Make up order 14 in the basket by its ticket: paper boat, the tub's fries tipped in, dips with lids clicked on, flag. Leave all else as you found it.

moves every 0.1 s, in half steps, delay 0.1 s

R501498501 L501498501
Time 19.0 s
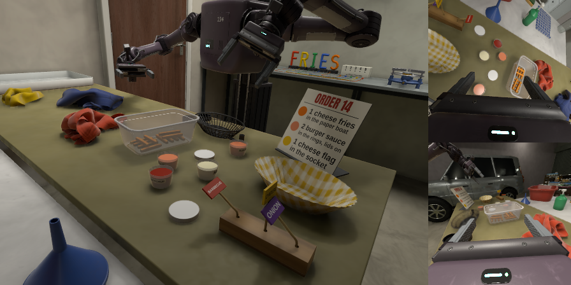C523 R426543509548507413413497452110e429519638 L514525420445577468420462546110e617491473

L501500501
R501494501
R501490501e500492500 Le499498499
R501486501e500486500 Le497508494
R501484501e501484499 Le494520489
R501480501e501482499 Le492526488
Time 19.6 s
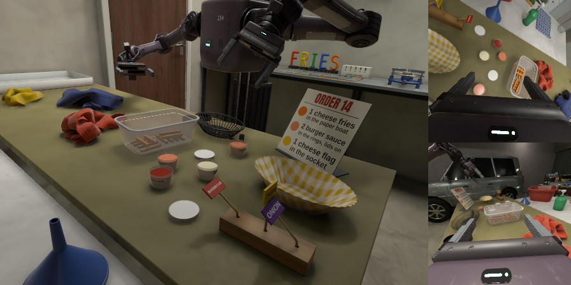C523 R426541509548507413413497452110e429517638 L514525420445577467420462546110e617492473

R501476501e500478500 L501500501e491524489
R500474503e500474500 Le493520493
R500468503e500470500 Le493510499
R501466501e499468499 Le496498504
R503464503e499466499 Le500484511
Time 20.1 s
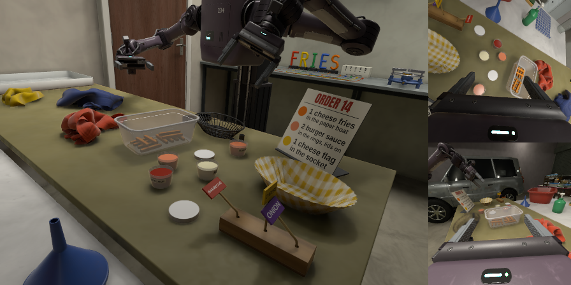C523 R426534509548507413413497452110e429510638 L514525420445577468420462546110e615497471

R503462503e500464500 Le503472514
R501460501e500464500 Le505466515
R501458501e499464499 Le505466515
R501456501e500462500 Le503464514
R501456501e500460500 Le503462514
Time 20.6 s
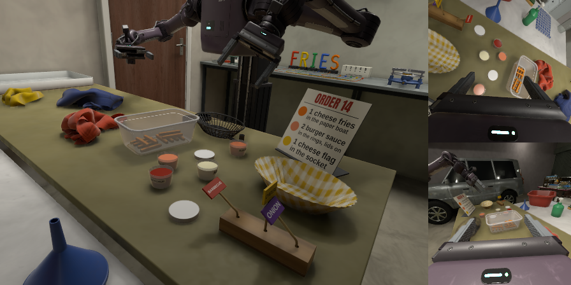C523 R426524509548507413413498452110e429500638 L514525420445577468420462546110e616490475

R501454501e500458500 Le503462514
R501454501e500458500 Le503460511
R503458503e500460500 Le502460510
R503458503e500460500 Le500462508
R501456501e499460499 Le502462507
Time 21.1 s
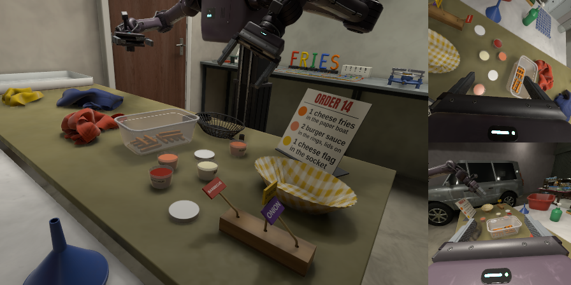C523 R426511509548507413413497452110e429488638 L514526420445577468420462546110e617480479

R500460503e499462499 Le500464506
R500462503e500464500 Le500466506
R501462501e500464497 Le500466503
R501464501e500464497 Le499464501
R501466501e500464497 Le499464501
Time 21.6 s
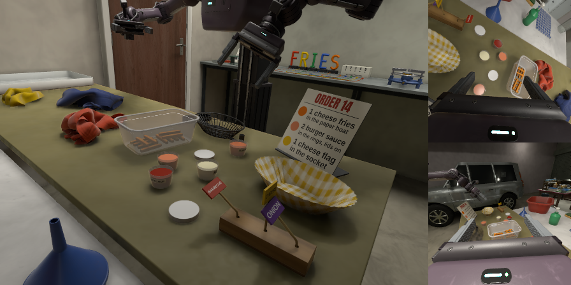C523 R426500509548507413413498452110e429477638 L514526420445577468420462546110e617470481

R503468503e500466497 L501498501e497466500
R501472501e499470499 Le499474499
R501476501e499476499 Le499480499
R501478501e500482500 Le499484499
R501482501e500486500 L501496501
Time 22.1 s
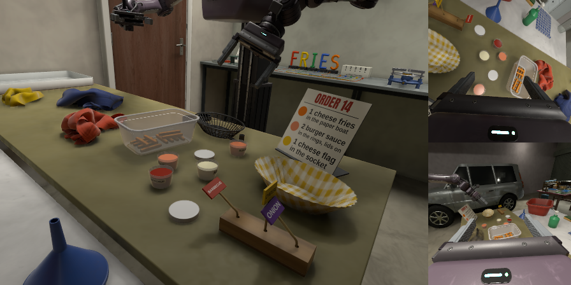C523 R426493508548507413413497452110e429468638 L514526420445577468420462546110e617461481

R501486501e500490500
R500490503
R503494503
hold
hold
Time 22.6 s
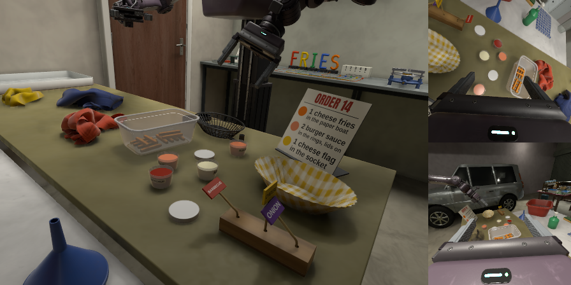C523 R426490509548507413413498452110e429465638 L514525420445577468420462546110e616459481

hold
L511508500493508490493e502474483
R500498503 L522520496485518481480e500454467
L532532494482528472500e499464469
L539538493477532466468
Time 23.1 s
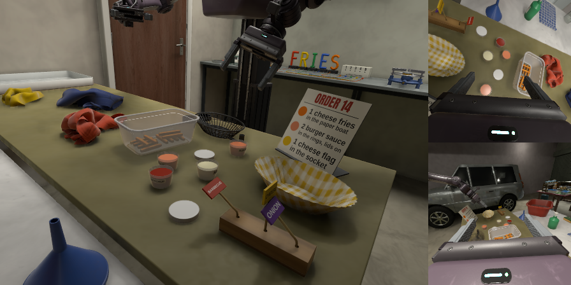C523 R426490509548507413413497452110e429465638 L517529420449580467422473556110e617454478

L541538491474534463500
L541538491474534463472
L541538491474534463500
L541536491476534464488e489466462
L539536490475534466500e478448444
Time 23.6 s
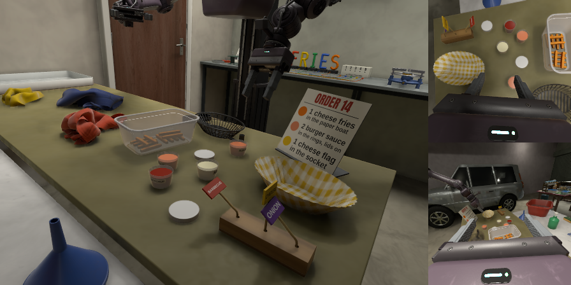C523 R426490509548507413413497452110e429465638 L528540417467586461443515581058e616447470

L541536489473534464487e469444433
L539536490474534463500e459456429
L538536489474534463488e453470432
L538540486474534463500e449482431
L538544483476534464492e445500436
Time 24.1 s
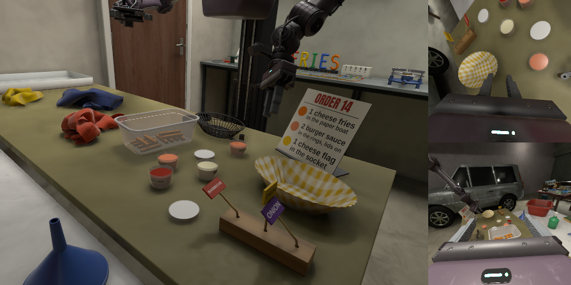C523 R426490508548507413413497452110e429465638 L537549414481584450478546586029e607435453

L530552473478530468500e441522437
L521560465482524475500
L510552466488514486500
L502538472
L501518487
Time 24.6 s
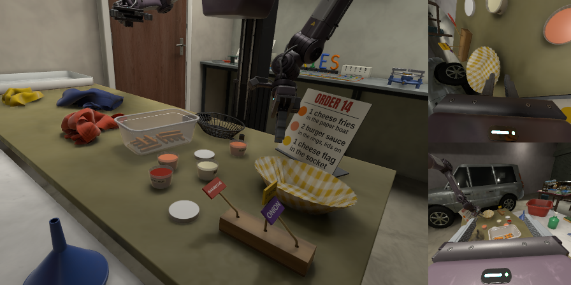C523 R426490508548507413413498452110e429465638 L544564405489578439513562577021e592441438

L501504499500500500500
hold
hold
hold
hold
L500496503
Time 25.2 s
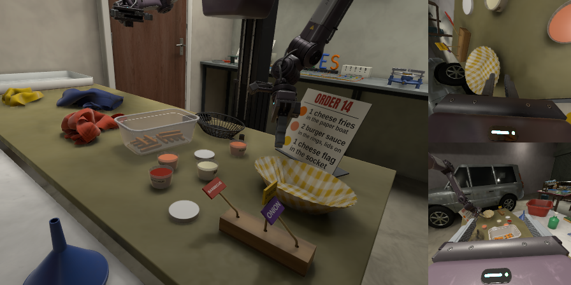C523 R426490509548507413413497452110e429465638 L544567403489578438513563577021e590443437

hold
hold
hold
L500506494
L498516487
L498524482501502499500
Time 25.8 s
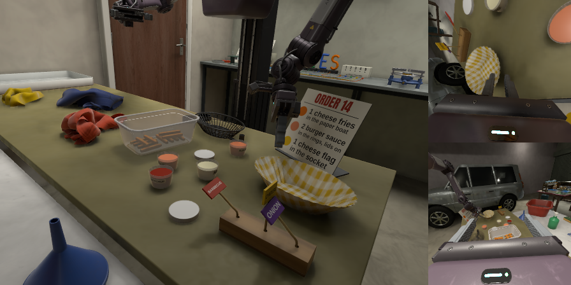C523 R426489509548507413413497452110e429465638 L544567403489578438513563577021e589443437

L499528477
L499526480500502500500
L498520487
hold
L503500500
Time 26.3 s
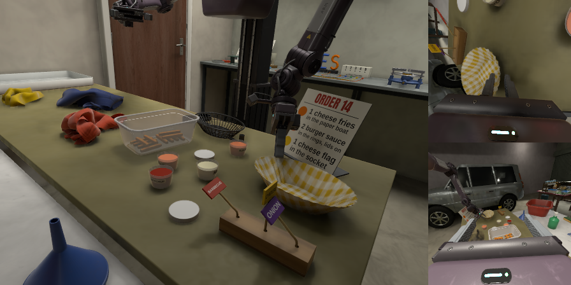C523 R426490508548507413413498452110e429465638 L543574397488578439515562577021e584448434

hold
L501498501500500500497
hold
hold
hold
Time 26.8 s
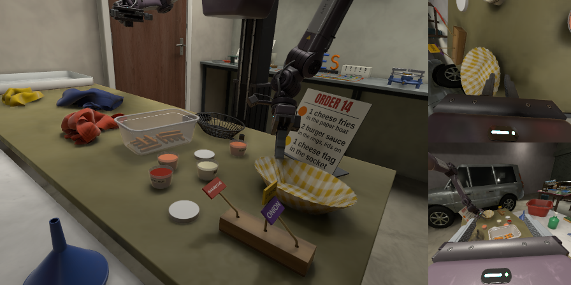C523 R426490509548507413413497452110e429465638 L543574397488578439515562577019e584448434

L500498503500500500497
hold
L501498501500500500497
hold
L501498501499500499497
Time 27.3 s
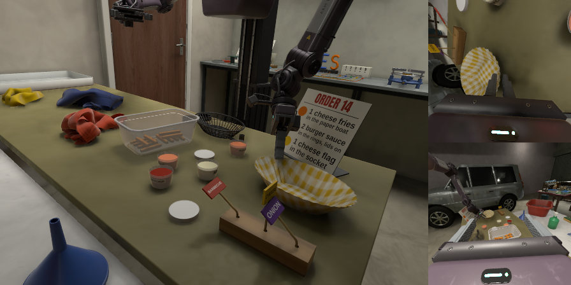C523 R426489509548507413413497452110e429465638 L543574397488579439515562577012e584448434

hold
L500500503499500501497
hold
hold
hold
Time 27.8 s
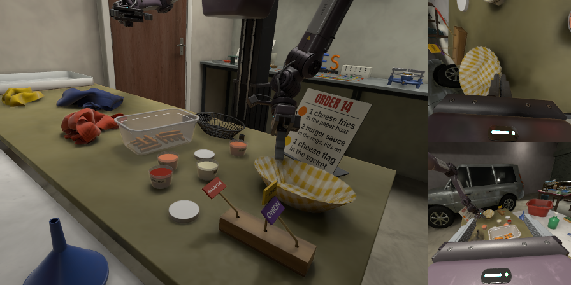C523 R426490509548507413413497452110e429465638 L543574397488578438515563577003e584448434

hold
L500498503501500499496
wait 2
L501500501500500500509
L501486501
L500460503
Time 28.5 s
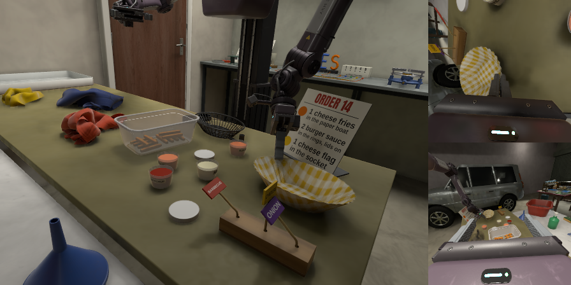C523 R426489509548507413413497452110e429465638 L543574397489578439515562577002e584448434

L489438512
L473426529
L454432547
L439454560500502500500
L432472571
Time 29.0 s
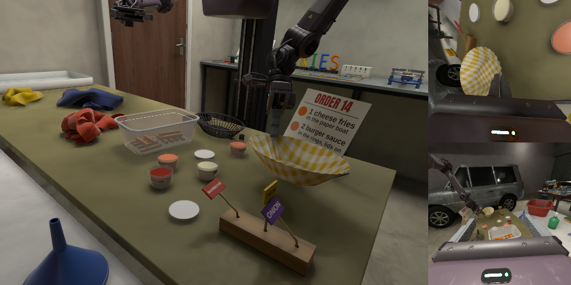C523 R426489509548507413413497451110e429465638 L537559403489578439515562577003e593440439

L431480575501502501500
L437482577
L442482580
L451482577
L460484567501502499500
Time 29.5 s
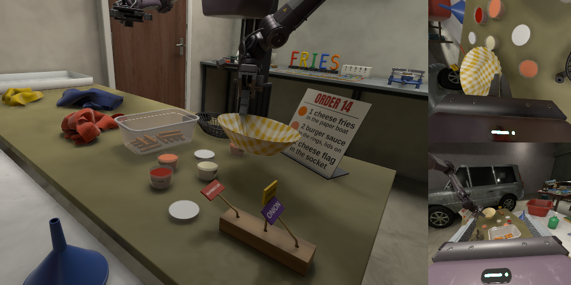C523 R426490508548507413413498452110e429465638 L519553424487579440516561577003e586445434

L468488558
L475490553
L481492550e486554503
L486492544e503556514
L489492541500500500500e509548519
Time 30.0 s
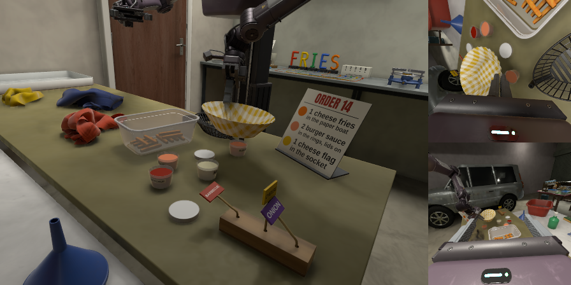C523 R426490509548507413413498452110e429465638 L509549440487579440517561577003e578455432

L486492544
L480488560500502500500
L478486583
L478488597
L483490601500502500500
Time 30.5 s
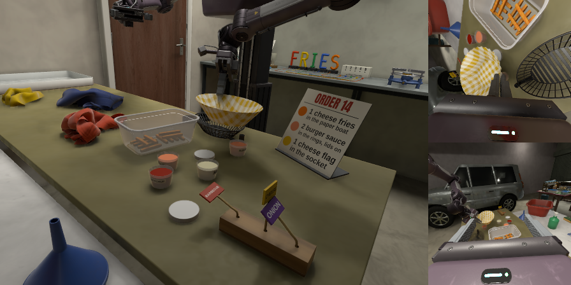C523 R426489509548507413413497452110e429465638 L504547456487580441517560578003e577470437

L488498604503502500500
L493506602
L500516600
L504522599500502500500
L506530593501502499500
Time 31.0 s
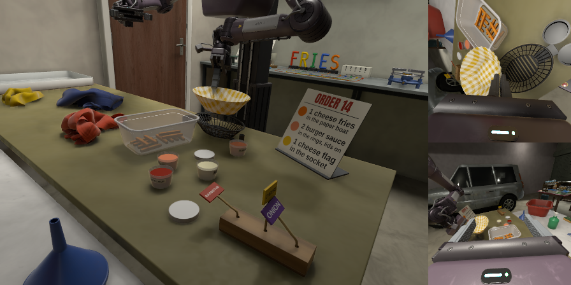C523 R426490509548507413413497452110e429465638 L501546481486580442518560578003e563491447

L506540585e444540540
L507548558e450522522
L504548525
L503532506
hold
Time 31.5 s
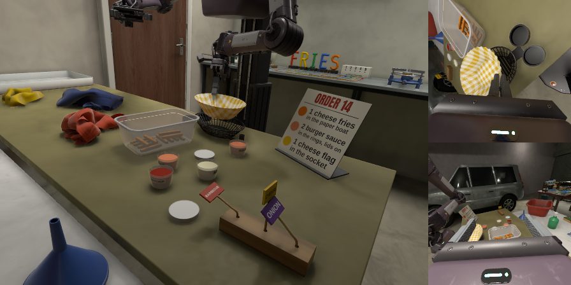C523 R426490509548507413413498452110e429465638 L501558502487580442519560578003e550501456

hold
hold
hold
L503500500
L503506500500500503500
L501522499500498506500
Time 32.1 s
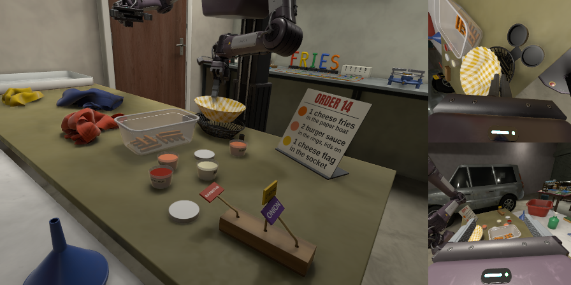C523 R426490509548507413413497452110e429465638 L502560502487581442519559578003e550501456

L500538497500494506500
L500546497500492506500
L500544497500494506500
L501532499
L503516500501500501510
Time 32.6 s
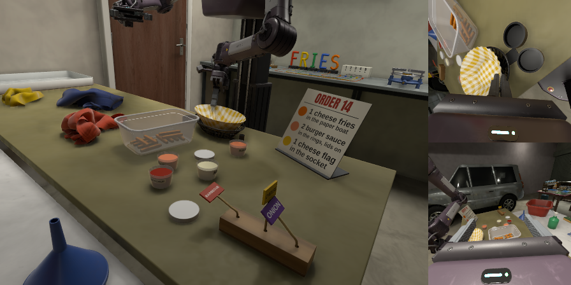C523 R426490509548507413413498452110e429465638 L501569502485580441513560579003e545501457

L504506501501500499507
hold
hold
hold
hold
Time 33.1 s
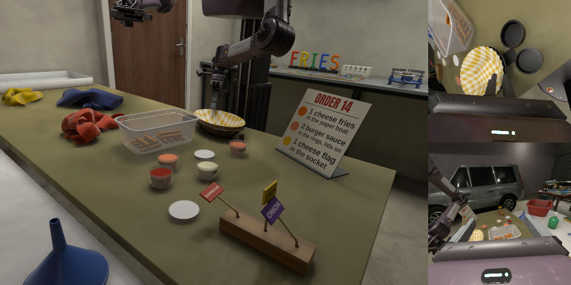C523 R426490509548507413413497452110e429465638 L501572502486580442513560579013e544501457

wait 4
L504500498
hold
hold
L499476510500498503500
L492456514504492504504
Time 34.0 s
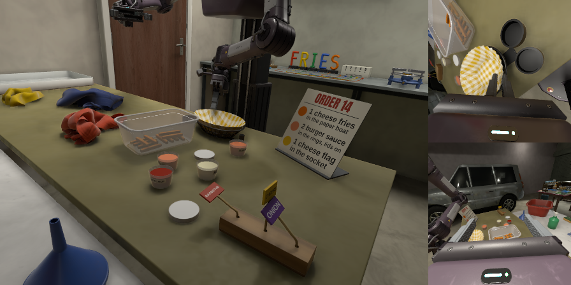C523 R426490509548507413413497452110e429465638 L501572502486580442513560579009e545501457

L466456490509482508500
L437466453513472512508
L424472435518468513500
L422474434518466513510
L421472435516466515500
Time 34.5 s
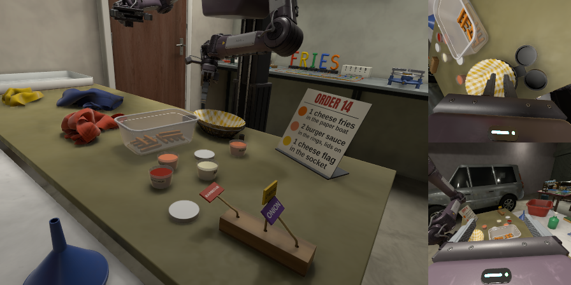C523 R426490509548507413413498452110e429465638 L489562495490585448492552585017e551501456

R504498501 L423472437516466515503
L423472437516468515500
L423472437516468515503
L420472437516466515500
L421476435516466515503
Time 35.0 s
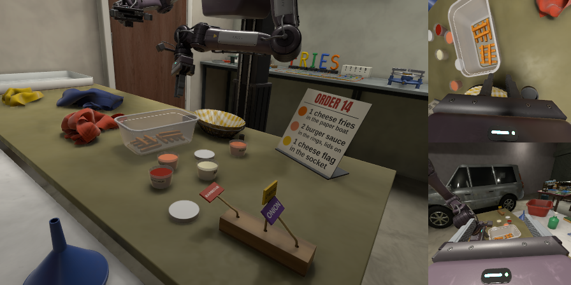C523 R426490509548507413413497452110e429465638 L467554477494591459458534584027e555506466

L427494438515470514500
L437514442512476511500
L460532458506484508500
L484540477502494504500
L497526492
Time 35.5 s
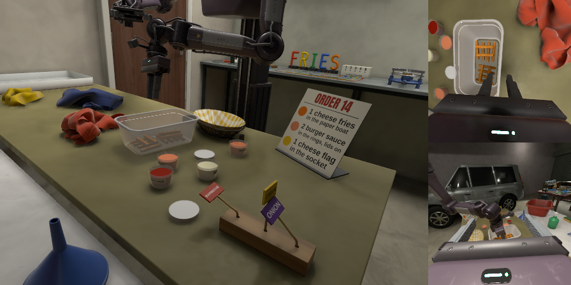C523 R425490509548507413413498452110e429465638 L449555461493595469435519574030e543510475

L501508499
hold
hold
hold
hold
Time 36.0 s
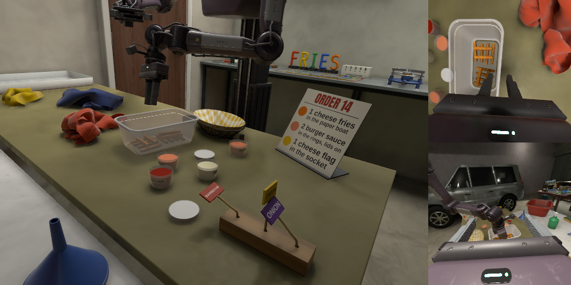C523 R426490509548507413413497452110e430465638 L448559459493595469435519573030e543510475

L503516494
L500534489
L499548483
L499554480
L499550483
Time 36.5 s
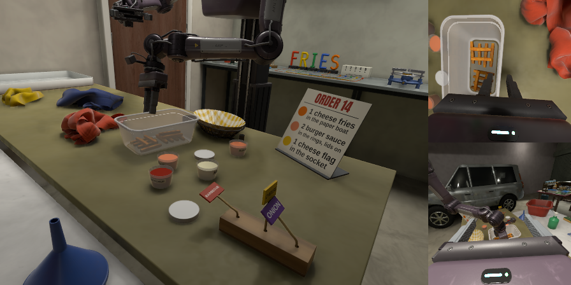C523 R426490509548507413413497452110e430465638 L448567457493595469435519573030e542509474

L499538486e492502503
L501520493
hold
L503498500
L503498500501500501497
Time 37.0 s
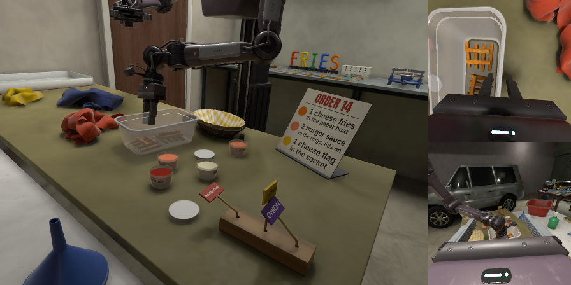C523 R426490509548507413413497452110e430465638 L447574454493595469435519573030e541509474

hold
L503500500500500500500
hold
hold
L501498499500500500497
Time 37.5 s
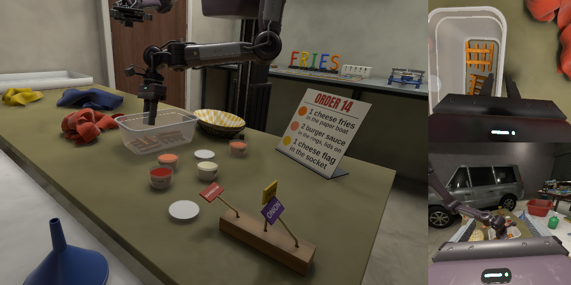C523 R426490509548507413413498452110e430465638 L447574454493595469435519573027e541510474

hold
L501498501500500500497
hold
L503498500500500500497
hold
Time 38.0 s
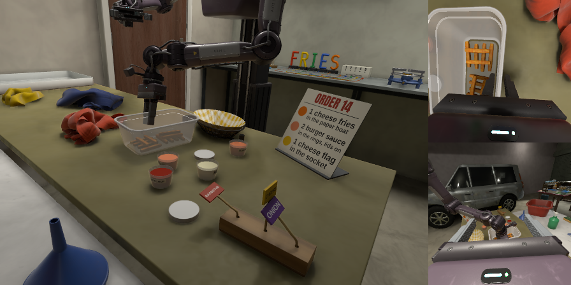C523 R426490509548507413413498452110e430465638 L447574454493595469435519573018e541510474

L503500500499500501497
hold
L501498499501500501497
hold
L503498500500500500497
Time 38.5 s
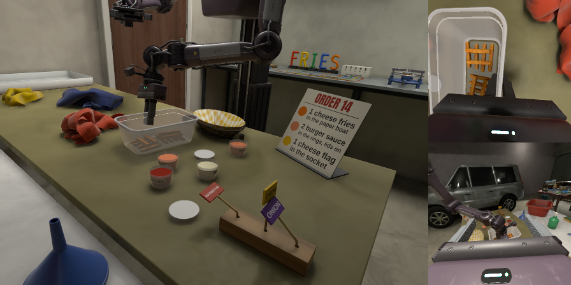C523 R426490509548507413413498452110e430465638 L447574454492595469435518573012e541510474

hold
L503500500500500500497
hold
hold
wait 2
L503472500
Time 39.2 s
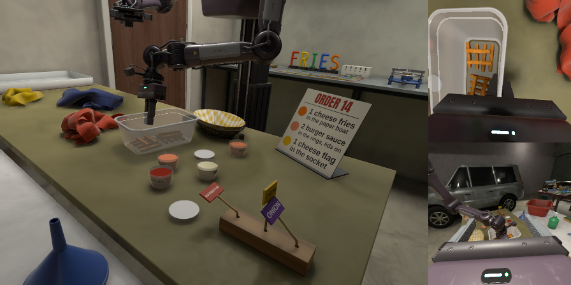C523 R426490509548507413413497452110e430465638 L447574454493595469435519573008e541509474

L504444504501502501500
L511422521502510504500
L519414539503518506500
L525426556506524508500
L530448568506530511500
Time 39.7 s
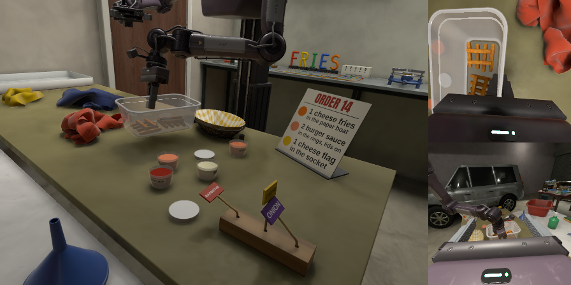C523 R426490509548507413413498451110e430465638 L449559459488595471440516578008e546510476

L531464575506532511500
L530470574506532511500
L530474574506534514500
L531476575506534514500
L533478577505532513500
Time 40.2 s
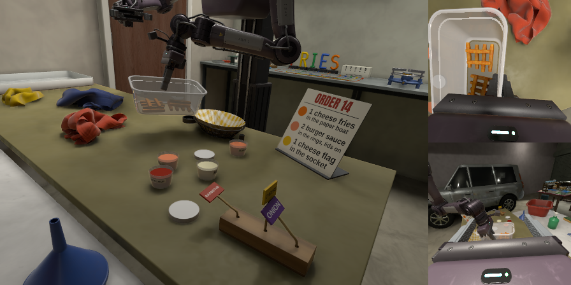C523 R426490509548507413413497452110e429465638 L456548479470594484466505594008e562511486

L533480577503532514500
L533480577502532515500
L531480575502532515500e545470449
L531482575501532517500e531462428
L531484578502532518500e510456401
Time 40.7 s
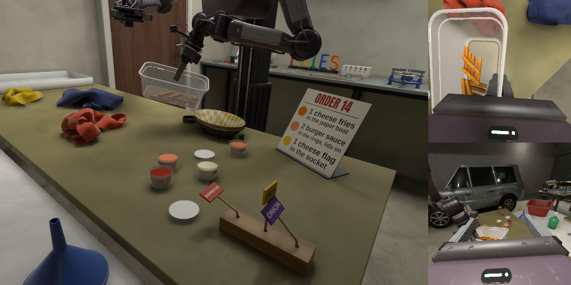C523 R426490509548507413413497452110e429465638 L465543500454589498496500600008e577505480

L533484577502532518500e489454394
L533486574501530517500e478462415
L529490563499524516500e474474443
L523492549499518513500e474484463
L515494528499510507500e485492481
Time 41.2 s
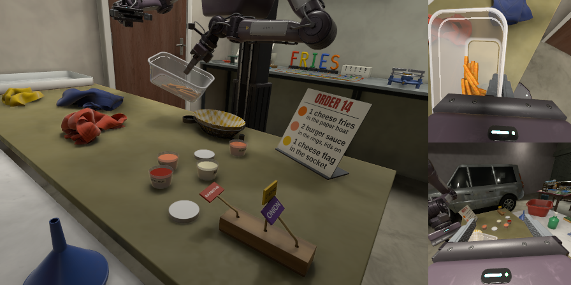C523 R426490509548507413413498452110e429465638 L472539520442580514524501597008e574494456

L507498510e495498493
L503498503500502500500
hold
hold
L508498497506500508500
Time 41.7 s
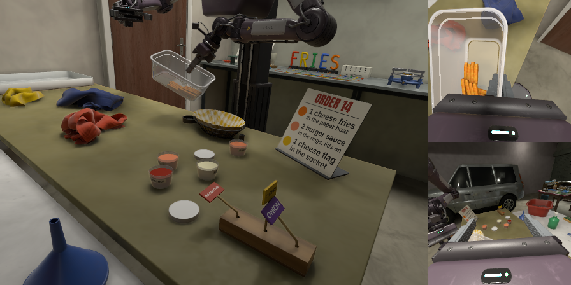C523 R426490509548507413413498452110e429465638 L474538524441579517529502596008e572493453

L512494492512498517500
L517492488518498522500
L518492487519498526500
L518490484521498527500
L519488482524498527500
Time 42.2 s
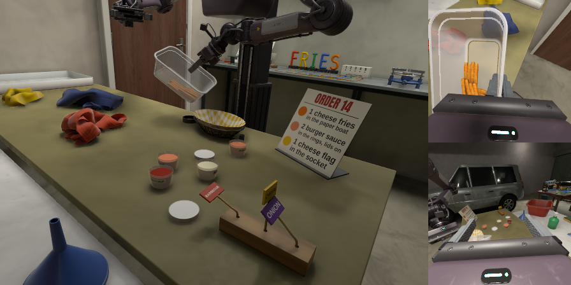C523 R426490509548507413413497452110e429465638 L476537521429566525528494596008e580483448

L520488481522500529500
L523488481522500529500
L525486482524500527500
L526488481522500526500
L526492481521500525500
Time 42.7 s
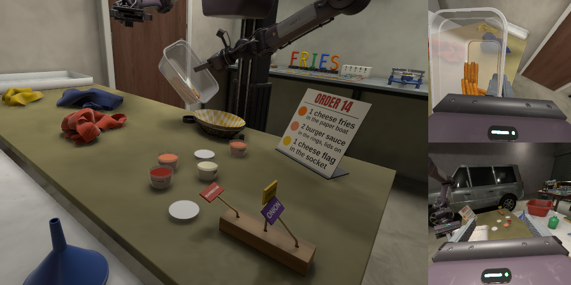C523 R426490509548507413413498452110e429465638 L482534516415538537531480593008e587471444

L525494479521498525500
L525496479519500523500
L525498482518500522500
L523500481518500522500
L525500482516500521500
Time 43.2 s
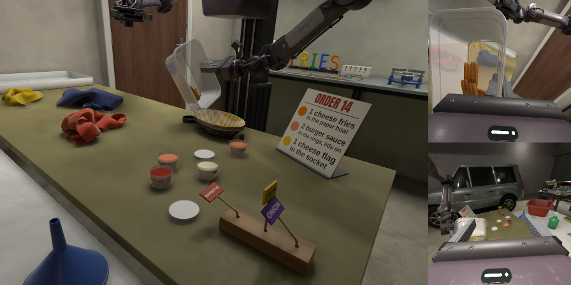C523 R426490509548507413413498452110e429465638 L489533510410511541537470588008e589469444

L523500484515500519500
L521500484513498518500
L521498484513498518500
L519498485515500516500
L521500484515500516500
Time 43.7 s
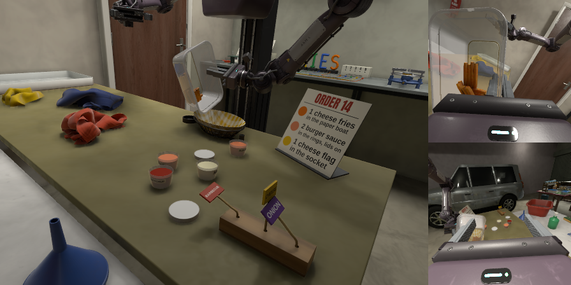C523 R426490509548507413413497452110e429465638 L495533505409488541542464583008e590474448

L521500484513500518500
L522500485513500518500
L521502484513500515500
L521500484513500515500
L522498482515500516500
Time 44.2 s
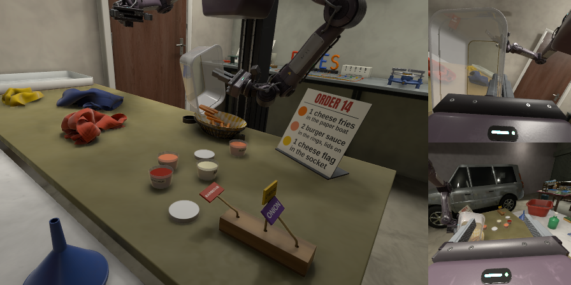C523 R426490509548507413413497452110e429465638 L500534500413469538548460578008e591481455

L522496482515498516500
L521494484513498518500
L518494487511500515500
L514496491509500511500
L508498494
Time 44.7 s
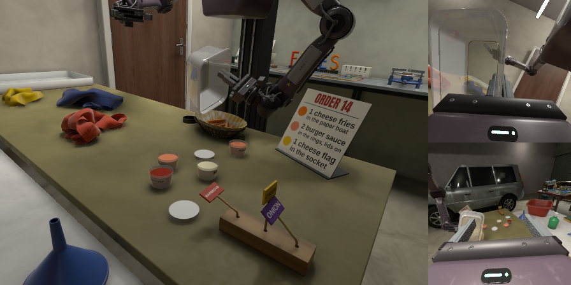C523 R426489509548507413413497452110e429465638 L506533496419452533554459573008e594489470

hold
hold
hold
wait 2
L502498504
hold
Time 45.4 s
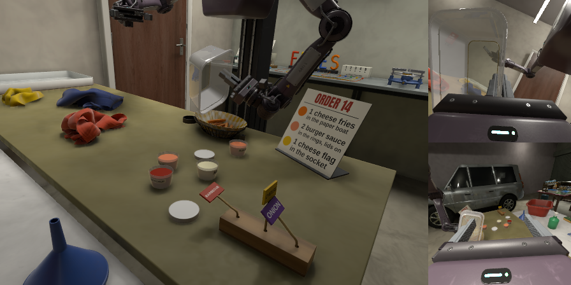C523 R426490509548507413413497452110e429465638 L507533495420449532555458572008e595490473

hold
hold
L493478505496500496500
L486458509490500490500
L478460515484500482500
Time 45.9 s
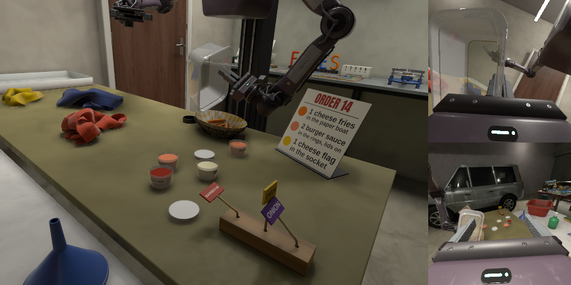C523 R426489509548507413413497452110e429465638 L505529496419452533554458573008e595488469

L471472525479500475500
L469484531476500473500
L470492532476500473500
L472496534476502473500
L470500532475502474500
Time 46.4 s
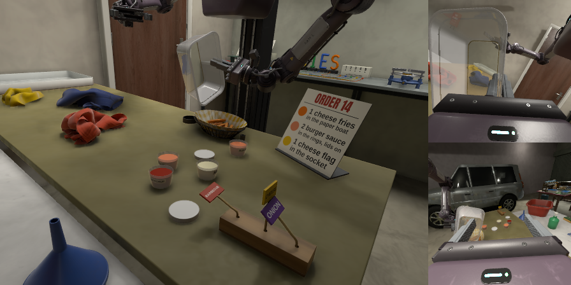C523 R426490508548507413413497452110e429465638 L497524503410480539544462581008e591471447

L469504531475500474500
L470506529476500473500
L466508528476500473500
L461510527479500473500
L450510522482496470500
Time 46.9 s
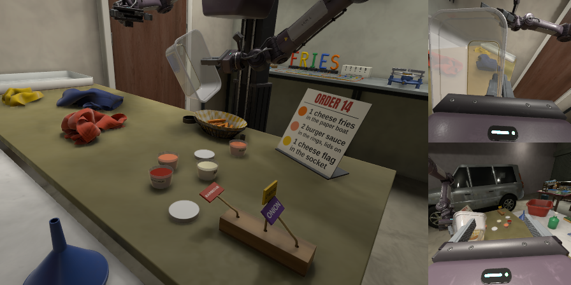C523 R426490509548507413413497452110e429465638 L487526511409514540535471589008e590464443

L438514517485492469500
L423518510490490469500
L411520505494486468500
L411520499497484468500
L416522493496482469500
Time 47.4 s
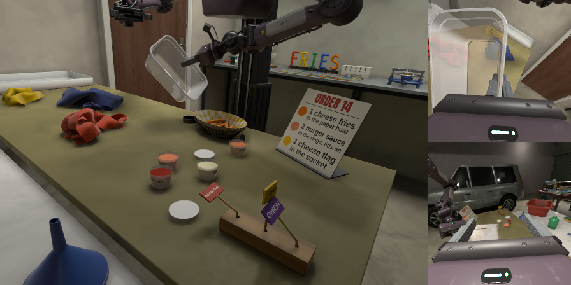C523 R426490509548507413413498452110e429465638 L466531514415544530518472594008e582478445

L426522486494482468500
L434520480496482469500
L442520474495480470500
L449520469495480470500
L459518462495480470500
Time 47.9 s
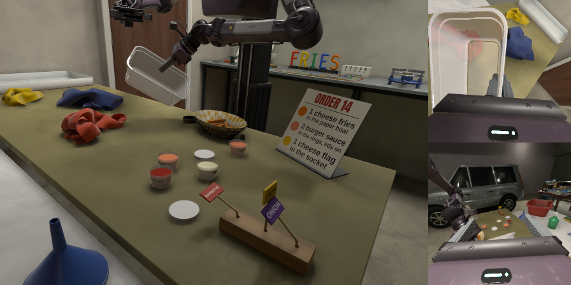C523 R426490509548507413413498452110e429465638 L446537509428568513493473596008e563494450

L466518455493478472500
L474518449490478472500
L484518444490478472500
L491518440492478473500
L497518435492478473500
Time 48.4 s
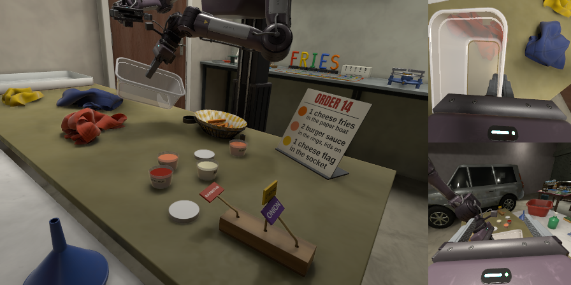C523 R426490509548507413413498452110e430465638 L438542495448585495467486593008e547505463

L503518429492478473500
L510520425492478473500
L519522417489478474500
L528526411488478475500
L533536408488478478500
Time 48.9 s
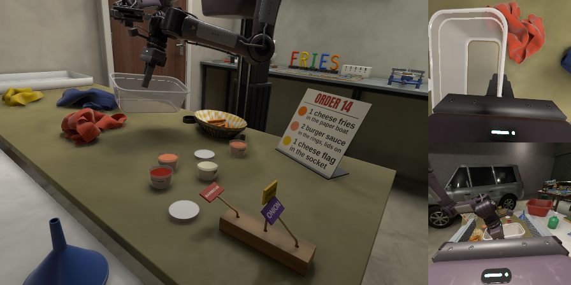C523 R426490509548507413413498452110e429465638 L440548474474594479446504584008e537511482

L536546411488480481500
L534562425489484485500
L526574445492488488500
L516576468495492493500
L507568490
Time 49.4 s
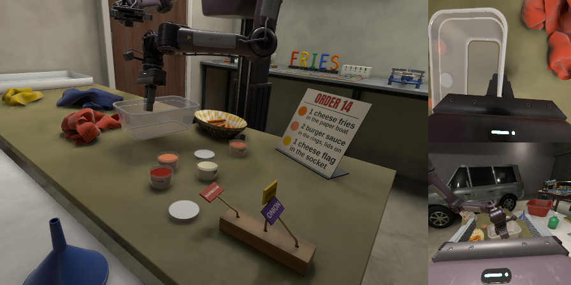C523 R426490509548507413413498452110e430465638 L447565454494595468435520573008e536507470

L504546498
L503524500500500500522
hold
hold
hold
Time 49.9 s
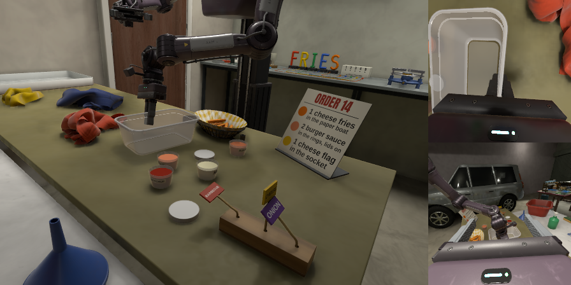C523 R426490509548507413413497452110e430464638 L448574454494594468435521573014e535504464

L503500500
hold
hold
hold
L499472504
L495444509500500500503
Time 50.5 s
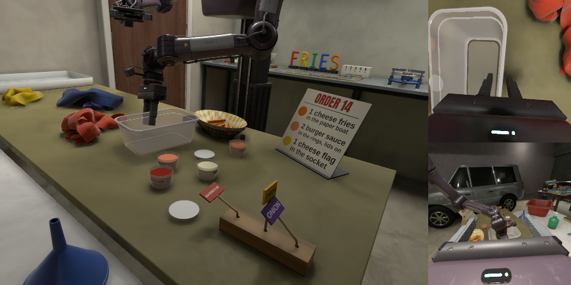C523 R426490509548507413413497452110e430464638 L448575454494594468435521573030e535504464

L493422505499498501500
L501418490497494503512
L521444454495484506500
L538478418492476506517
L544494399490474507500
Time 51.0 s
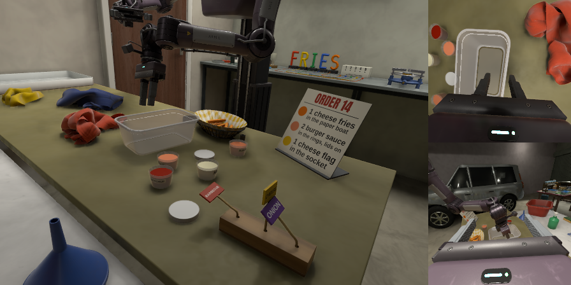C523 R426490509548507413413497452110e430464638 L448557451494594465430521568042e536508472

L546496398489474509509
L546496401489472509500e539482457
L544496405489472509506
L546500406490474510500
L544504405490474510504
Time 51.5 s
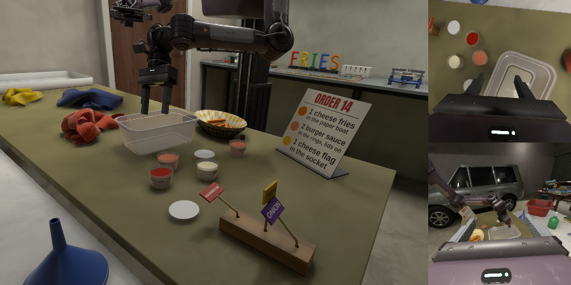C523 R426490509548507413413498452110e430465638 L460556423497589455413520546067e547504460

L543508403490474510500
L543510403489476512500
L546512403488476513500
L546516406489476512500
L543518406489476512500
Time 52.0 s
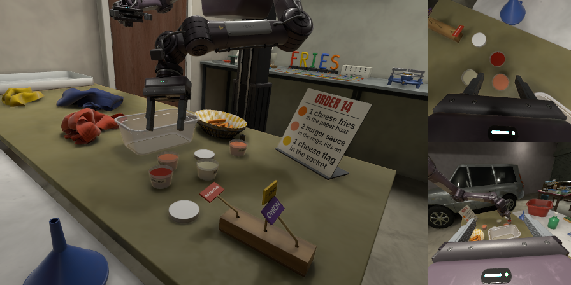C523 R426490509548507413413498452110e430465638 L472559396500584446403514521071e555495449

L542522408488476513500
L543524409488476513500
L542526413489478512500
L532538424492484509500
L523550437495488506500
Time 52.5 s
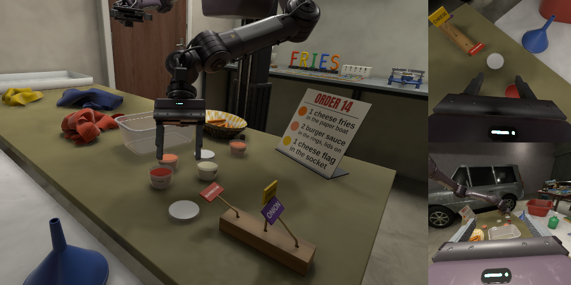C523 R426490509548507413413497452110e430465638 L483566370504579438400503498071e555489443

L513550460496494504500
L505542477
L501524493500500500500
L500506503
hold
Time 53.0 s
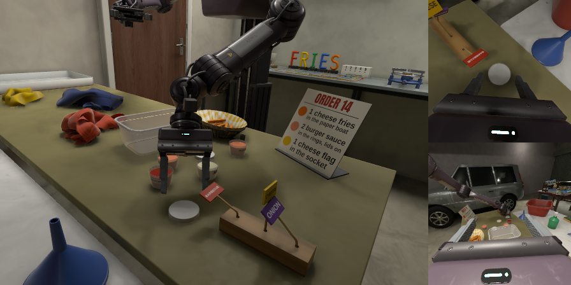C523 R426490508548507413413498452110e430464638 L487577358505577436400500492071e545490443

hold
hold
hold
L501506496
L501512490
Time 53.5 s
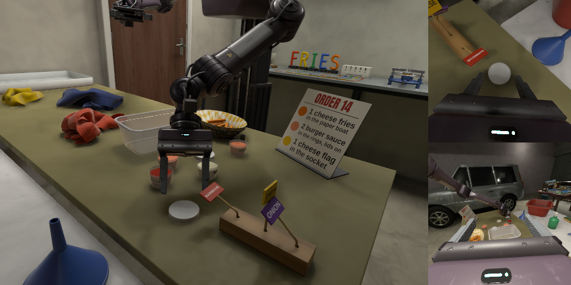C523 R426490509548507413413497452110e430464638 L487578359505577436400500492071e545490443

L502516486
L504522481
L502520483
L502512489
L504504496
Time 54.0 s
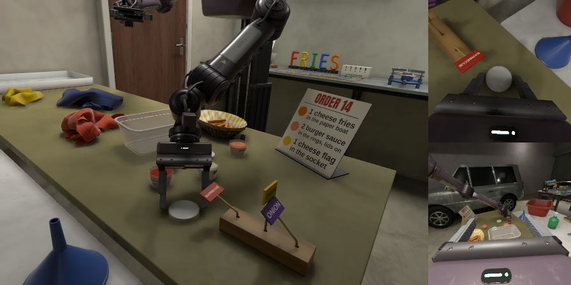C523 R426490508548507413413498452110e430464638 L487583354505577436400500492071e536489444

hold
L503498503
L503498503499500501497
L500498503499500501496
hold
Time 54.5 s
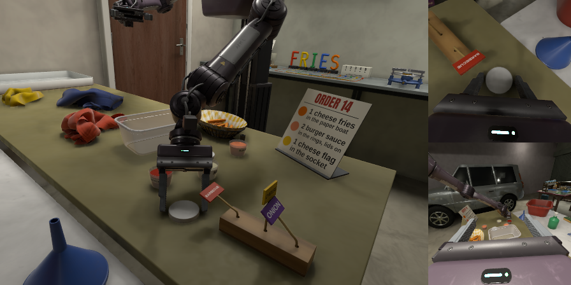C523 R426490509548507413413497452110e430464638 L487584353505577436400499492071e534489444

L503496503
hold
L503498503500500500497
hold
L501496501500500500497
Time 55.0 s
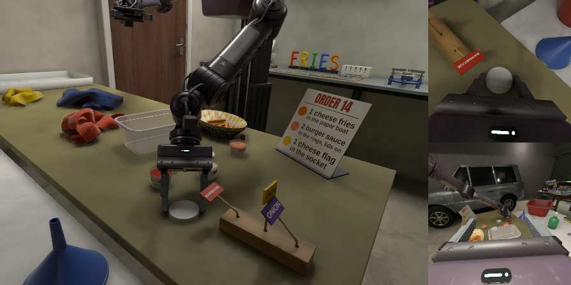C523 R426490509548507413413497452110e430464638 L487584353505577436400500492064e534489444

hold
L503498503500500500497
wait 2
L503496503500500500496
L503496503500500500509
L500488511
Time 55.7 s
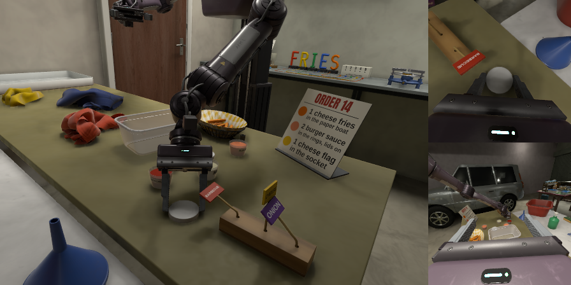C523 R426490509548507413413497452110e430464638 L487584353505577436400500492061e534489444

L500470527500502500500
L499454543501508499500
L498446555503520500500e590498496
L497448565506530500500
L494458571506538500500
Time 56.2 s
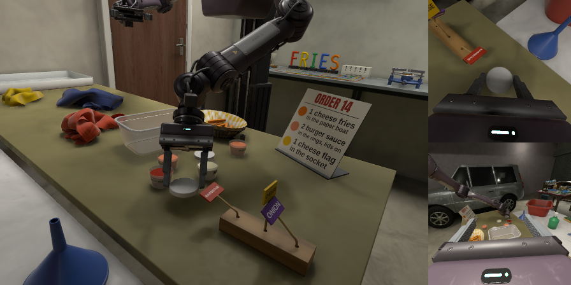C523 R426490509548507413413497451110e430464638 L486574364499578437400500502061e551489443

L490470573503544500500
L490482573501546501500
L492488574500546500500
L492492574499544501500
L492494574499544501500
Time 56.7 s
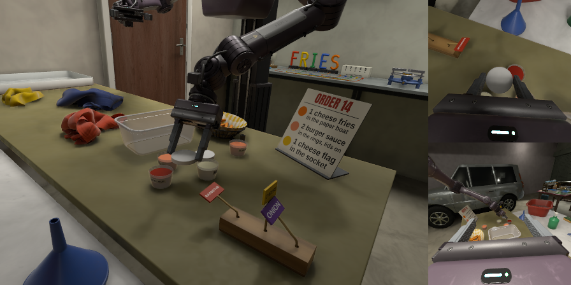C523 R426490508548507413413497451110e430465638 L483568383474579444410501543061e571481441

L493496575499546501500
L493498575497544503500
L490500573499544504500
L490506561499538501500
L489516533499524501500
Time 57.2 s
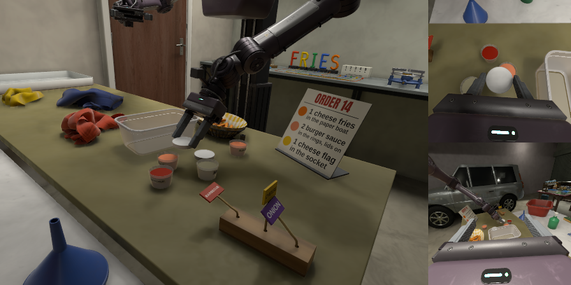C523 R426489509548507413413497451110e430465638 L481567403451577458435500576061e580472440

L491522513500512500500
L492514503
hold
hold
hold
hold
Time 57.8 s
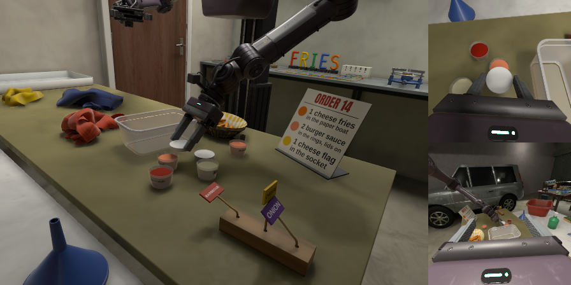C523 R426490508548507413413498452110e429465638 L479571406448577462441500581061e579474440

L494502495495500509500
L484506488489502517500
L477510484485502522500
L475510480483500525500
L482510487488498516500
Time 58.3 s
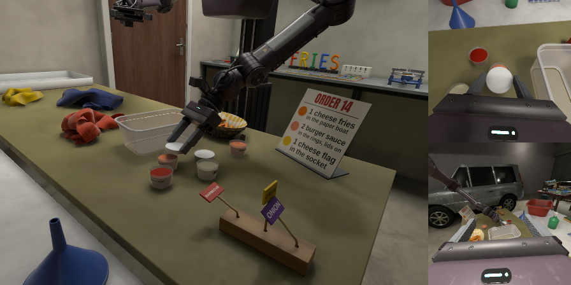C523 R426490509548507413413497452110e429465638 L475572404440568458442499582061e577478442

L488506492
L490500493
L490500493501500499500
L493502496507500490500
L496506499513500482500
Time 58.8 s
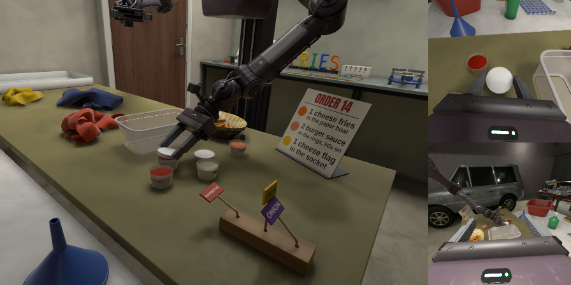C523 R426490509548507413413497452110e429465638 L471574401436562454442500581061e574483444

L500508500515500478500
L501508501515500478500
L501502501509500487500
L503500503
hold
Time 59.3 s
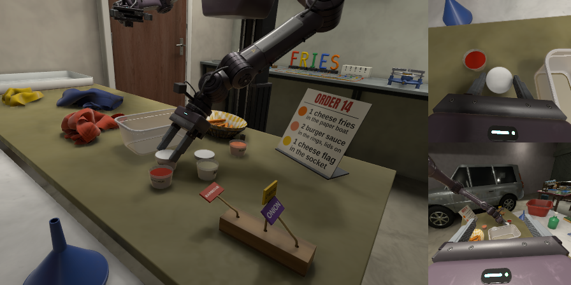C523 R426490508548507413413498452110e430465638 L470576400448576462441500581061e570482441

hold
hold
hold
L500498500500500500510
L500498500500500500504
hold
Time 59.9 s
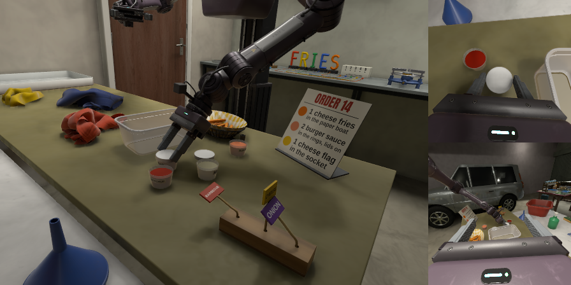C523 R426490509548507413413497452110e429465638 L471576400448576462441500581061e570482441

hold
L501498501500500500497
hold
hold
hold
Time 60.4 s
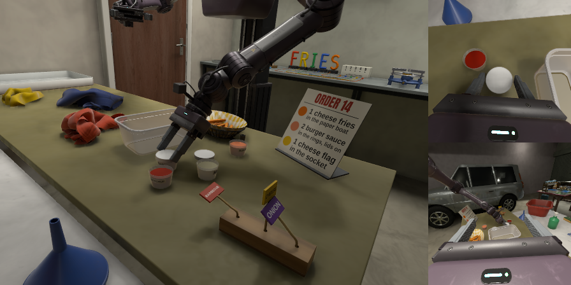C523 R426490509548507413413497452110e430465638 L470576400448577463441500581065e570482441

hold
L503498500500500500497
hold
L501498501
hold
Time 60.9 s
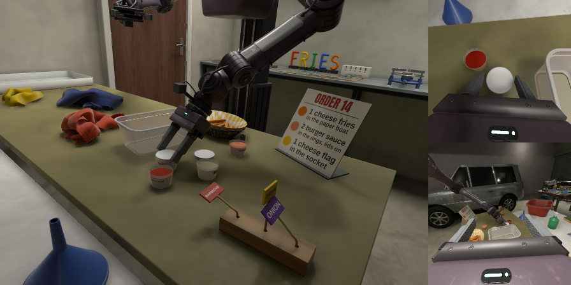C523 R426490509548507413413497452110e430465638 L471576400448577463441500581068e570482441

hold
L499494501504500493500
L497488500511500485500
L496484499513500482500
L500486500513500482500
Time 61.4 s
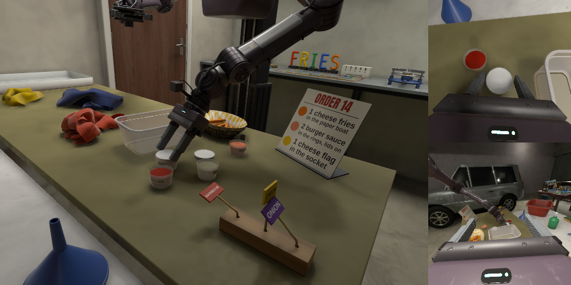C523 R426489509548507413413497452110e430465638 L470575400452581466441500581065e569481440

L500488500508500488500
hold
hold
L501498501500502500475
hold
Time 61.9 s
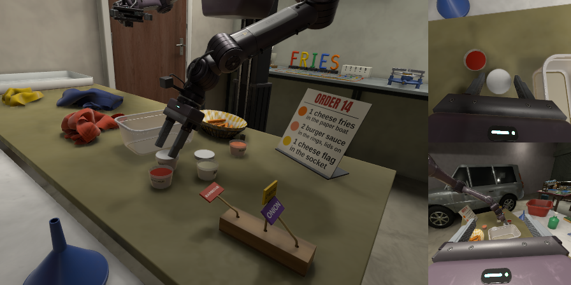C523 R426490509548507413413497452110e430465638 L470573400459587471441500581065e566480439

hold
hold
hold
hold
L501500501
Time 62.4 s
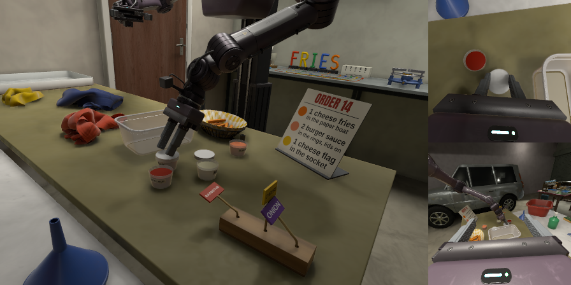C523 R426490509548507413413497452110e430465638 L470573400459587471442500582040e565480439

L501508501
L501518501
L501524501
L504534504
L507540504501500499500
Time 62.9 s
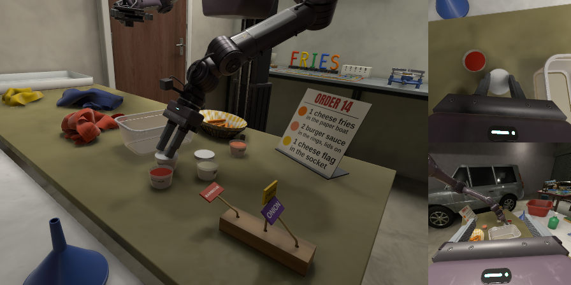C523 R426489509548507413413497451110e429465638 L469575399458586470442500581040e565481439

L506542503
L506544503
L507548504
hold
L507546504
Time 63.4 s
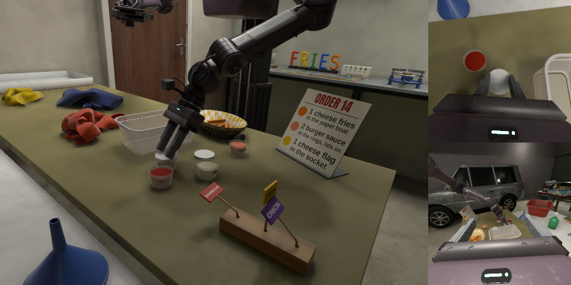C523 R426489510548507413413497451110e429465638 L469575399457585469442500581040e564482439

L507534504
L507518504
L504504504
L504490504503500497530
L504488504
hold
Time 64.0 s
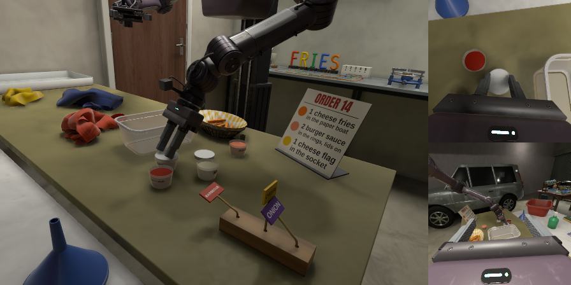C523 R425490508548507413413498452110e429465638 L469574399459586471442500581040e565481439

hold
hold
hold
hold
hold
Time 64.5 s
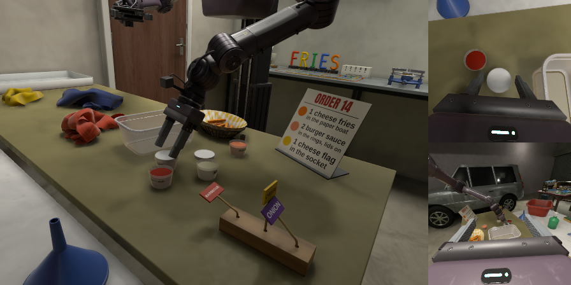C523 R426489509548507413413497452110e430465638 L470573400459586471442500581070e566480439

hold
hold
L503512503
L501524501500500500497
L501518501
L500504500
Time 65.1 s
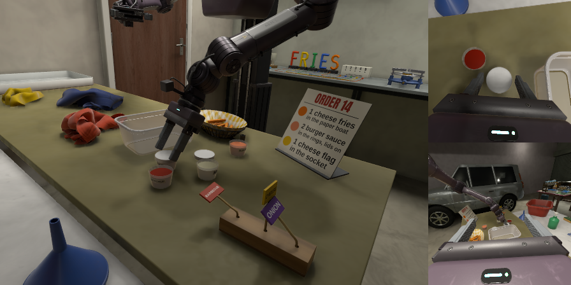C523 R426489509548507413413497452110e430465638 L470575400459587471442500581070e565482439

hold
L503498503500500500497
hold
L501498501500500500497
hold
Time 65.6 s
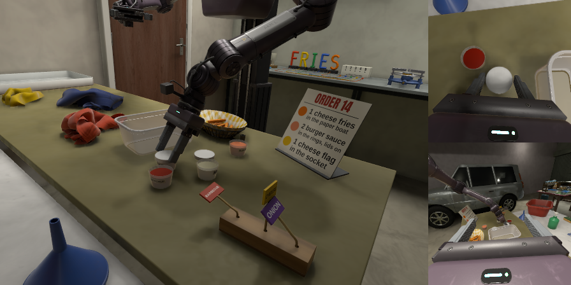C523 R426489509548507413413497452110e430465638 L470577400459587471442500581064e564482439

L500500500500500500497
hold
hold
L501500501499500501496
L501498501499500501509
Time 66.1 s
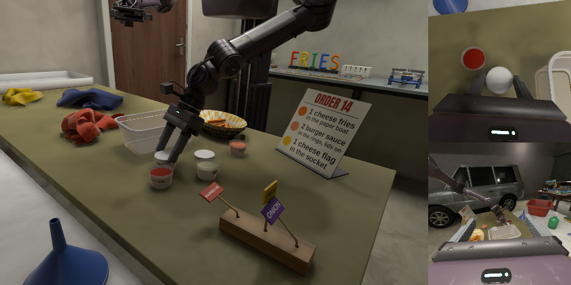C523 R426490509548507413413497452110e430465638 L470577400459587471442500581061e564482439

L503500503500500500500
hold
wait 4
L501484501
L503466503500502500500
L503444511500504500500
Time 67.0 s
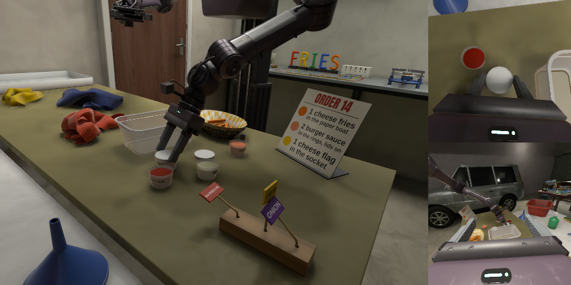C523 R426490509548507413413498452110e430465638 L470576400459586471442500581061e565481439

L508432527500510497500
L515426546501518496500
L519432559501524493500
L513460542501516496500
L505486515
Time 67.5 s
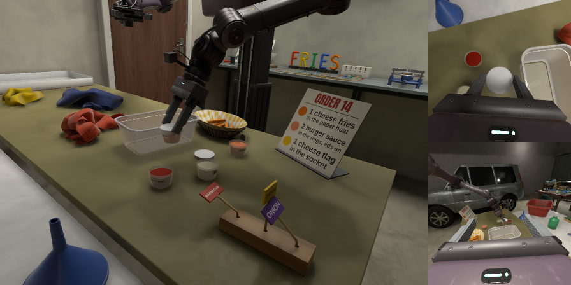C523 R426489509548507413413497451110e430465638 L473559409459588476453501588061e573471436

hold
hold
hold
hold
hold
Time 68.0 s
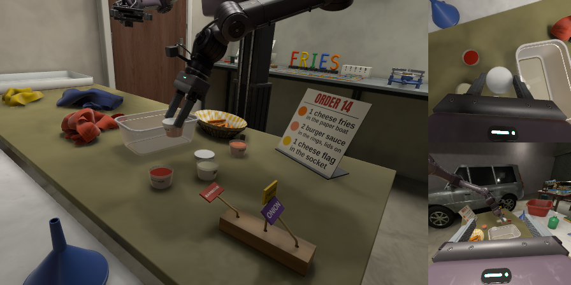C523 R426490508548507413413498452110e430465638 L473557411458588478455501589061e574470435

L506480520500508497500
L511462541501516496500
L518458566501526496500
L526464587501534493500
L532476598501538493500
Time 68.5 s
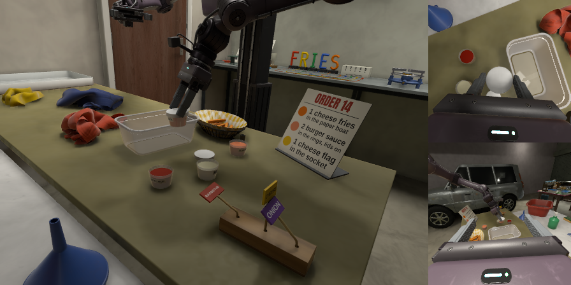C523 R426490508548507413413498452110e430465638 L475551419458589483465502594061e577465434

L529488601503540494500
L529494601503542497500
L531498602504542498500
L531502602504542498500
L531504602503542500500
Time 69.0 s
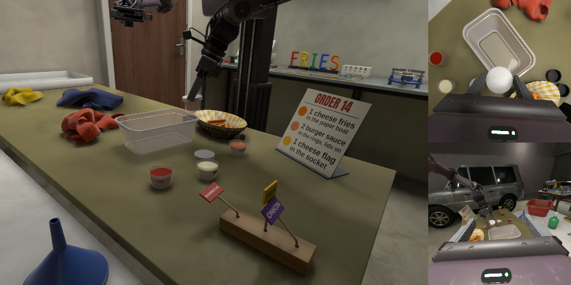C523 R426490509548507413413497452110e429465638 L483547446459591501503501600061e582458435

L531506602503540503500
L531508602504540504500
L529508601503540506500
L531510602503540506500
L532510601503540506500
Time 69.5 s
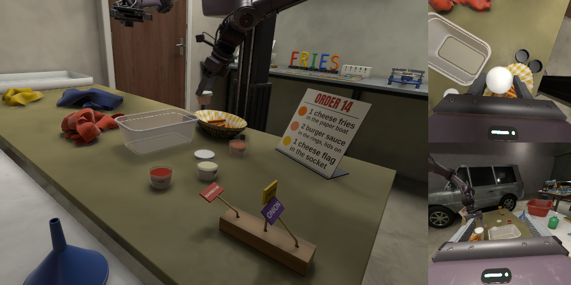C523 R426490509548507413413497451110e429465638 L491549475461590519542499591061e584458436

L531510599505540507500
L529514598505540507500
L528518591503536506500
L519526562502524504500
L508532532501512501500
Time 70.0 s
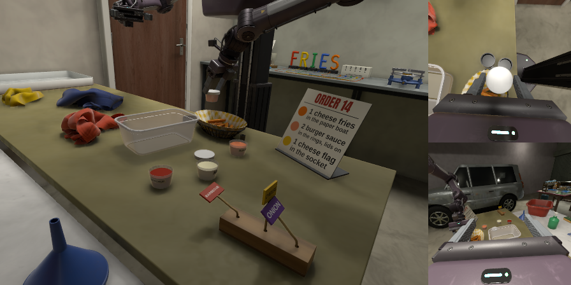C523 R426490509548507413413497452110e429465638 L499553502466587535572500569061e584466439

L502522513
hold
hold
hold
hold
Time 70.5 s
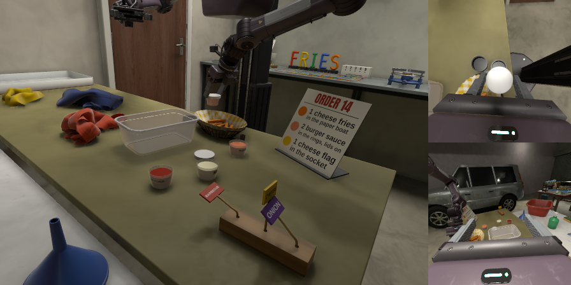C523 R426490509548507413413497452110e429465638 L500558506468587538576500565061e583471441

hold
hold
L501500499
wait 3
L491500513
L478502526
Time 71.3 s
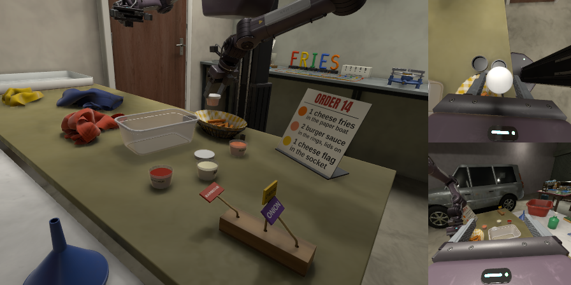C523 R426490509548507413413497452110e429465638 L500558506468587538576500565061e583471441

L470510538
L468520541
L480540528
L493556510
L501556501
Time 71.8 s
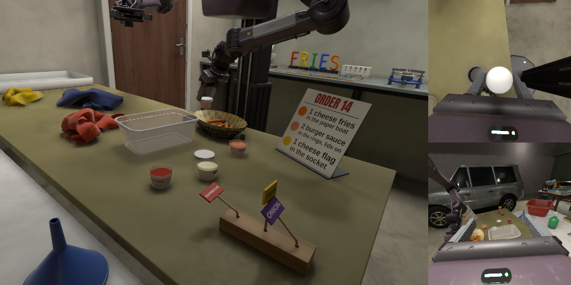C523 R426490509548507413413498452110e429465638 L492565514468587538576500565061e577483446

L503546500
L503534500
L503522500500500500510
L503510500500500500506
hold
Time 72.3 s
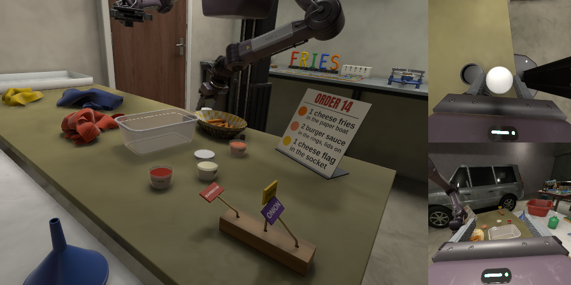C523 R426490509548507413413497452110e429465638 L492575514468587538576500565062e576487449

hold
hold
hold
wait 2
L500470500
L503444494500498500500
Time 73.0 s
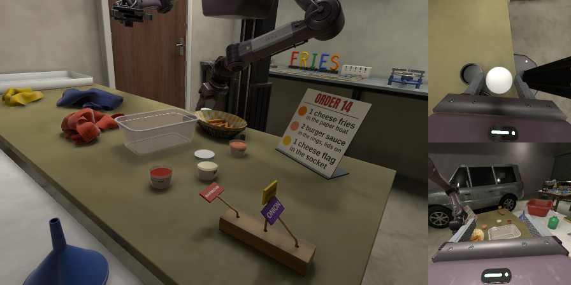C523 R426490509548507413413497452110e429465638 L493575514468587538576499565067e576487449

L506444462500488500500
L508454426499478499503
L512470402497470497500
L514482393499466499500
L514490390499464499500
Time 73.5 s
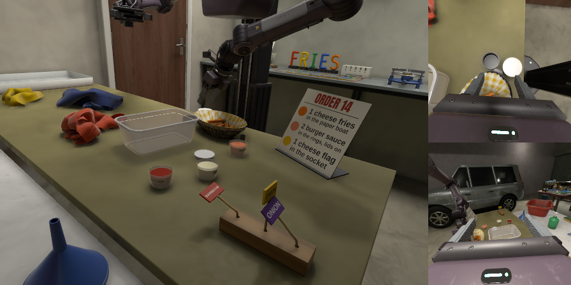C523 R426490509548507413413497452110e429465638 L494562497463588530562500578070e581474442

L513490389499464499500
L511492391499466499500
L514496390499466499500
L514500390499464499500
L514502390499464501503
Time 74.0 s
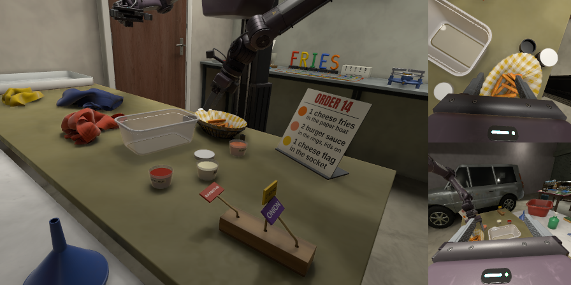C523 R426490509548507413413497452110e429465638 L498561466456589516533499595070e587456437

L514506390499466501500
L514510390499466501500
L513512389499464504500
L513518395499466504500
L503532408499472504500
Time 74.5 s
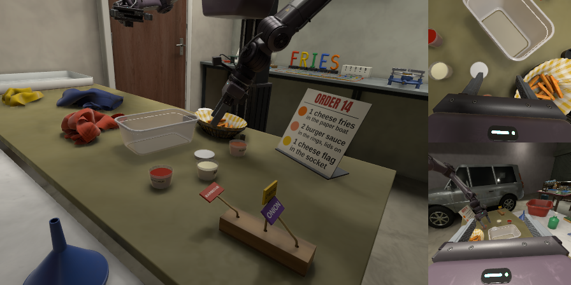C523 R426490509548507413413497452110e429465638 L501563435452588500499500600073e588448436

L493548428500478503500
L487552458499486501500
L484542485499494501500
L490524499
hold
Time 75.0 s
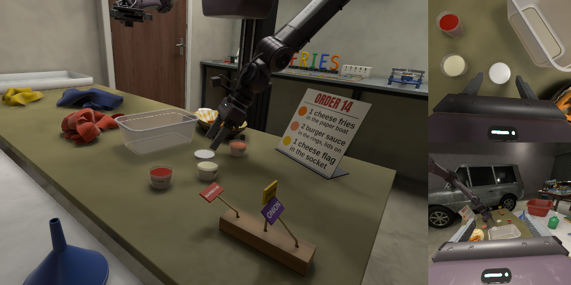C523 R426490508548507413413498452110e429465638 L498575421450587493485500599073e586460438

hold
hold
hold
hold
L496508502
L490518499
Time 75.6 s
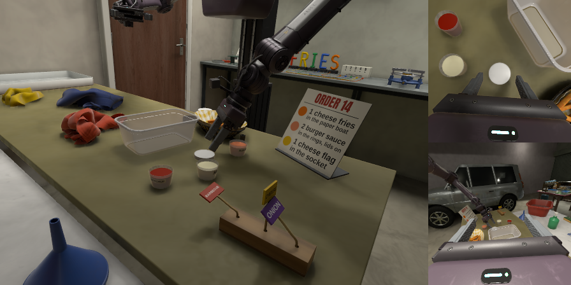C523 R426490508548507413413497452110e429465638 L498576421450587492485500599073e585461438

L487524499
L484528499
L486526501
L489520500
L494510500
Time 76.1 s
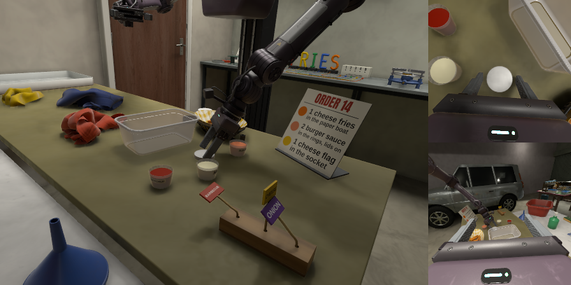C523 R426490508548507413413497452110e429465638 L494583421450587493485500599073e582469439

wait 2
L501498501500500500497
L501500501500500500496
hold
L500498503
hold
L501498501500500500497
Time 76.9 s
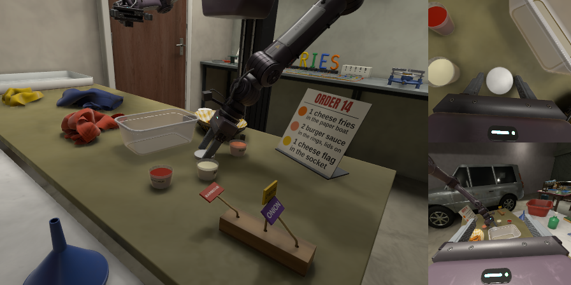C523 R426490508548507413413498452110e429465638 L494584421451587493485500599069e581471440

hold
L501498501500500500497
hold
L501498501500500500497
hold
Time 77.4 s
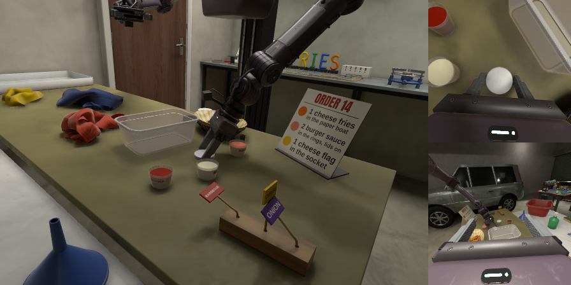C523 R426490508548507413413497452110e429465638 L494584421451587493485500599063e581471440

hold
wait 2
L513478504
L526454505500498500500
L536434511500490500500
L545428519500482497500
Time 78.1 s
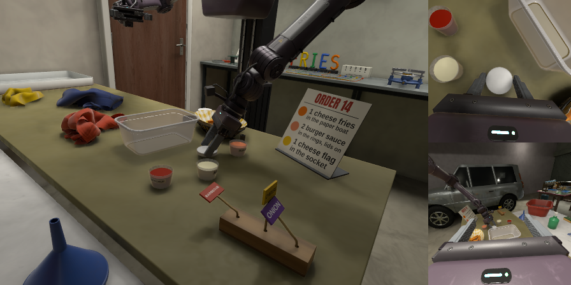C523 R426490508548507413413498452110e429465638 L496579421451587492484500599061e584465439

L555446529500468497500
L565474538500456500500
L572490542499452501500
L574494541499450501500
L574498541499450501500
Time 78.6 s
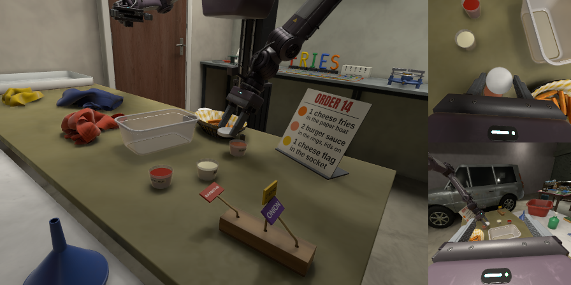C523 R426490509548507413413497451110e429465638 L512568429457587477453500588061e589447437

L569504537499452501500
L543514521500468500500
L516522506500484500500
L504518498
L501510499500498500500
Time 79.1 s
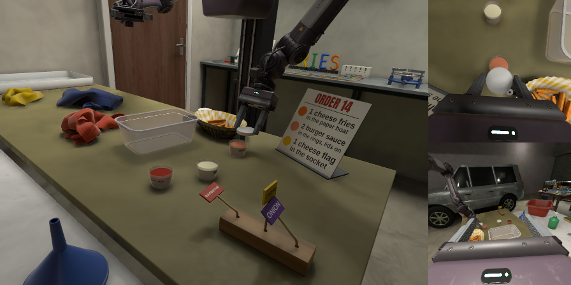C523 R426489509548507413413497452110e429465638 L526570436467587463426500567061e591448438

hold
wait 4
L500498503
hold
hold
hold
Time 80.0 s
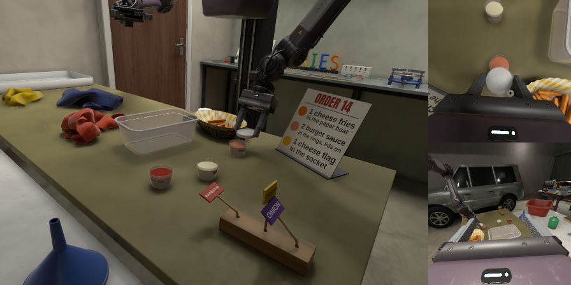C523 R426490509548507413413497452110e429465638 L526571436467587463425500566061e591449438

L494502495493500507500
L487506485485500513500
L484510479479500516500
L481510477480500519500
L482506481485500513500
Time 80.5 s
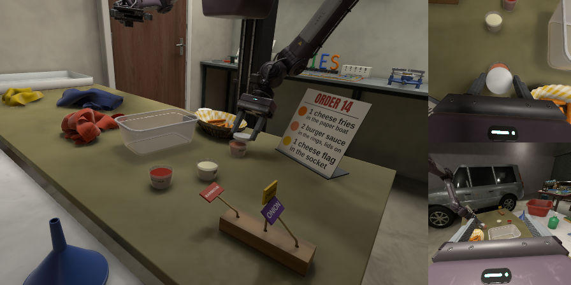C523 R426490509548507413413497452110e429465638 L523573432459578453425500566061e592456441

L490504488
L493502490
L491502492
L491504495508500494500
L497508497516500485500
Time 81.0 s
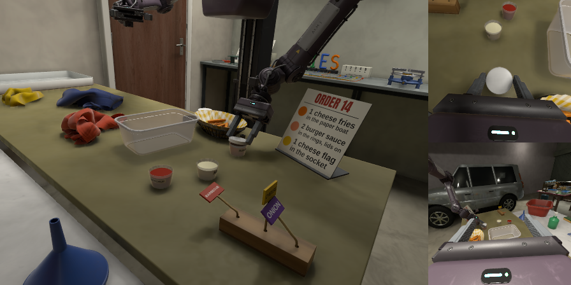C523 R426490509548507413413497452110e429465638 L519575429456575451425500566061e592461443

L500508500520500481500
L501506501519500482500
L504502501512500490500
L503500503
hold
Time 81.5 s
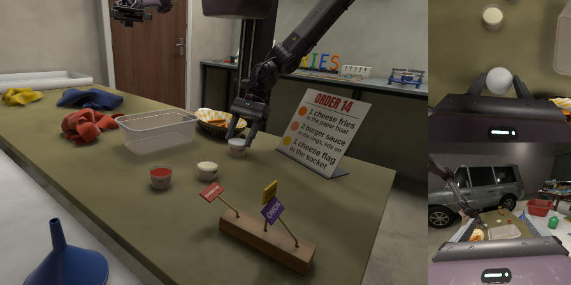C523 R426490508548507413413498452110e429465638 L519576428467587462425500566061e590456440

hold
L501500501500500500504
hold
hold
hold
hold
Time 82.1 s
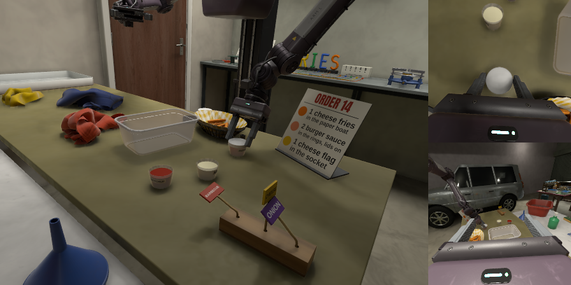C523 R426490509548507413413497452110e429465638 L519576428467587463425500566065e590456440

hold
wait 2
L500486500
L499474499500500500475
L499480499
hold
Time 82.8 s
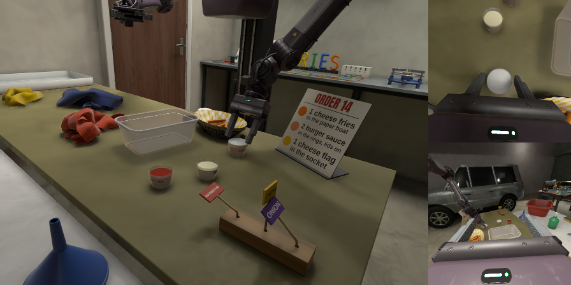C523 R426490509548507413413497452110e429465638 L519573428467587463425500566065e590454439

hold
hold
hold
L501500501
L501508501
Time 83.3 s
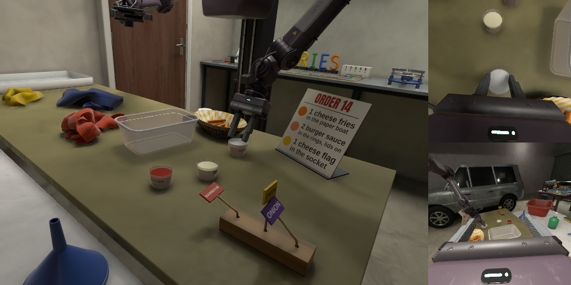C523 R426490508548507413413497452110e429465638 L519573428467587463425500566040e590453439

L501516501
L500520503
L502524504
L503528503
L503530503
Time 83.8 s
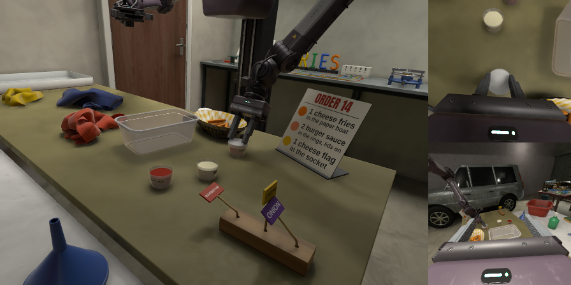C523 R426489509548507413413497451110e429465638 L519575428466586461425500566040e590455439

L503532503
hold
L503534503
L503530503
L502510504
L502492504504500498530
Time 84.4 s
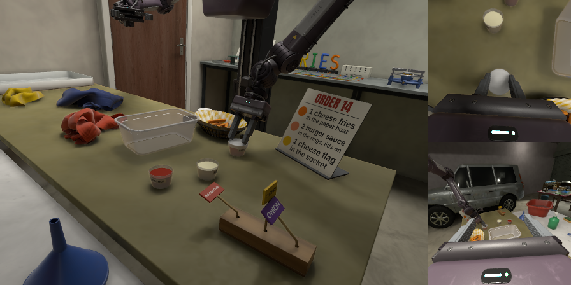C523 R426489510548507413413497452110e429465638 L519575428466585461425500566040e590456439

L500488503
hold
hold
L504496504
hold
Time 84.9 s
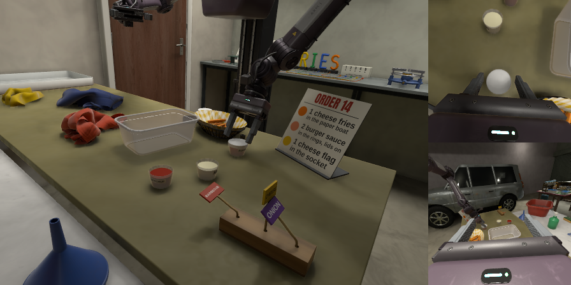C523 R426489509548507413413497452110e429465638 L519573428467586462425500566070e590453439

hold
hold
hold
hold
L502514504
L503526506500500500497
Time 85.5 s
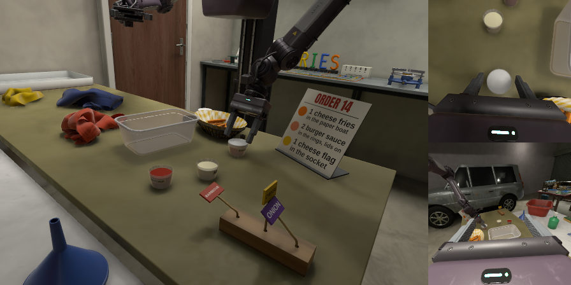C523 R426489508548507413413497452110e429465638 L519573428467586462425500566070e590453439

L503518506
hold
L501500501500500500497
hold
L500500503500500500497
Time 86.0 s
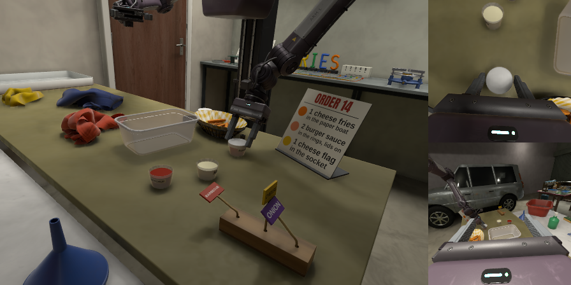C523 R426489508548507413413497452110e429465638 L519577428467587462425500566064e590457440

hold
L501498501500500500497
hold
hold
L499500501500500500496
L500500503500500500509
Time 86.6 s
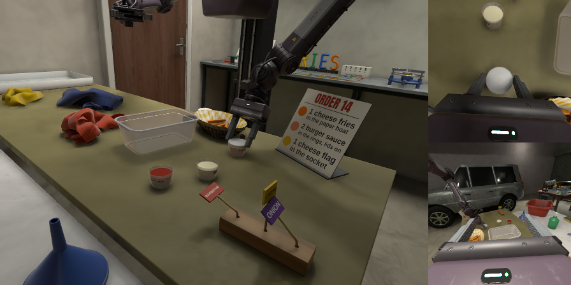C523 R426489508548507413413497452110e429465638 L519577428467587463425500566061e590456440

L501498501
hold
hold
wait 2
L501484501
L500466506500502500500
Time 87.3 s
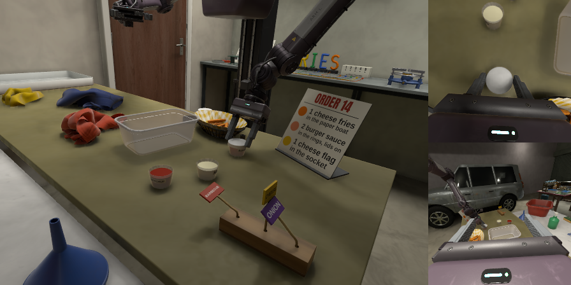C523 R426489508548507413413497452110e429465638 L519577428467587463425500566061e590457440

L495446514500506500500
L490432529501512499500
L479432552501520496500
L473440568501526496500
L482464549501518499500
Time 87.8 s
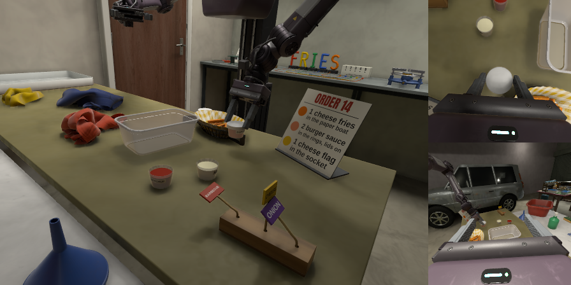C523 R426490508548507413413497452110e429465638 L516562435465588467431500573061e590444437

L495488517500508500500
hold
hold
L501500501
hold
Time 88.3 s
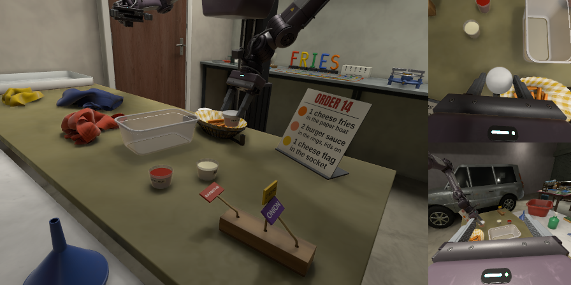C523 R426490508548507413413498452110e429465638 L514558441463588470438501578061e589441436

hold
hold
L490498526501510501500
L478494553501520501500
L470492576499530501500
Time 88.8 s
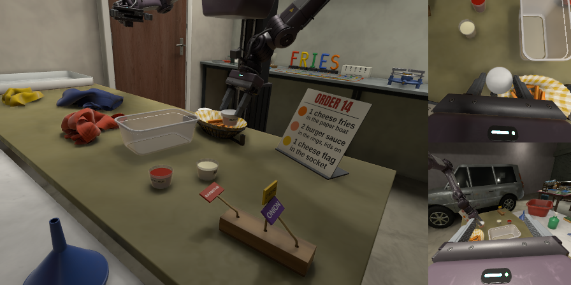C523 R426490508548507413413497452110e429465638 L512558445461588473442500582061e589442436

L464492589499536501500
L461492595500538503500
L463490596500540503500
L463490596500540503500
L463492596501540501500
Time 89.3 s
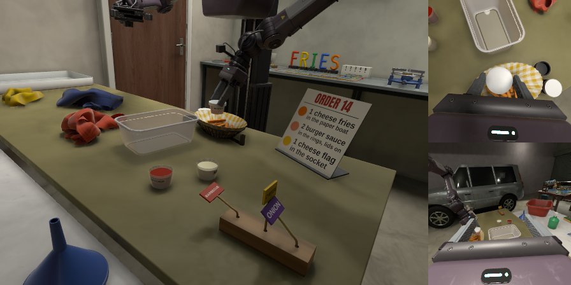C523 R426490509548507413413497452110e429465638 L502556469453587487474500597061e590453439

L463492596500540500500
L463492596499540501500
L464494595500538503500
L468500588501534501500
L475514559501524501500
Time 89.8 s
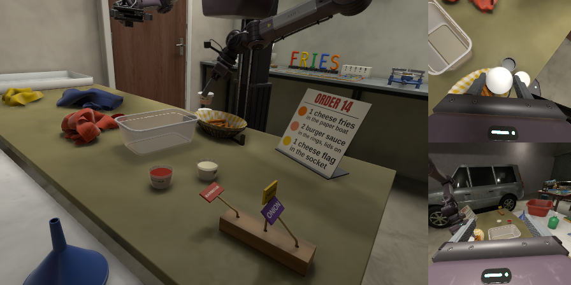C523 R426490509548507413413497452110e429465638 L491554495450587505511500599061e588471445

L486526530500512500500
L495518512
hold
hold
L503500500
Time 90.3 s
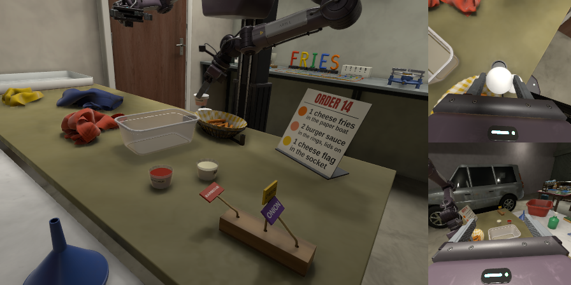C523 R426490509548507413413497452110e429465638 L488558501451587509519500598061e585480449

hold
L493500502
L476502505
L462508509
L451516509500502500500
L458530510
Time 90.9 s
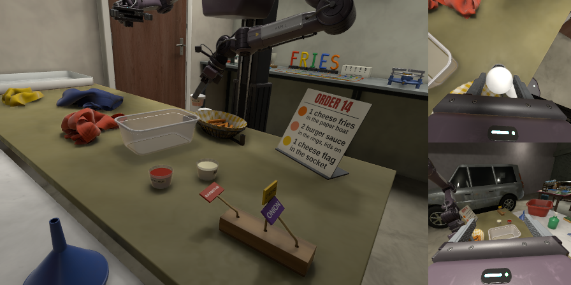C523 R426490509548507413413497452110e429465638 L483559502451587509519500598061e582484450

L479550505
L499558501
L503550500
L504538501
L503526500
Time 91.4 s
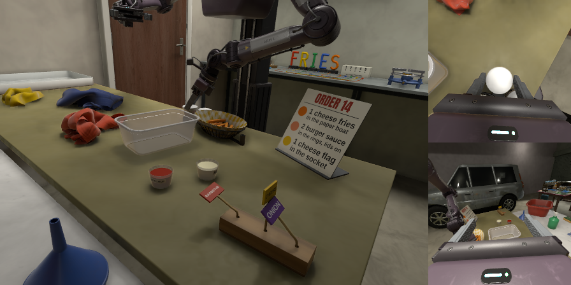C523 R426490509548507413413497452110e429465638 L477572504451587510520500598061e576492455

L503516500500500500510
L501506501500500500506
hold
hold
hold
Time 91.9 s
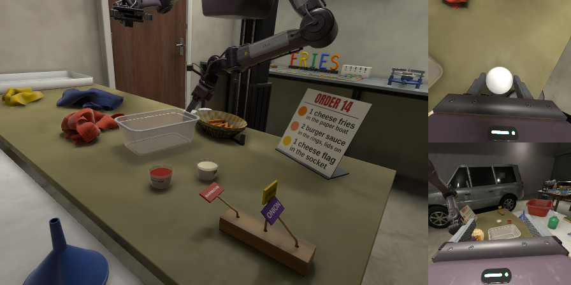C523 R426490509548507413413498452110e429465638 L477576504451587510520500598061e576493456

hold
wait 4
L504500498
hold
hold
hold
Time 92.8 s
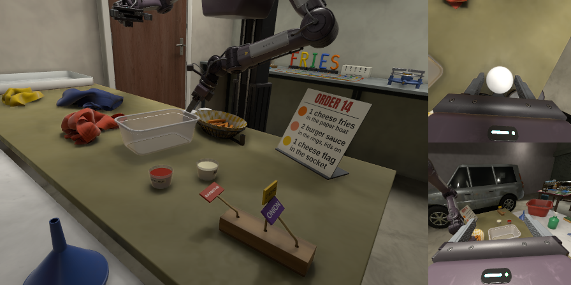C523 R426490509548507413413497452110e429465638 L477576503451587510520500598067e576493456

L501472499
L503444494503496500495
L511440464510476498500
L520452431517454497488
L525468411522442496500
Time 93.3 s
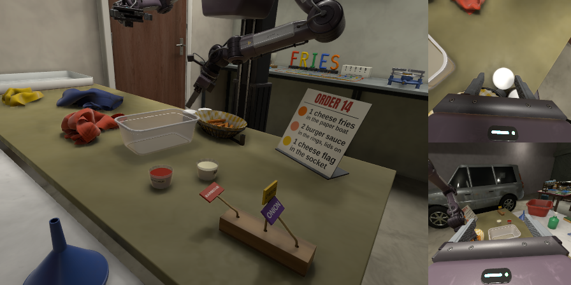C523 R426490509548507413413497452110e429465638 L478565498451587508507495600061e579489453

L527482403525436496493
L530488400525432496500
L530488400525432496494
L529488398527432498500
L529488398527430500493
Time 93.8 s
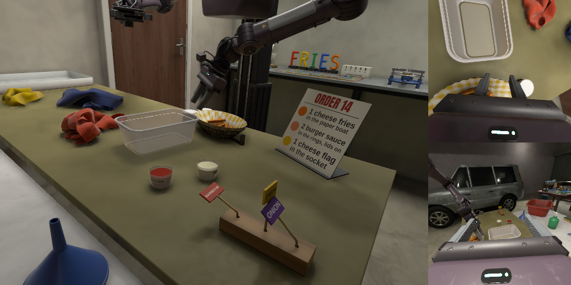C523 R426490509548507413413497452110e429465638 L486560470452588498448473581042e587473445

L530488400526430502500
L530486400524430500493
L527486400524432503500
L527488400523432505495
L529488401524430506500
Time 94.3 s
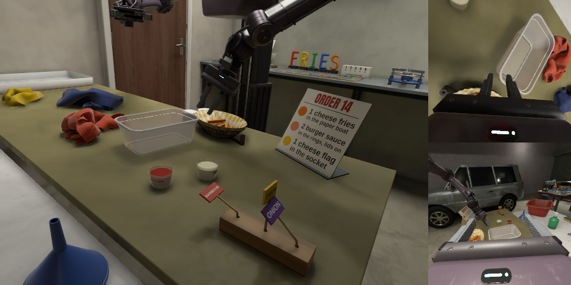C523 R426490509548507413413497452110e429465638 L493557442454588489413458524023e590457439

L530486400523430508496
L530486400522430509500
L530486400523432510500
L530484400522432512500
L529484401520432513500
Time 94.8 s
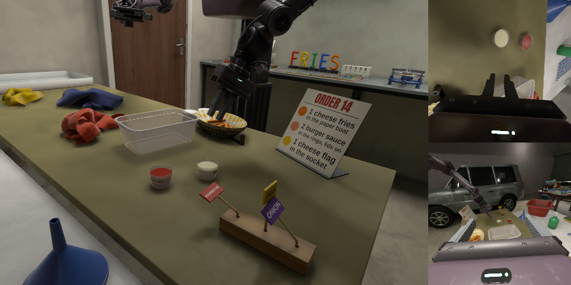C523 R426490508548507413413497452110e429465638 L501554414458588480423453457019e589444436

L529486401519430515500
L529486401519432515500
L529486401519432518500
L532486401521432519500
L529484401519432520500
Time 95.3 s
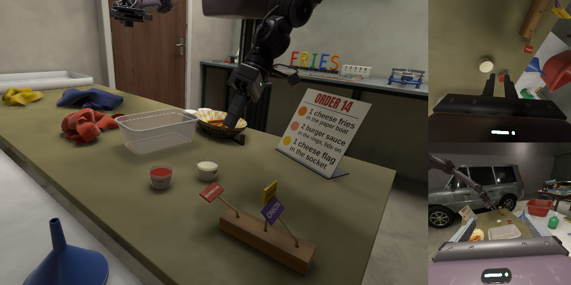C523 R426490508548507413413497452110e429465638 L509550386461587469475458413019e588442436

L529484401516432521500
L530484403515434522500e499564510
L530484403516434523500e489574509
L532486401516434523500
L529486401515434525500
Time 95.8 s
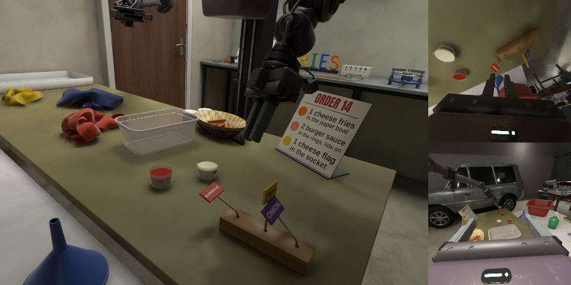C523 R426490508548507413413497452110e429465638 L517547357465585460541476412019e587455437

L528498408514438524500
L525512420511444521500
L515528451508464512500
L506534484502486504500
L504522498
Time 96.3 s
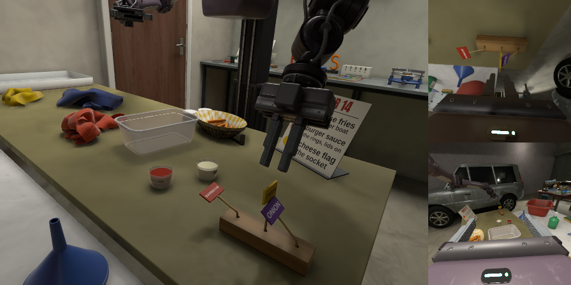C523 R426490508548507413413498452110e430465638 L523551337470584455579496439019e573470435

hold
hold
hold
hold
hold
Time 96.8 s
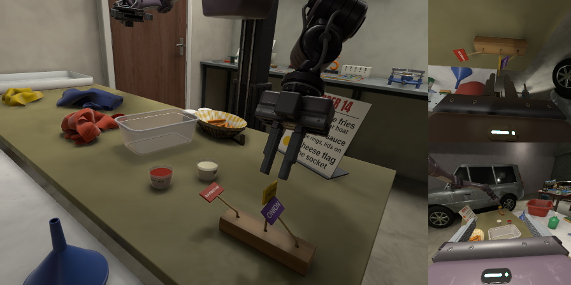C523 R426489508548507413413497452110e430465638 L523553337470584454579495440019e571472435

L499496504
L500494506
hold
hold
hold
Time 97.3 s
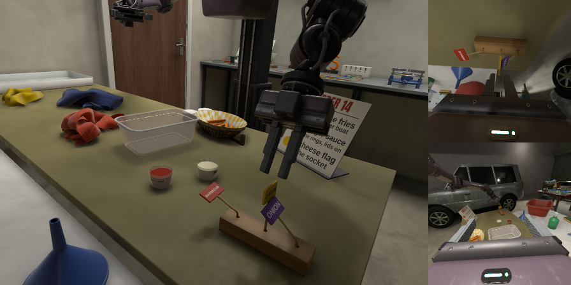C523 R426489508548507413413497452110e430465638 L523552337470584454579495440019e572472435

L500506503
L500516503
L499526504
L502530504
L500526503
L500518503
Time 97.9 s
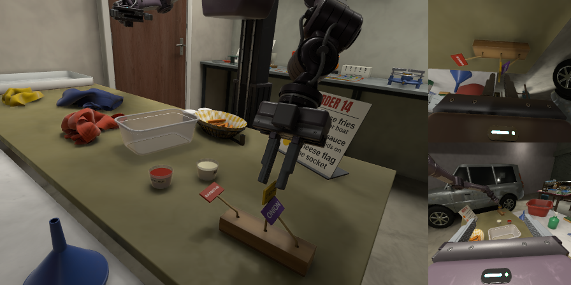C523 R426490508548507413413497452110e430465638 L523558337470584454579495440019e569474436

L502508504
L502500504
hold
L500496503499498499497
L500496503499498499496
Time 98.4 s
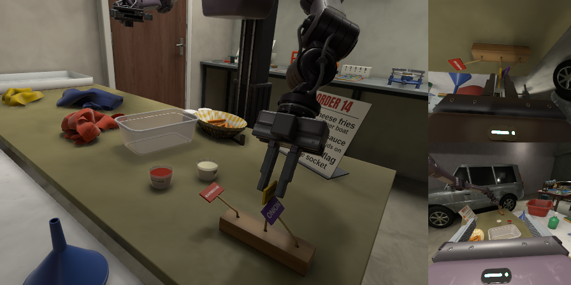C523 R426490508548507413413497452110e430465638 L523561337470584454579495440019e567475436

hold
hold
L502498504500500500497
hold
L502498504499500501497
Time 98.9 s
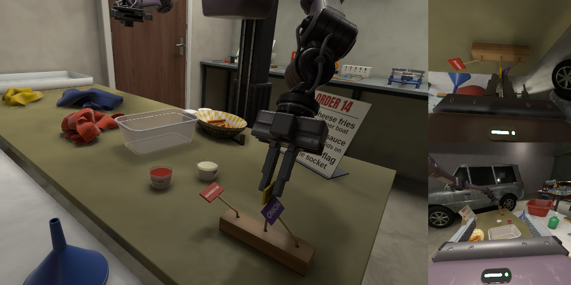C523 R426490508548507413413497452110e430465638 L523561337471584453580494440012e567476436

hold
L500496503500500500497
hold
hold
hold
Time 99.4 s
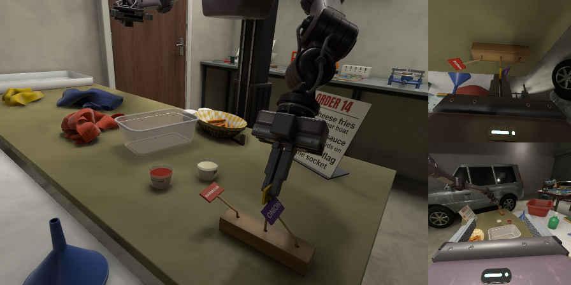C523 R426489508548507413413497452110e430465638 L523561337471583453580495440003e567476436

L500484506
L500470506
L502452507
L500434508
L502420510
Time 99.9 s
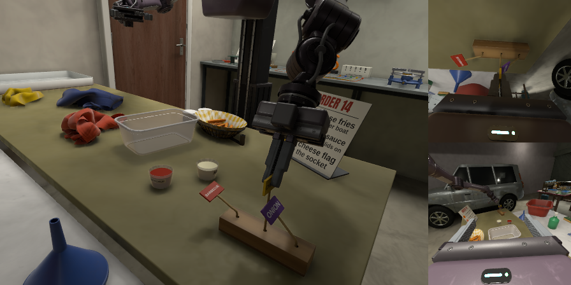C523 R426490508548507413413497452110e430465638 L523555337471583453580494440003e571473436

L500414511
L499412518500504500500
L501420525500508500500e535446497
L501450537500514500500e537442501
L502484548501518501500e534436501
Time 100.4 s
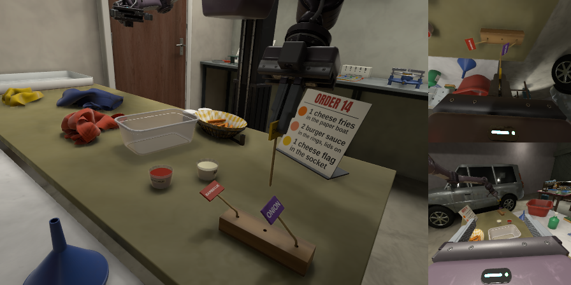C523 R426489508548507413413497451110e430465638 L523533341470583454578494438003e582461436

L502500554501520501500e525420496
L501498552500522500500e505382488
L497502562501526499500e478370482
L502502575501530499500e479394494
L502506583503532500500e485428502
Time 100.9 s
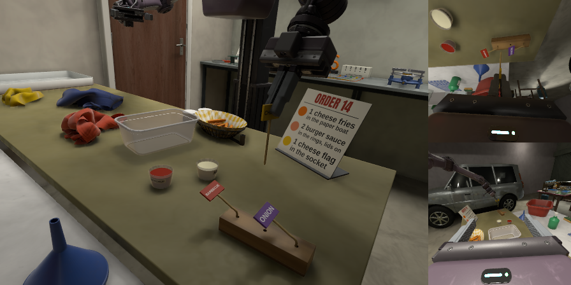C523 R426489508548507413413497451110e429465638 L523532352462584460566494425003e586433434

L503502588501536501500
L504508605501544499500
L504508613501548499500
L505510616501548499500
L503508617501548499500
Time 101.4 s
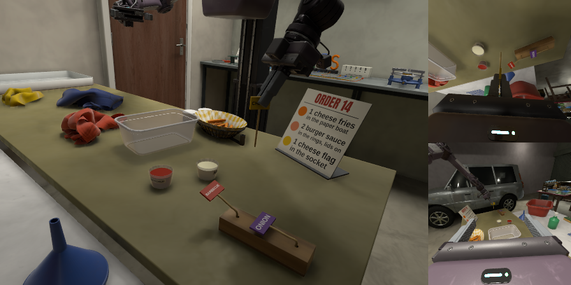C523 R426489508548507413413497451110e430465638 L523534381452585480531495405003e583416436

L503508617504548498500e480472501
L505510616504548498500
L505510616501548499500
L507510616501548499500
L507508616503548497500
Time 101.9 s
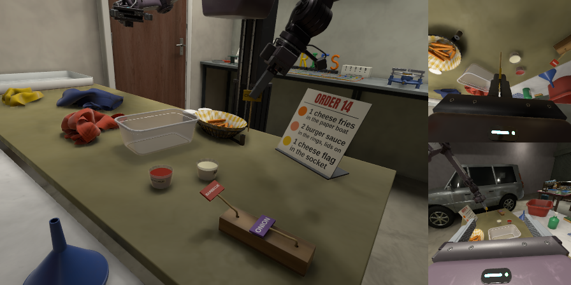C523 R426490508548507413413498452110e429465638 L524537413449586505485497401003e579408437

L509510617504548498500
L509510614503548500500e474496490
L507524596501540499500e478514482
L506544571501530499500
L504550542501518499500
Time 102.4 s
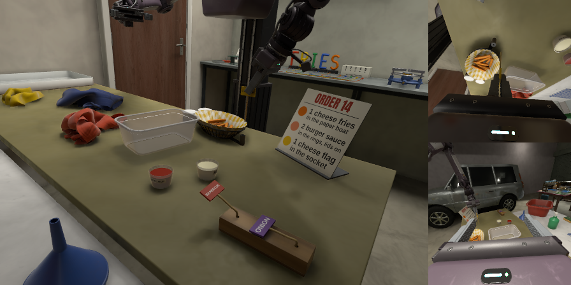C523 R426489509548507413413497452110e429465638 L525541443458587527445499417003e573407435

L503544517
L504528504
L504514501
L500504500
L499500501
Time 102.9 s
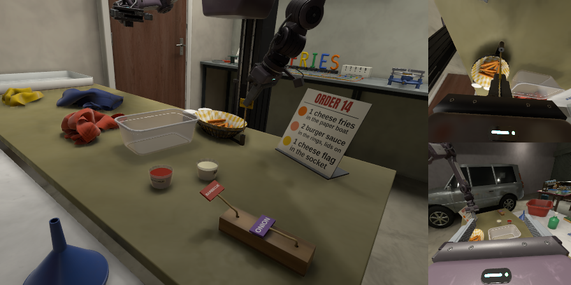C523 R426489508548507413413497452110e429465638 L526551448461587531438500421003e576418432

hold
hold
hold
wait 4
L503502500
L504506498
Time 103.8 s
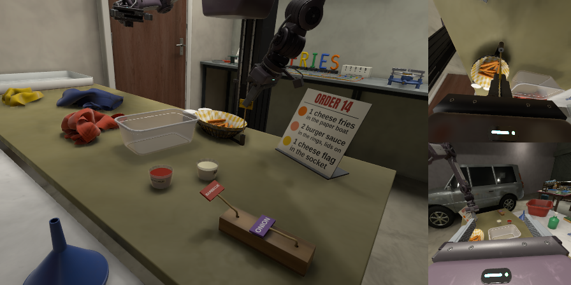C523 R426490508548507413413497452110e429465638 L526552448461587531438500421003e576418432

hold
hold
L503500503
hold
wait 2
L501500501499500501500
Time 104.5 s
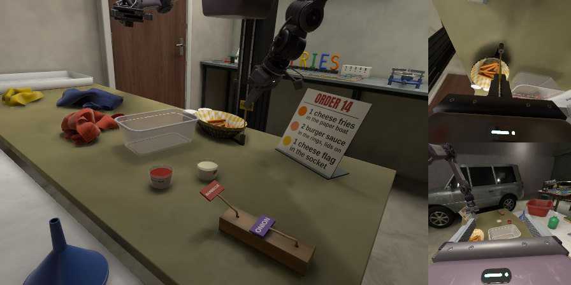C523 R426490508548507413413497452110e429465638 L526553448461587531438500421003e577419432

L501502501
L501506501
L501510501
hold
hold
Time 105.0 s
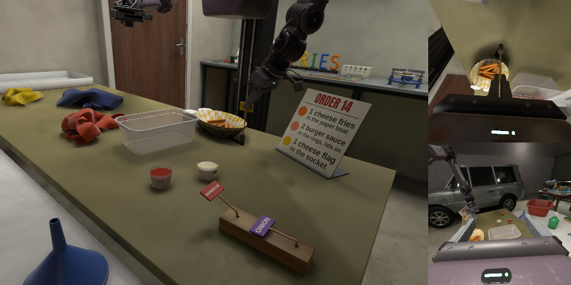C523 R426489509548507413413497452110e429465638 L526554448460586531438499421003e577421432

hold
L500500503
L500498503
L499496504
L500498506
L500504506
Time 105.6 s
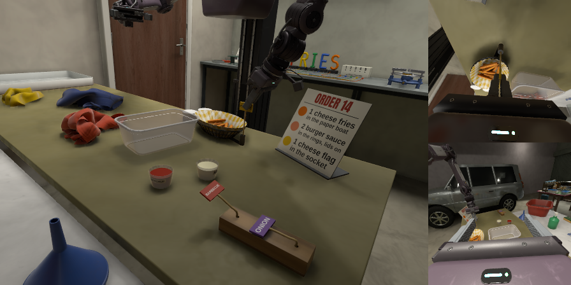C523 R426490508548507413413498452110e429465638 L526554448460587531438500421003e577421432

L502508504
hold
L500500500
hold
hold
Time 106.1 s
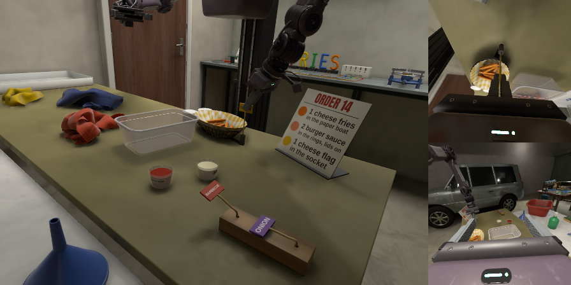C523 R426489508548507413413497452110e429465638 L526555448460587531438500421003e578422432

L501504501
L501512501
L501518501
L503522503
L501520501
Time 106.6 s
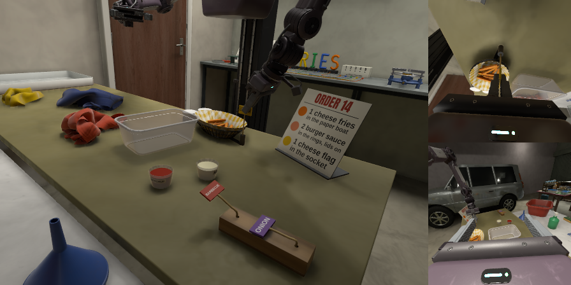C523 R426490509548507413413497452110e429465638 L526558448460587531438500421003e580425432

L501514501500500500517
L500506503
hold
hold
hold
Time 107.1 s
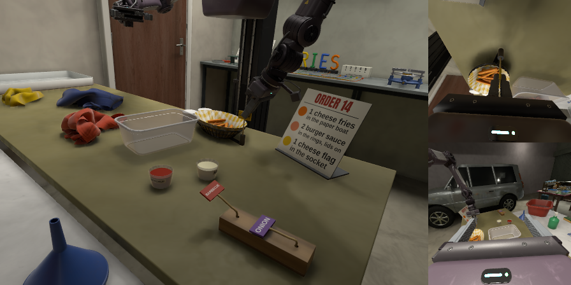C523 R426490508548507413413497452110e429465638 L526561448460586531438500421009e582430432

hold
hold
hold
hold
hold
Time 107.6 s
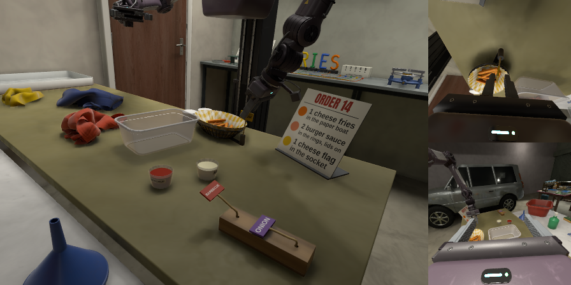C523 R426490508548507413413497452110e429465638 L526561448460587531438500421020e582430432

L501478501
L503456500500500500504
L511442497
L525438493500500500514e462420506
L543442486e465428511
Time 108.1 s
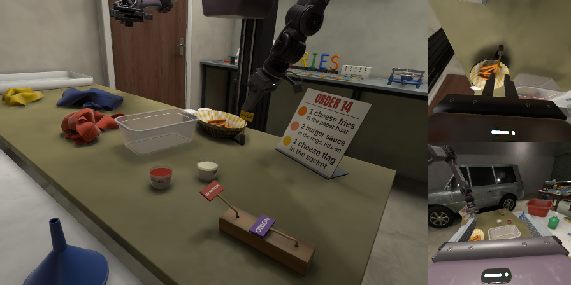C523 R426490508548507413413498452110e429465638 L527553448460587531438500421020e577420432

L554452479501500501511e476442514
L552464480
L539474484
L522484493
L507494498
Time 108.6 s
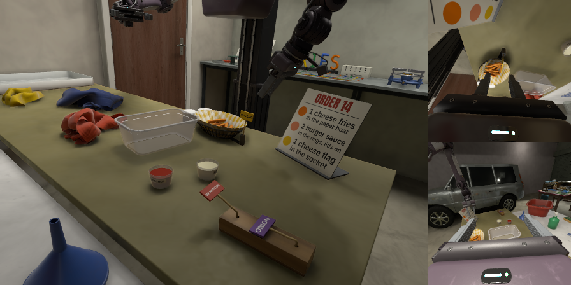C523 R426489509548507413413497451110e429465638 L539541443460586531438500421040e571405435

hold
hold
hold
hold
hold
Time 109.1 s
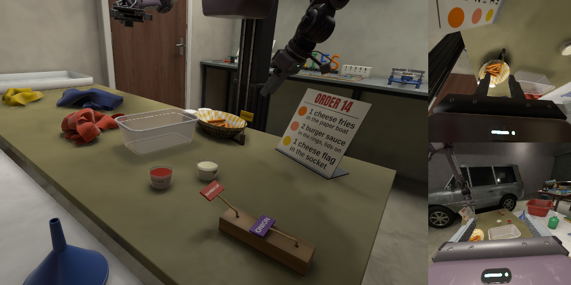C523 R426490508548507413413498452110e429465638 L540541442460586531438500421040e571404436

hold
hold
hold
hold
hold
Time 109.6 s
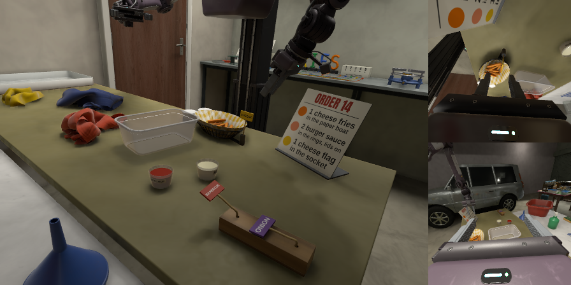C523 R426490508548507413413497452110e429465638 L540541442460586531438500421040e571404436

hold
hold
hold
hold
hold
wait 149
done
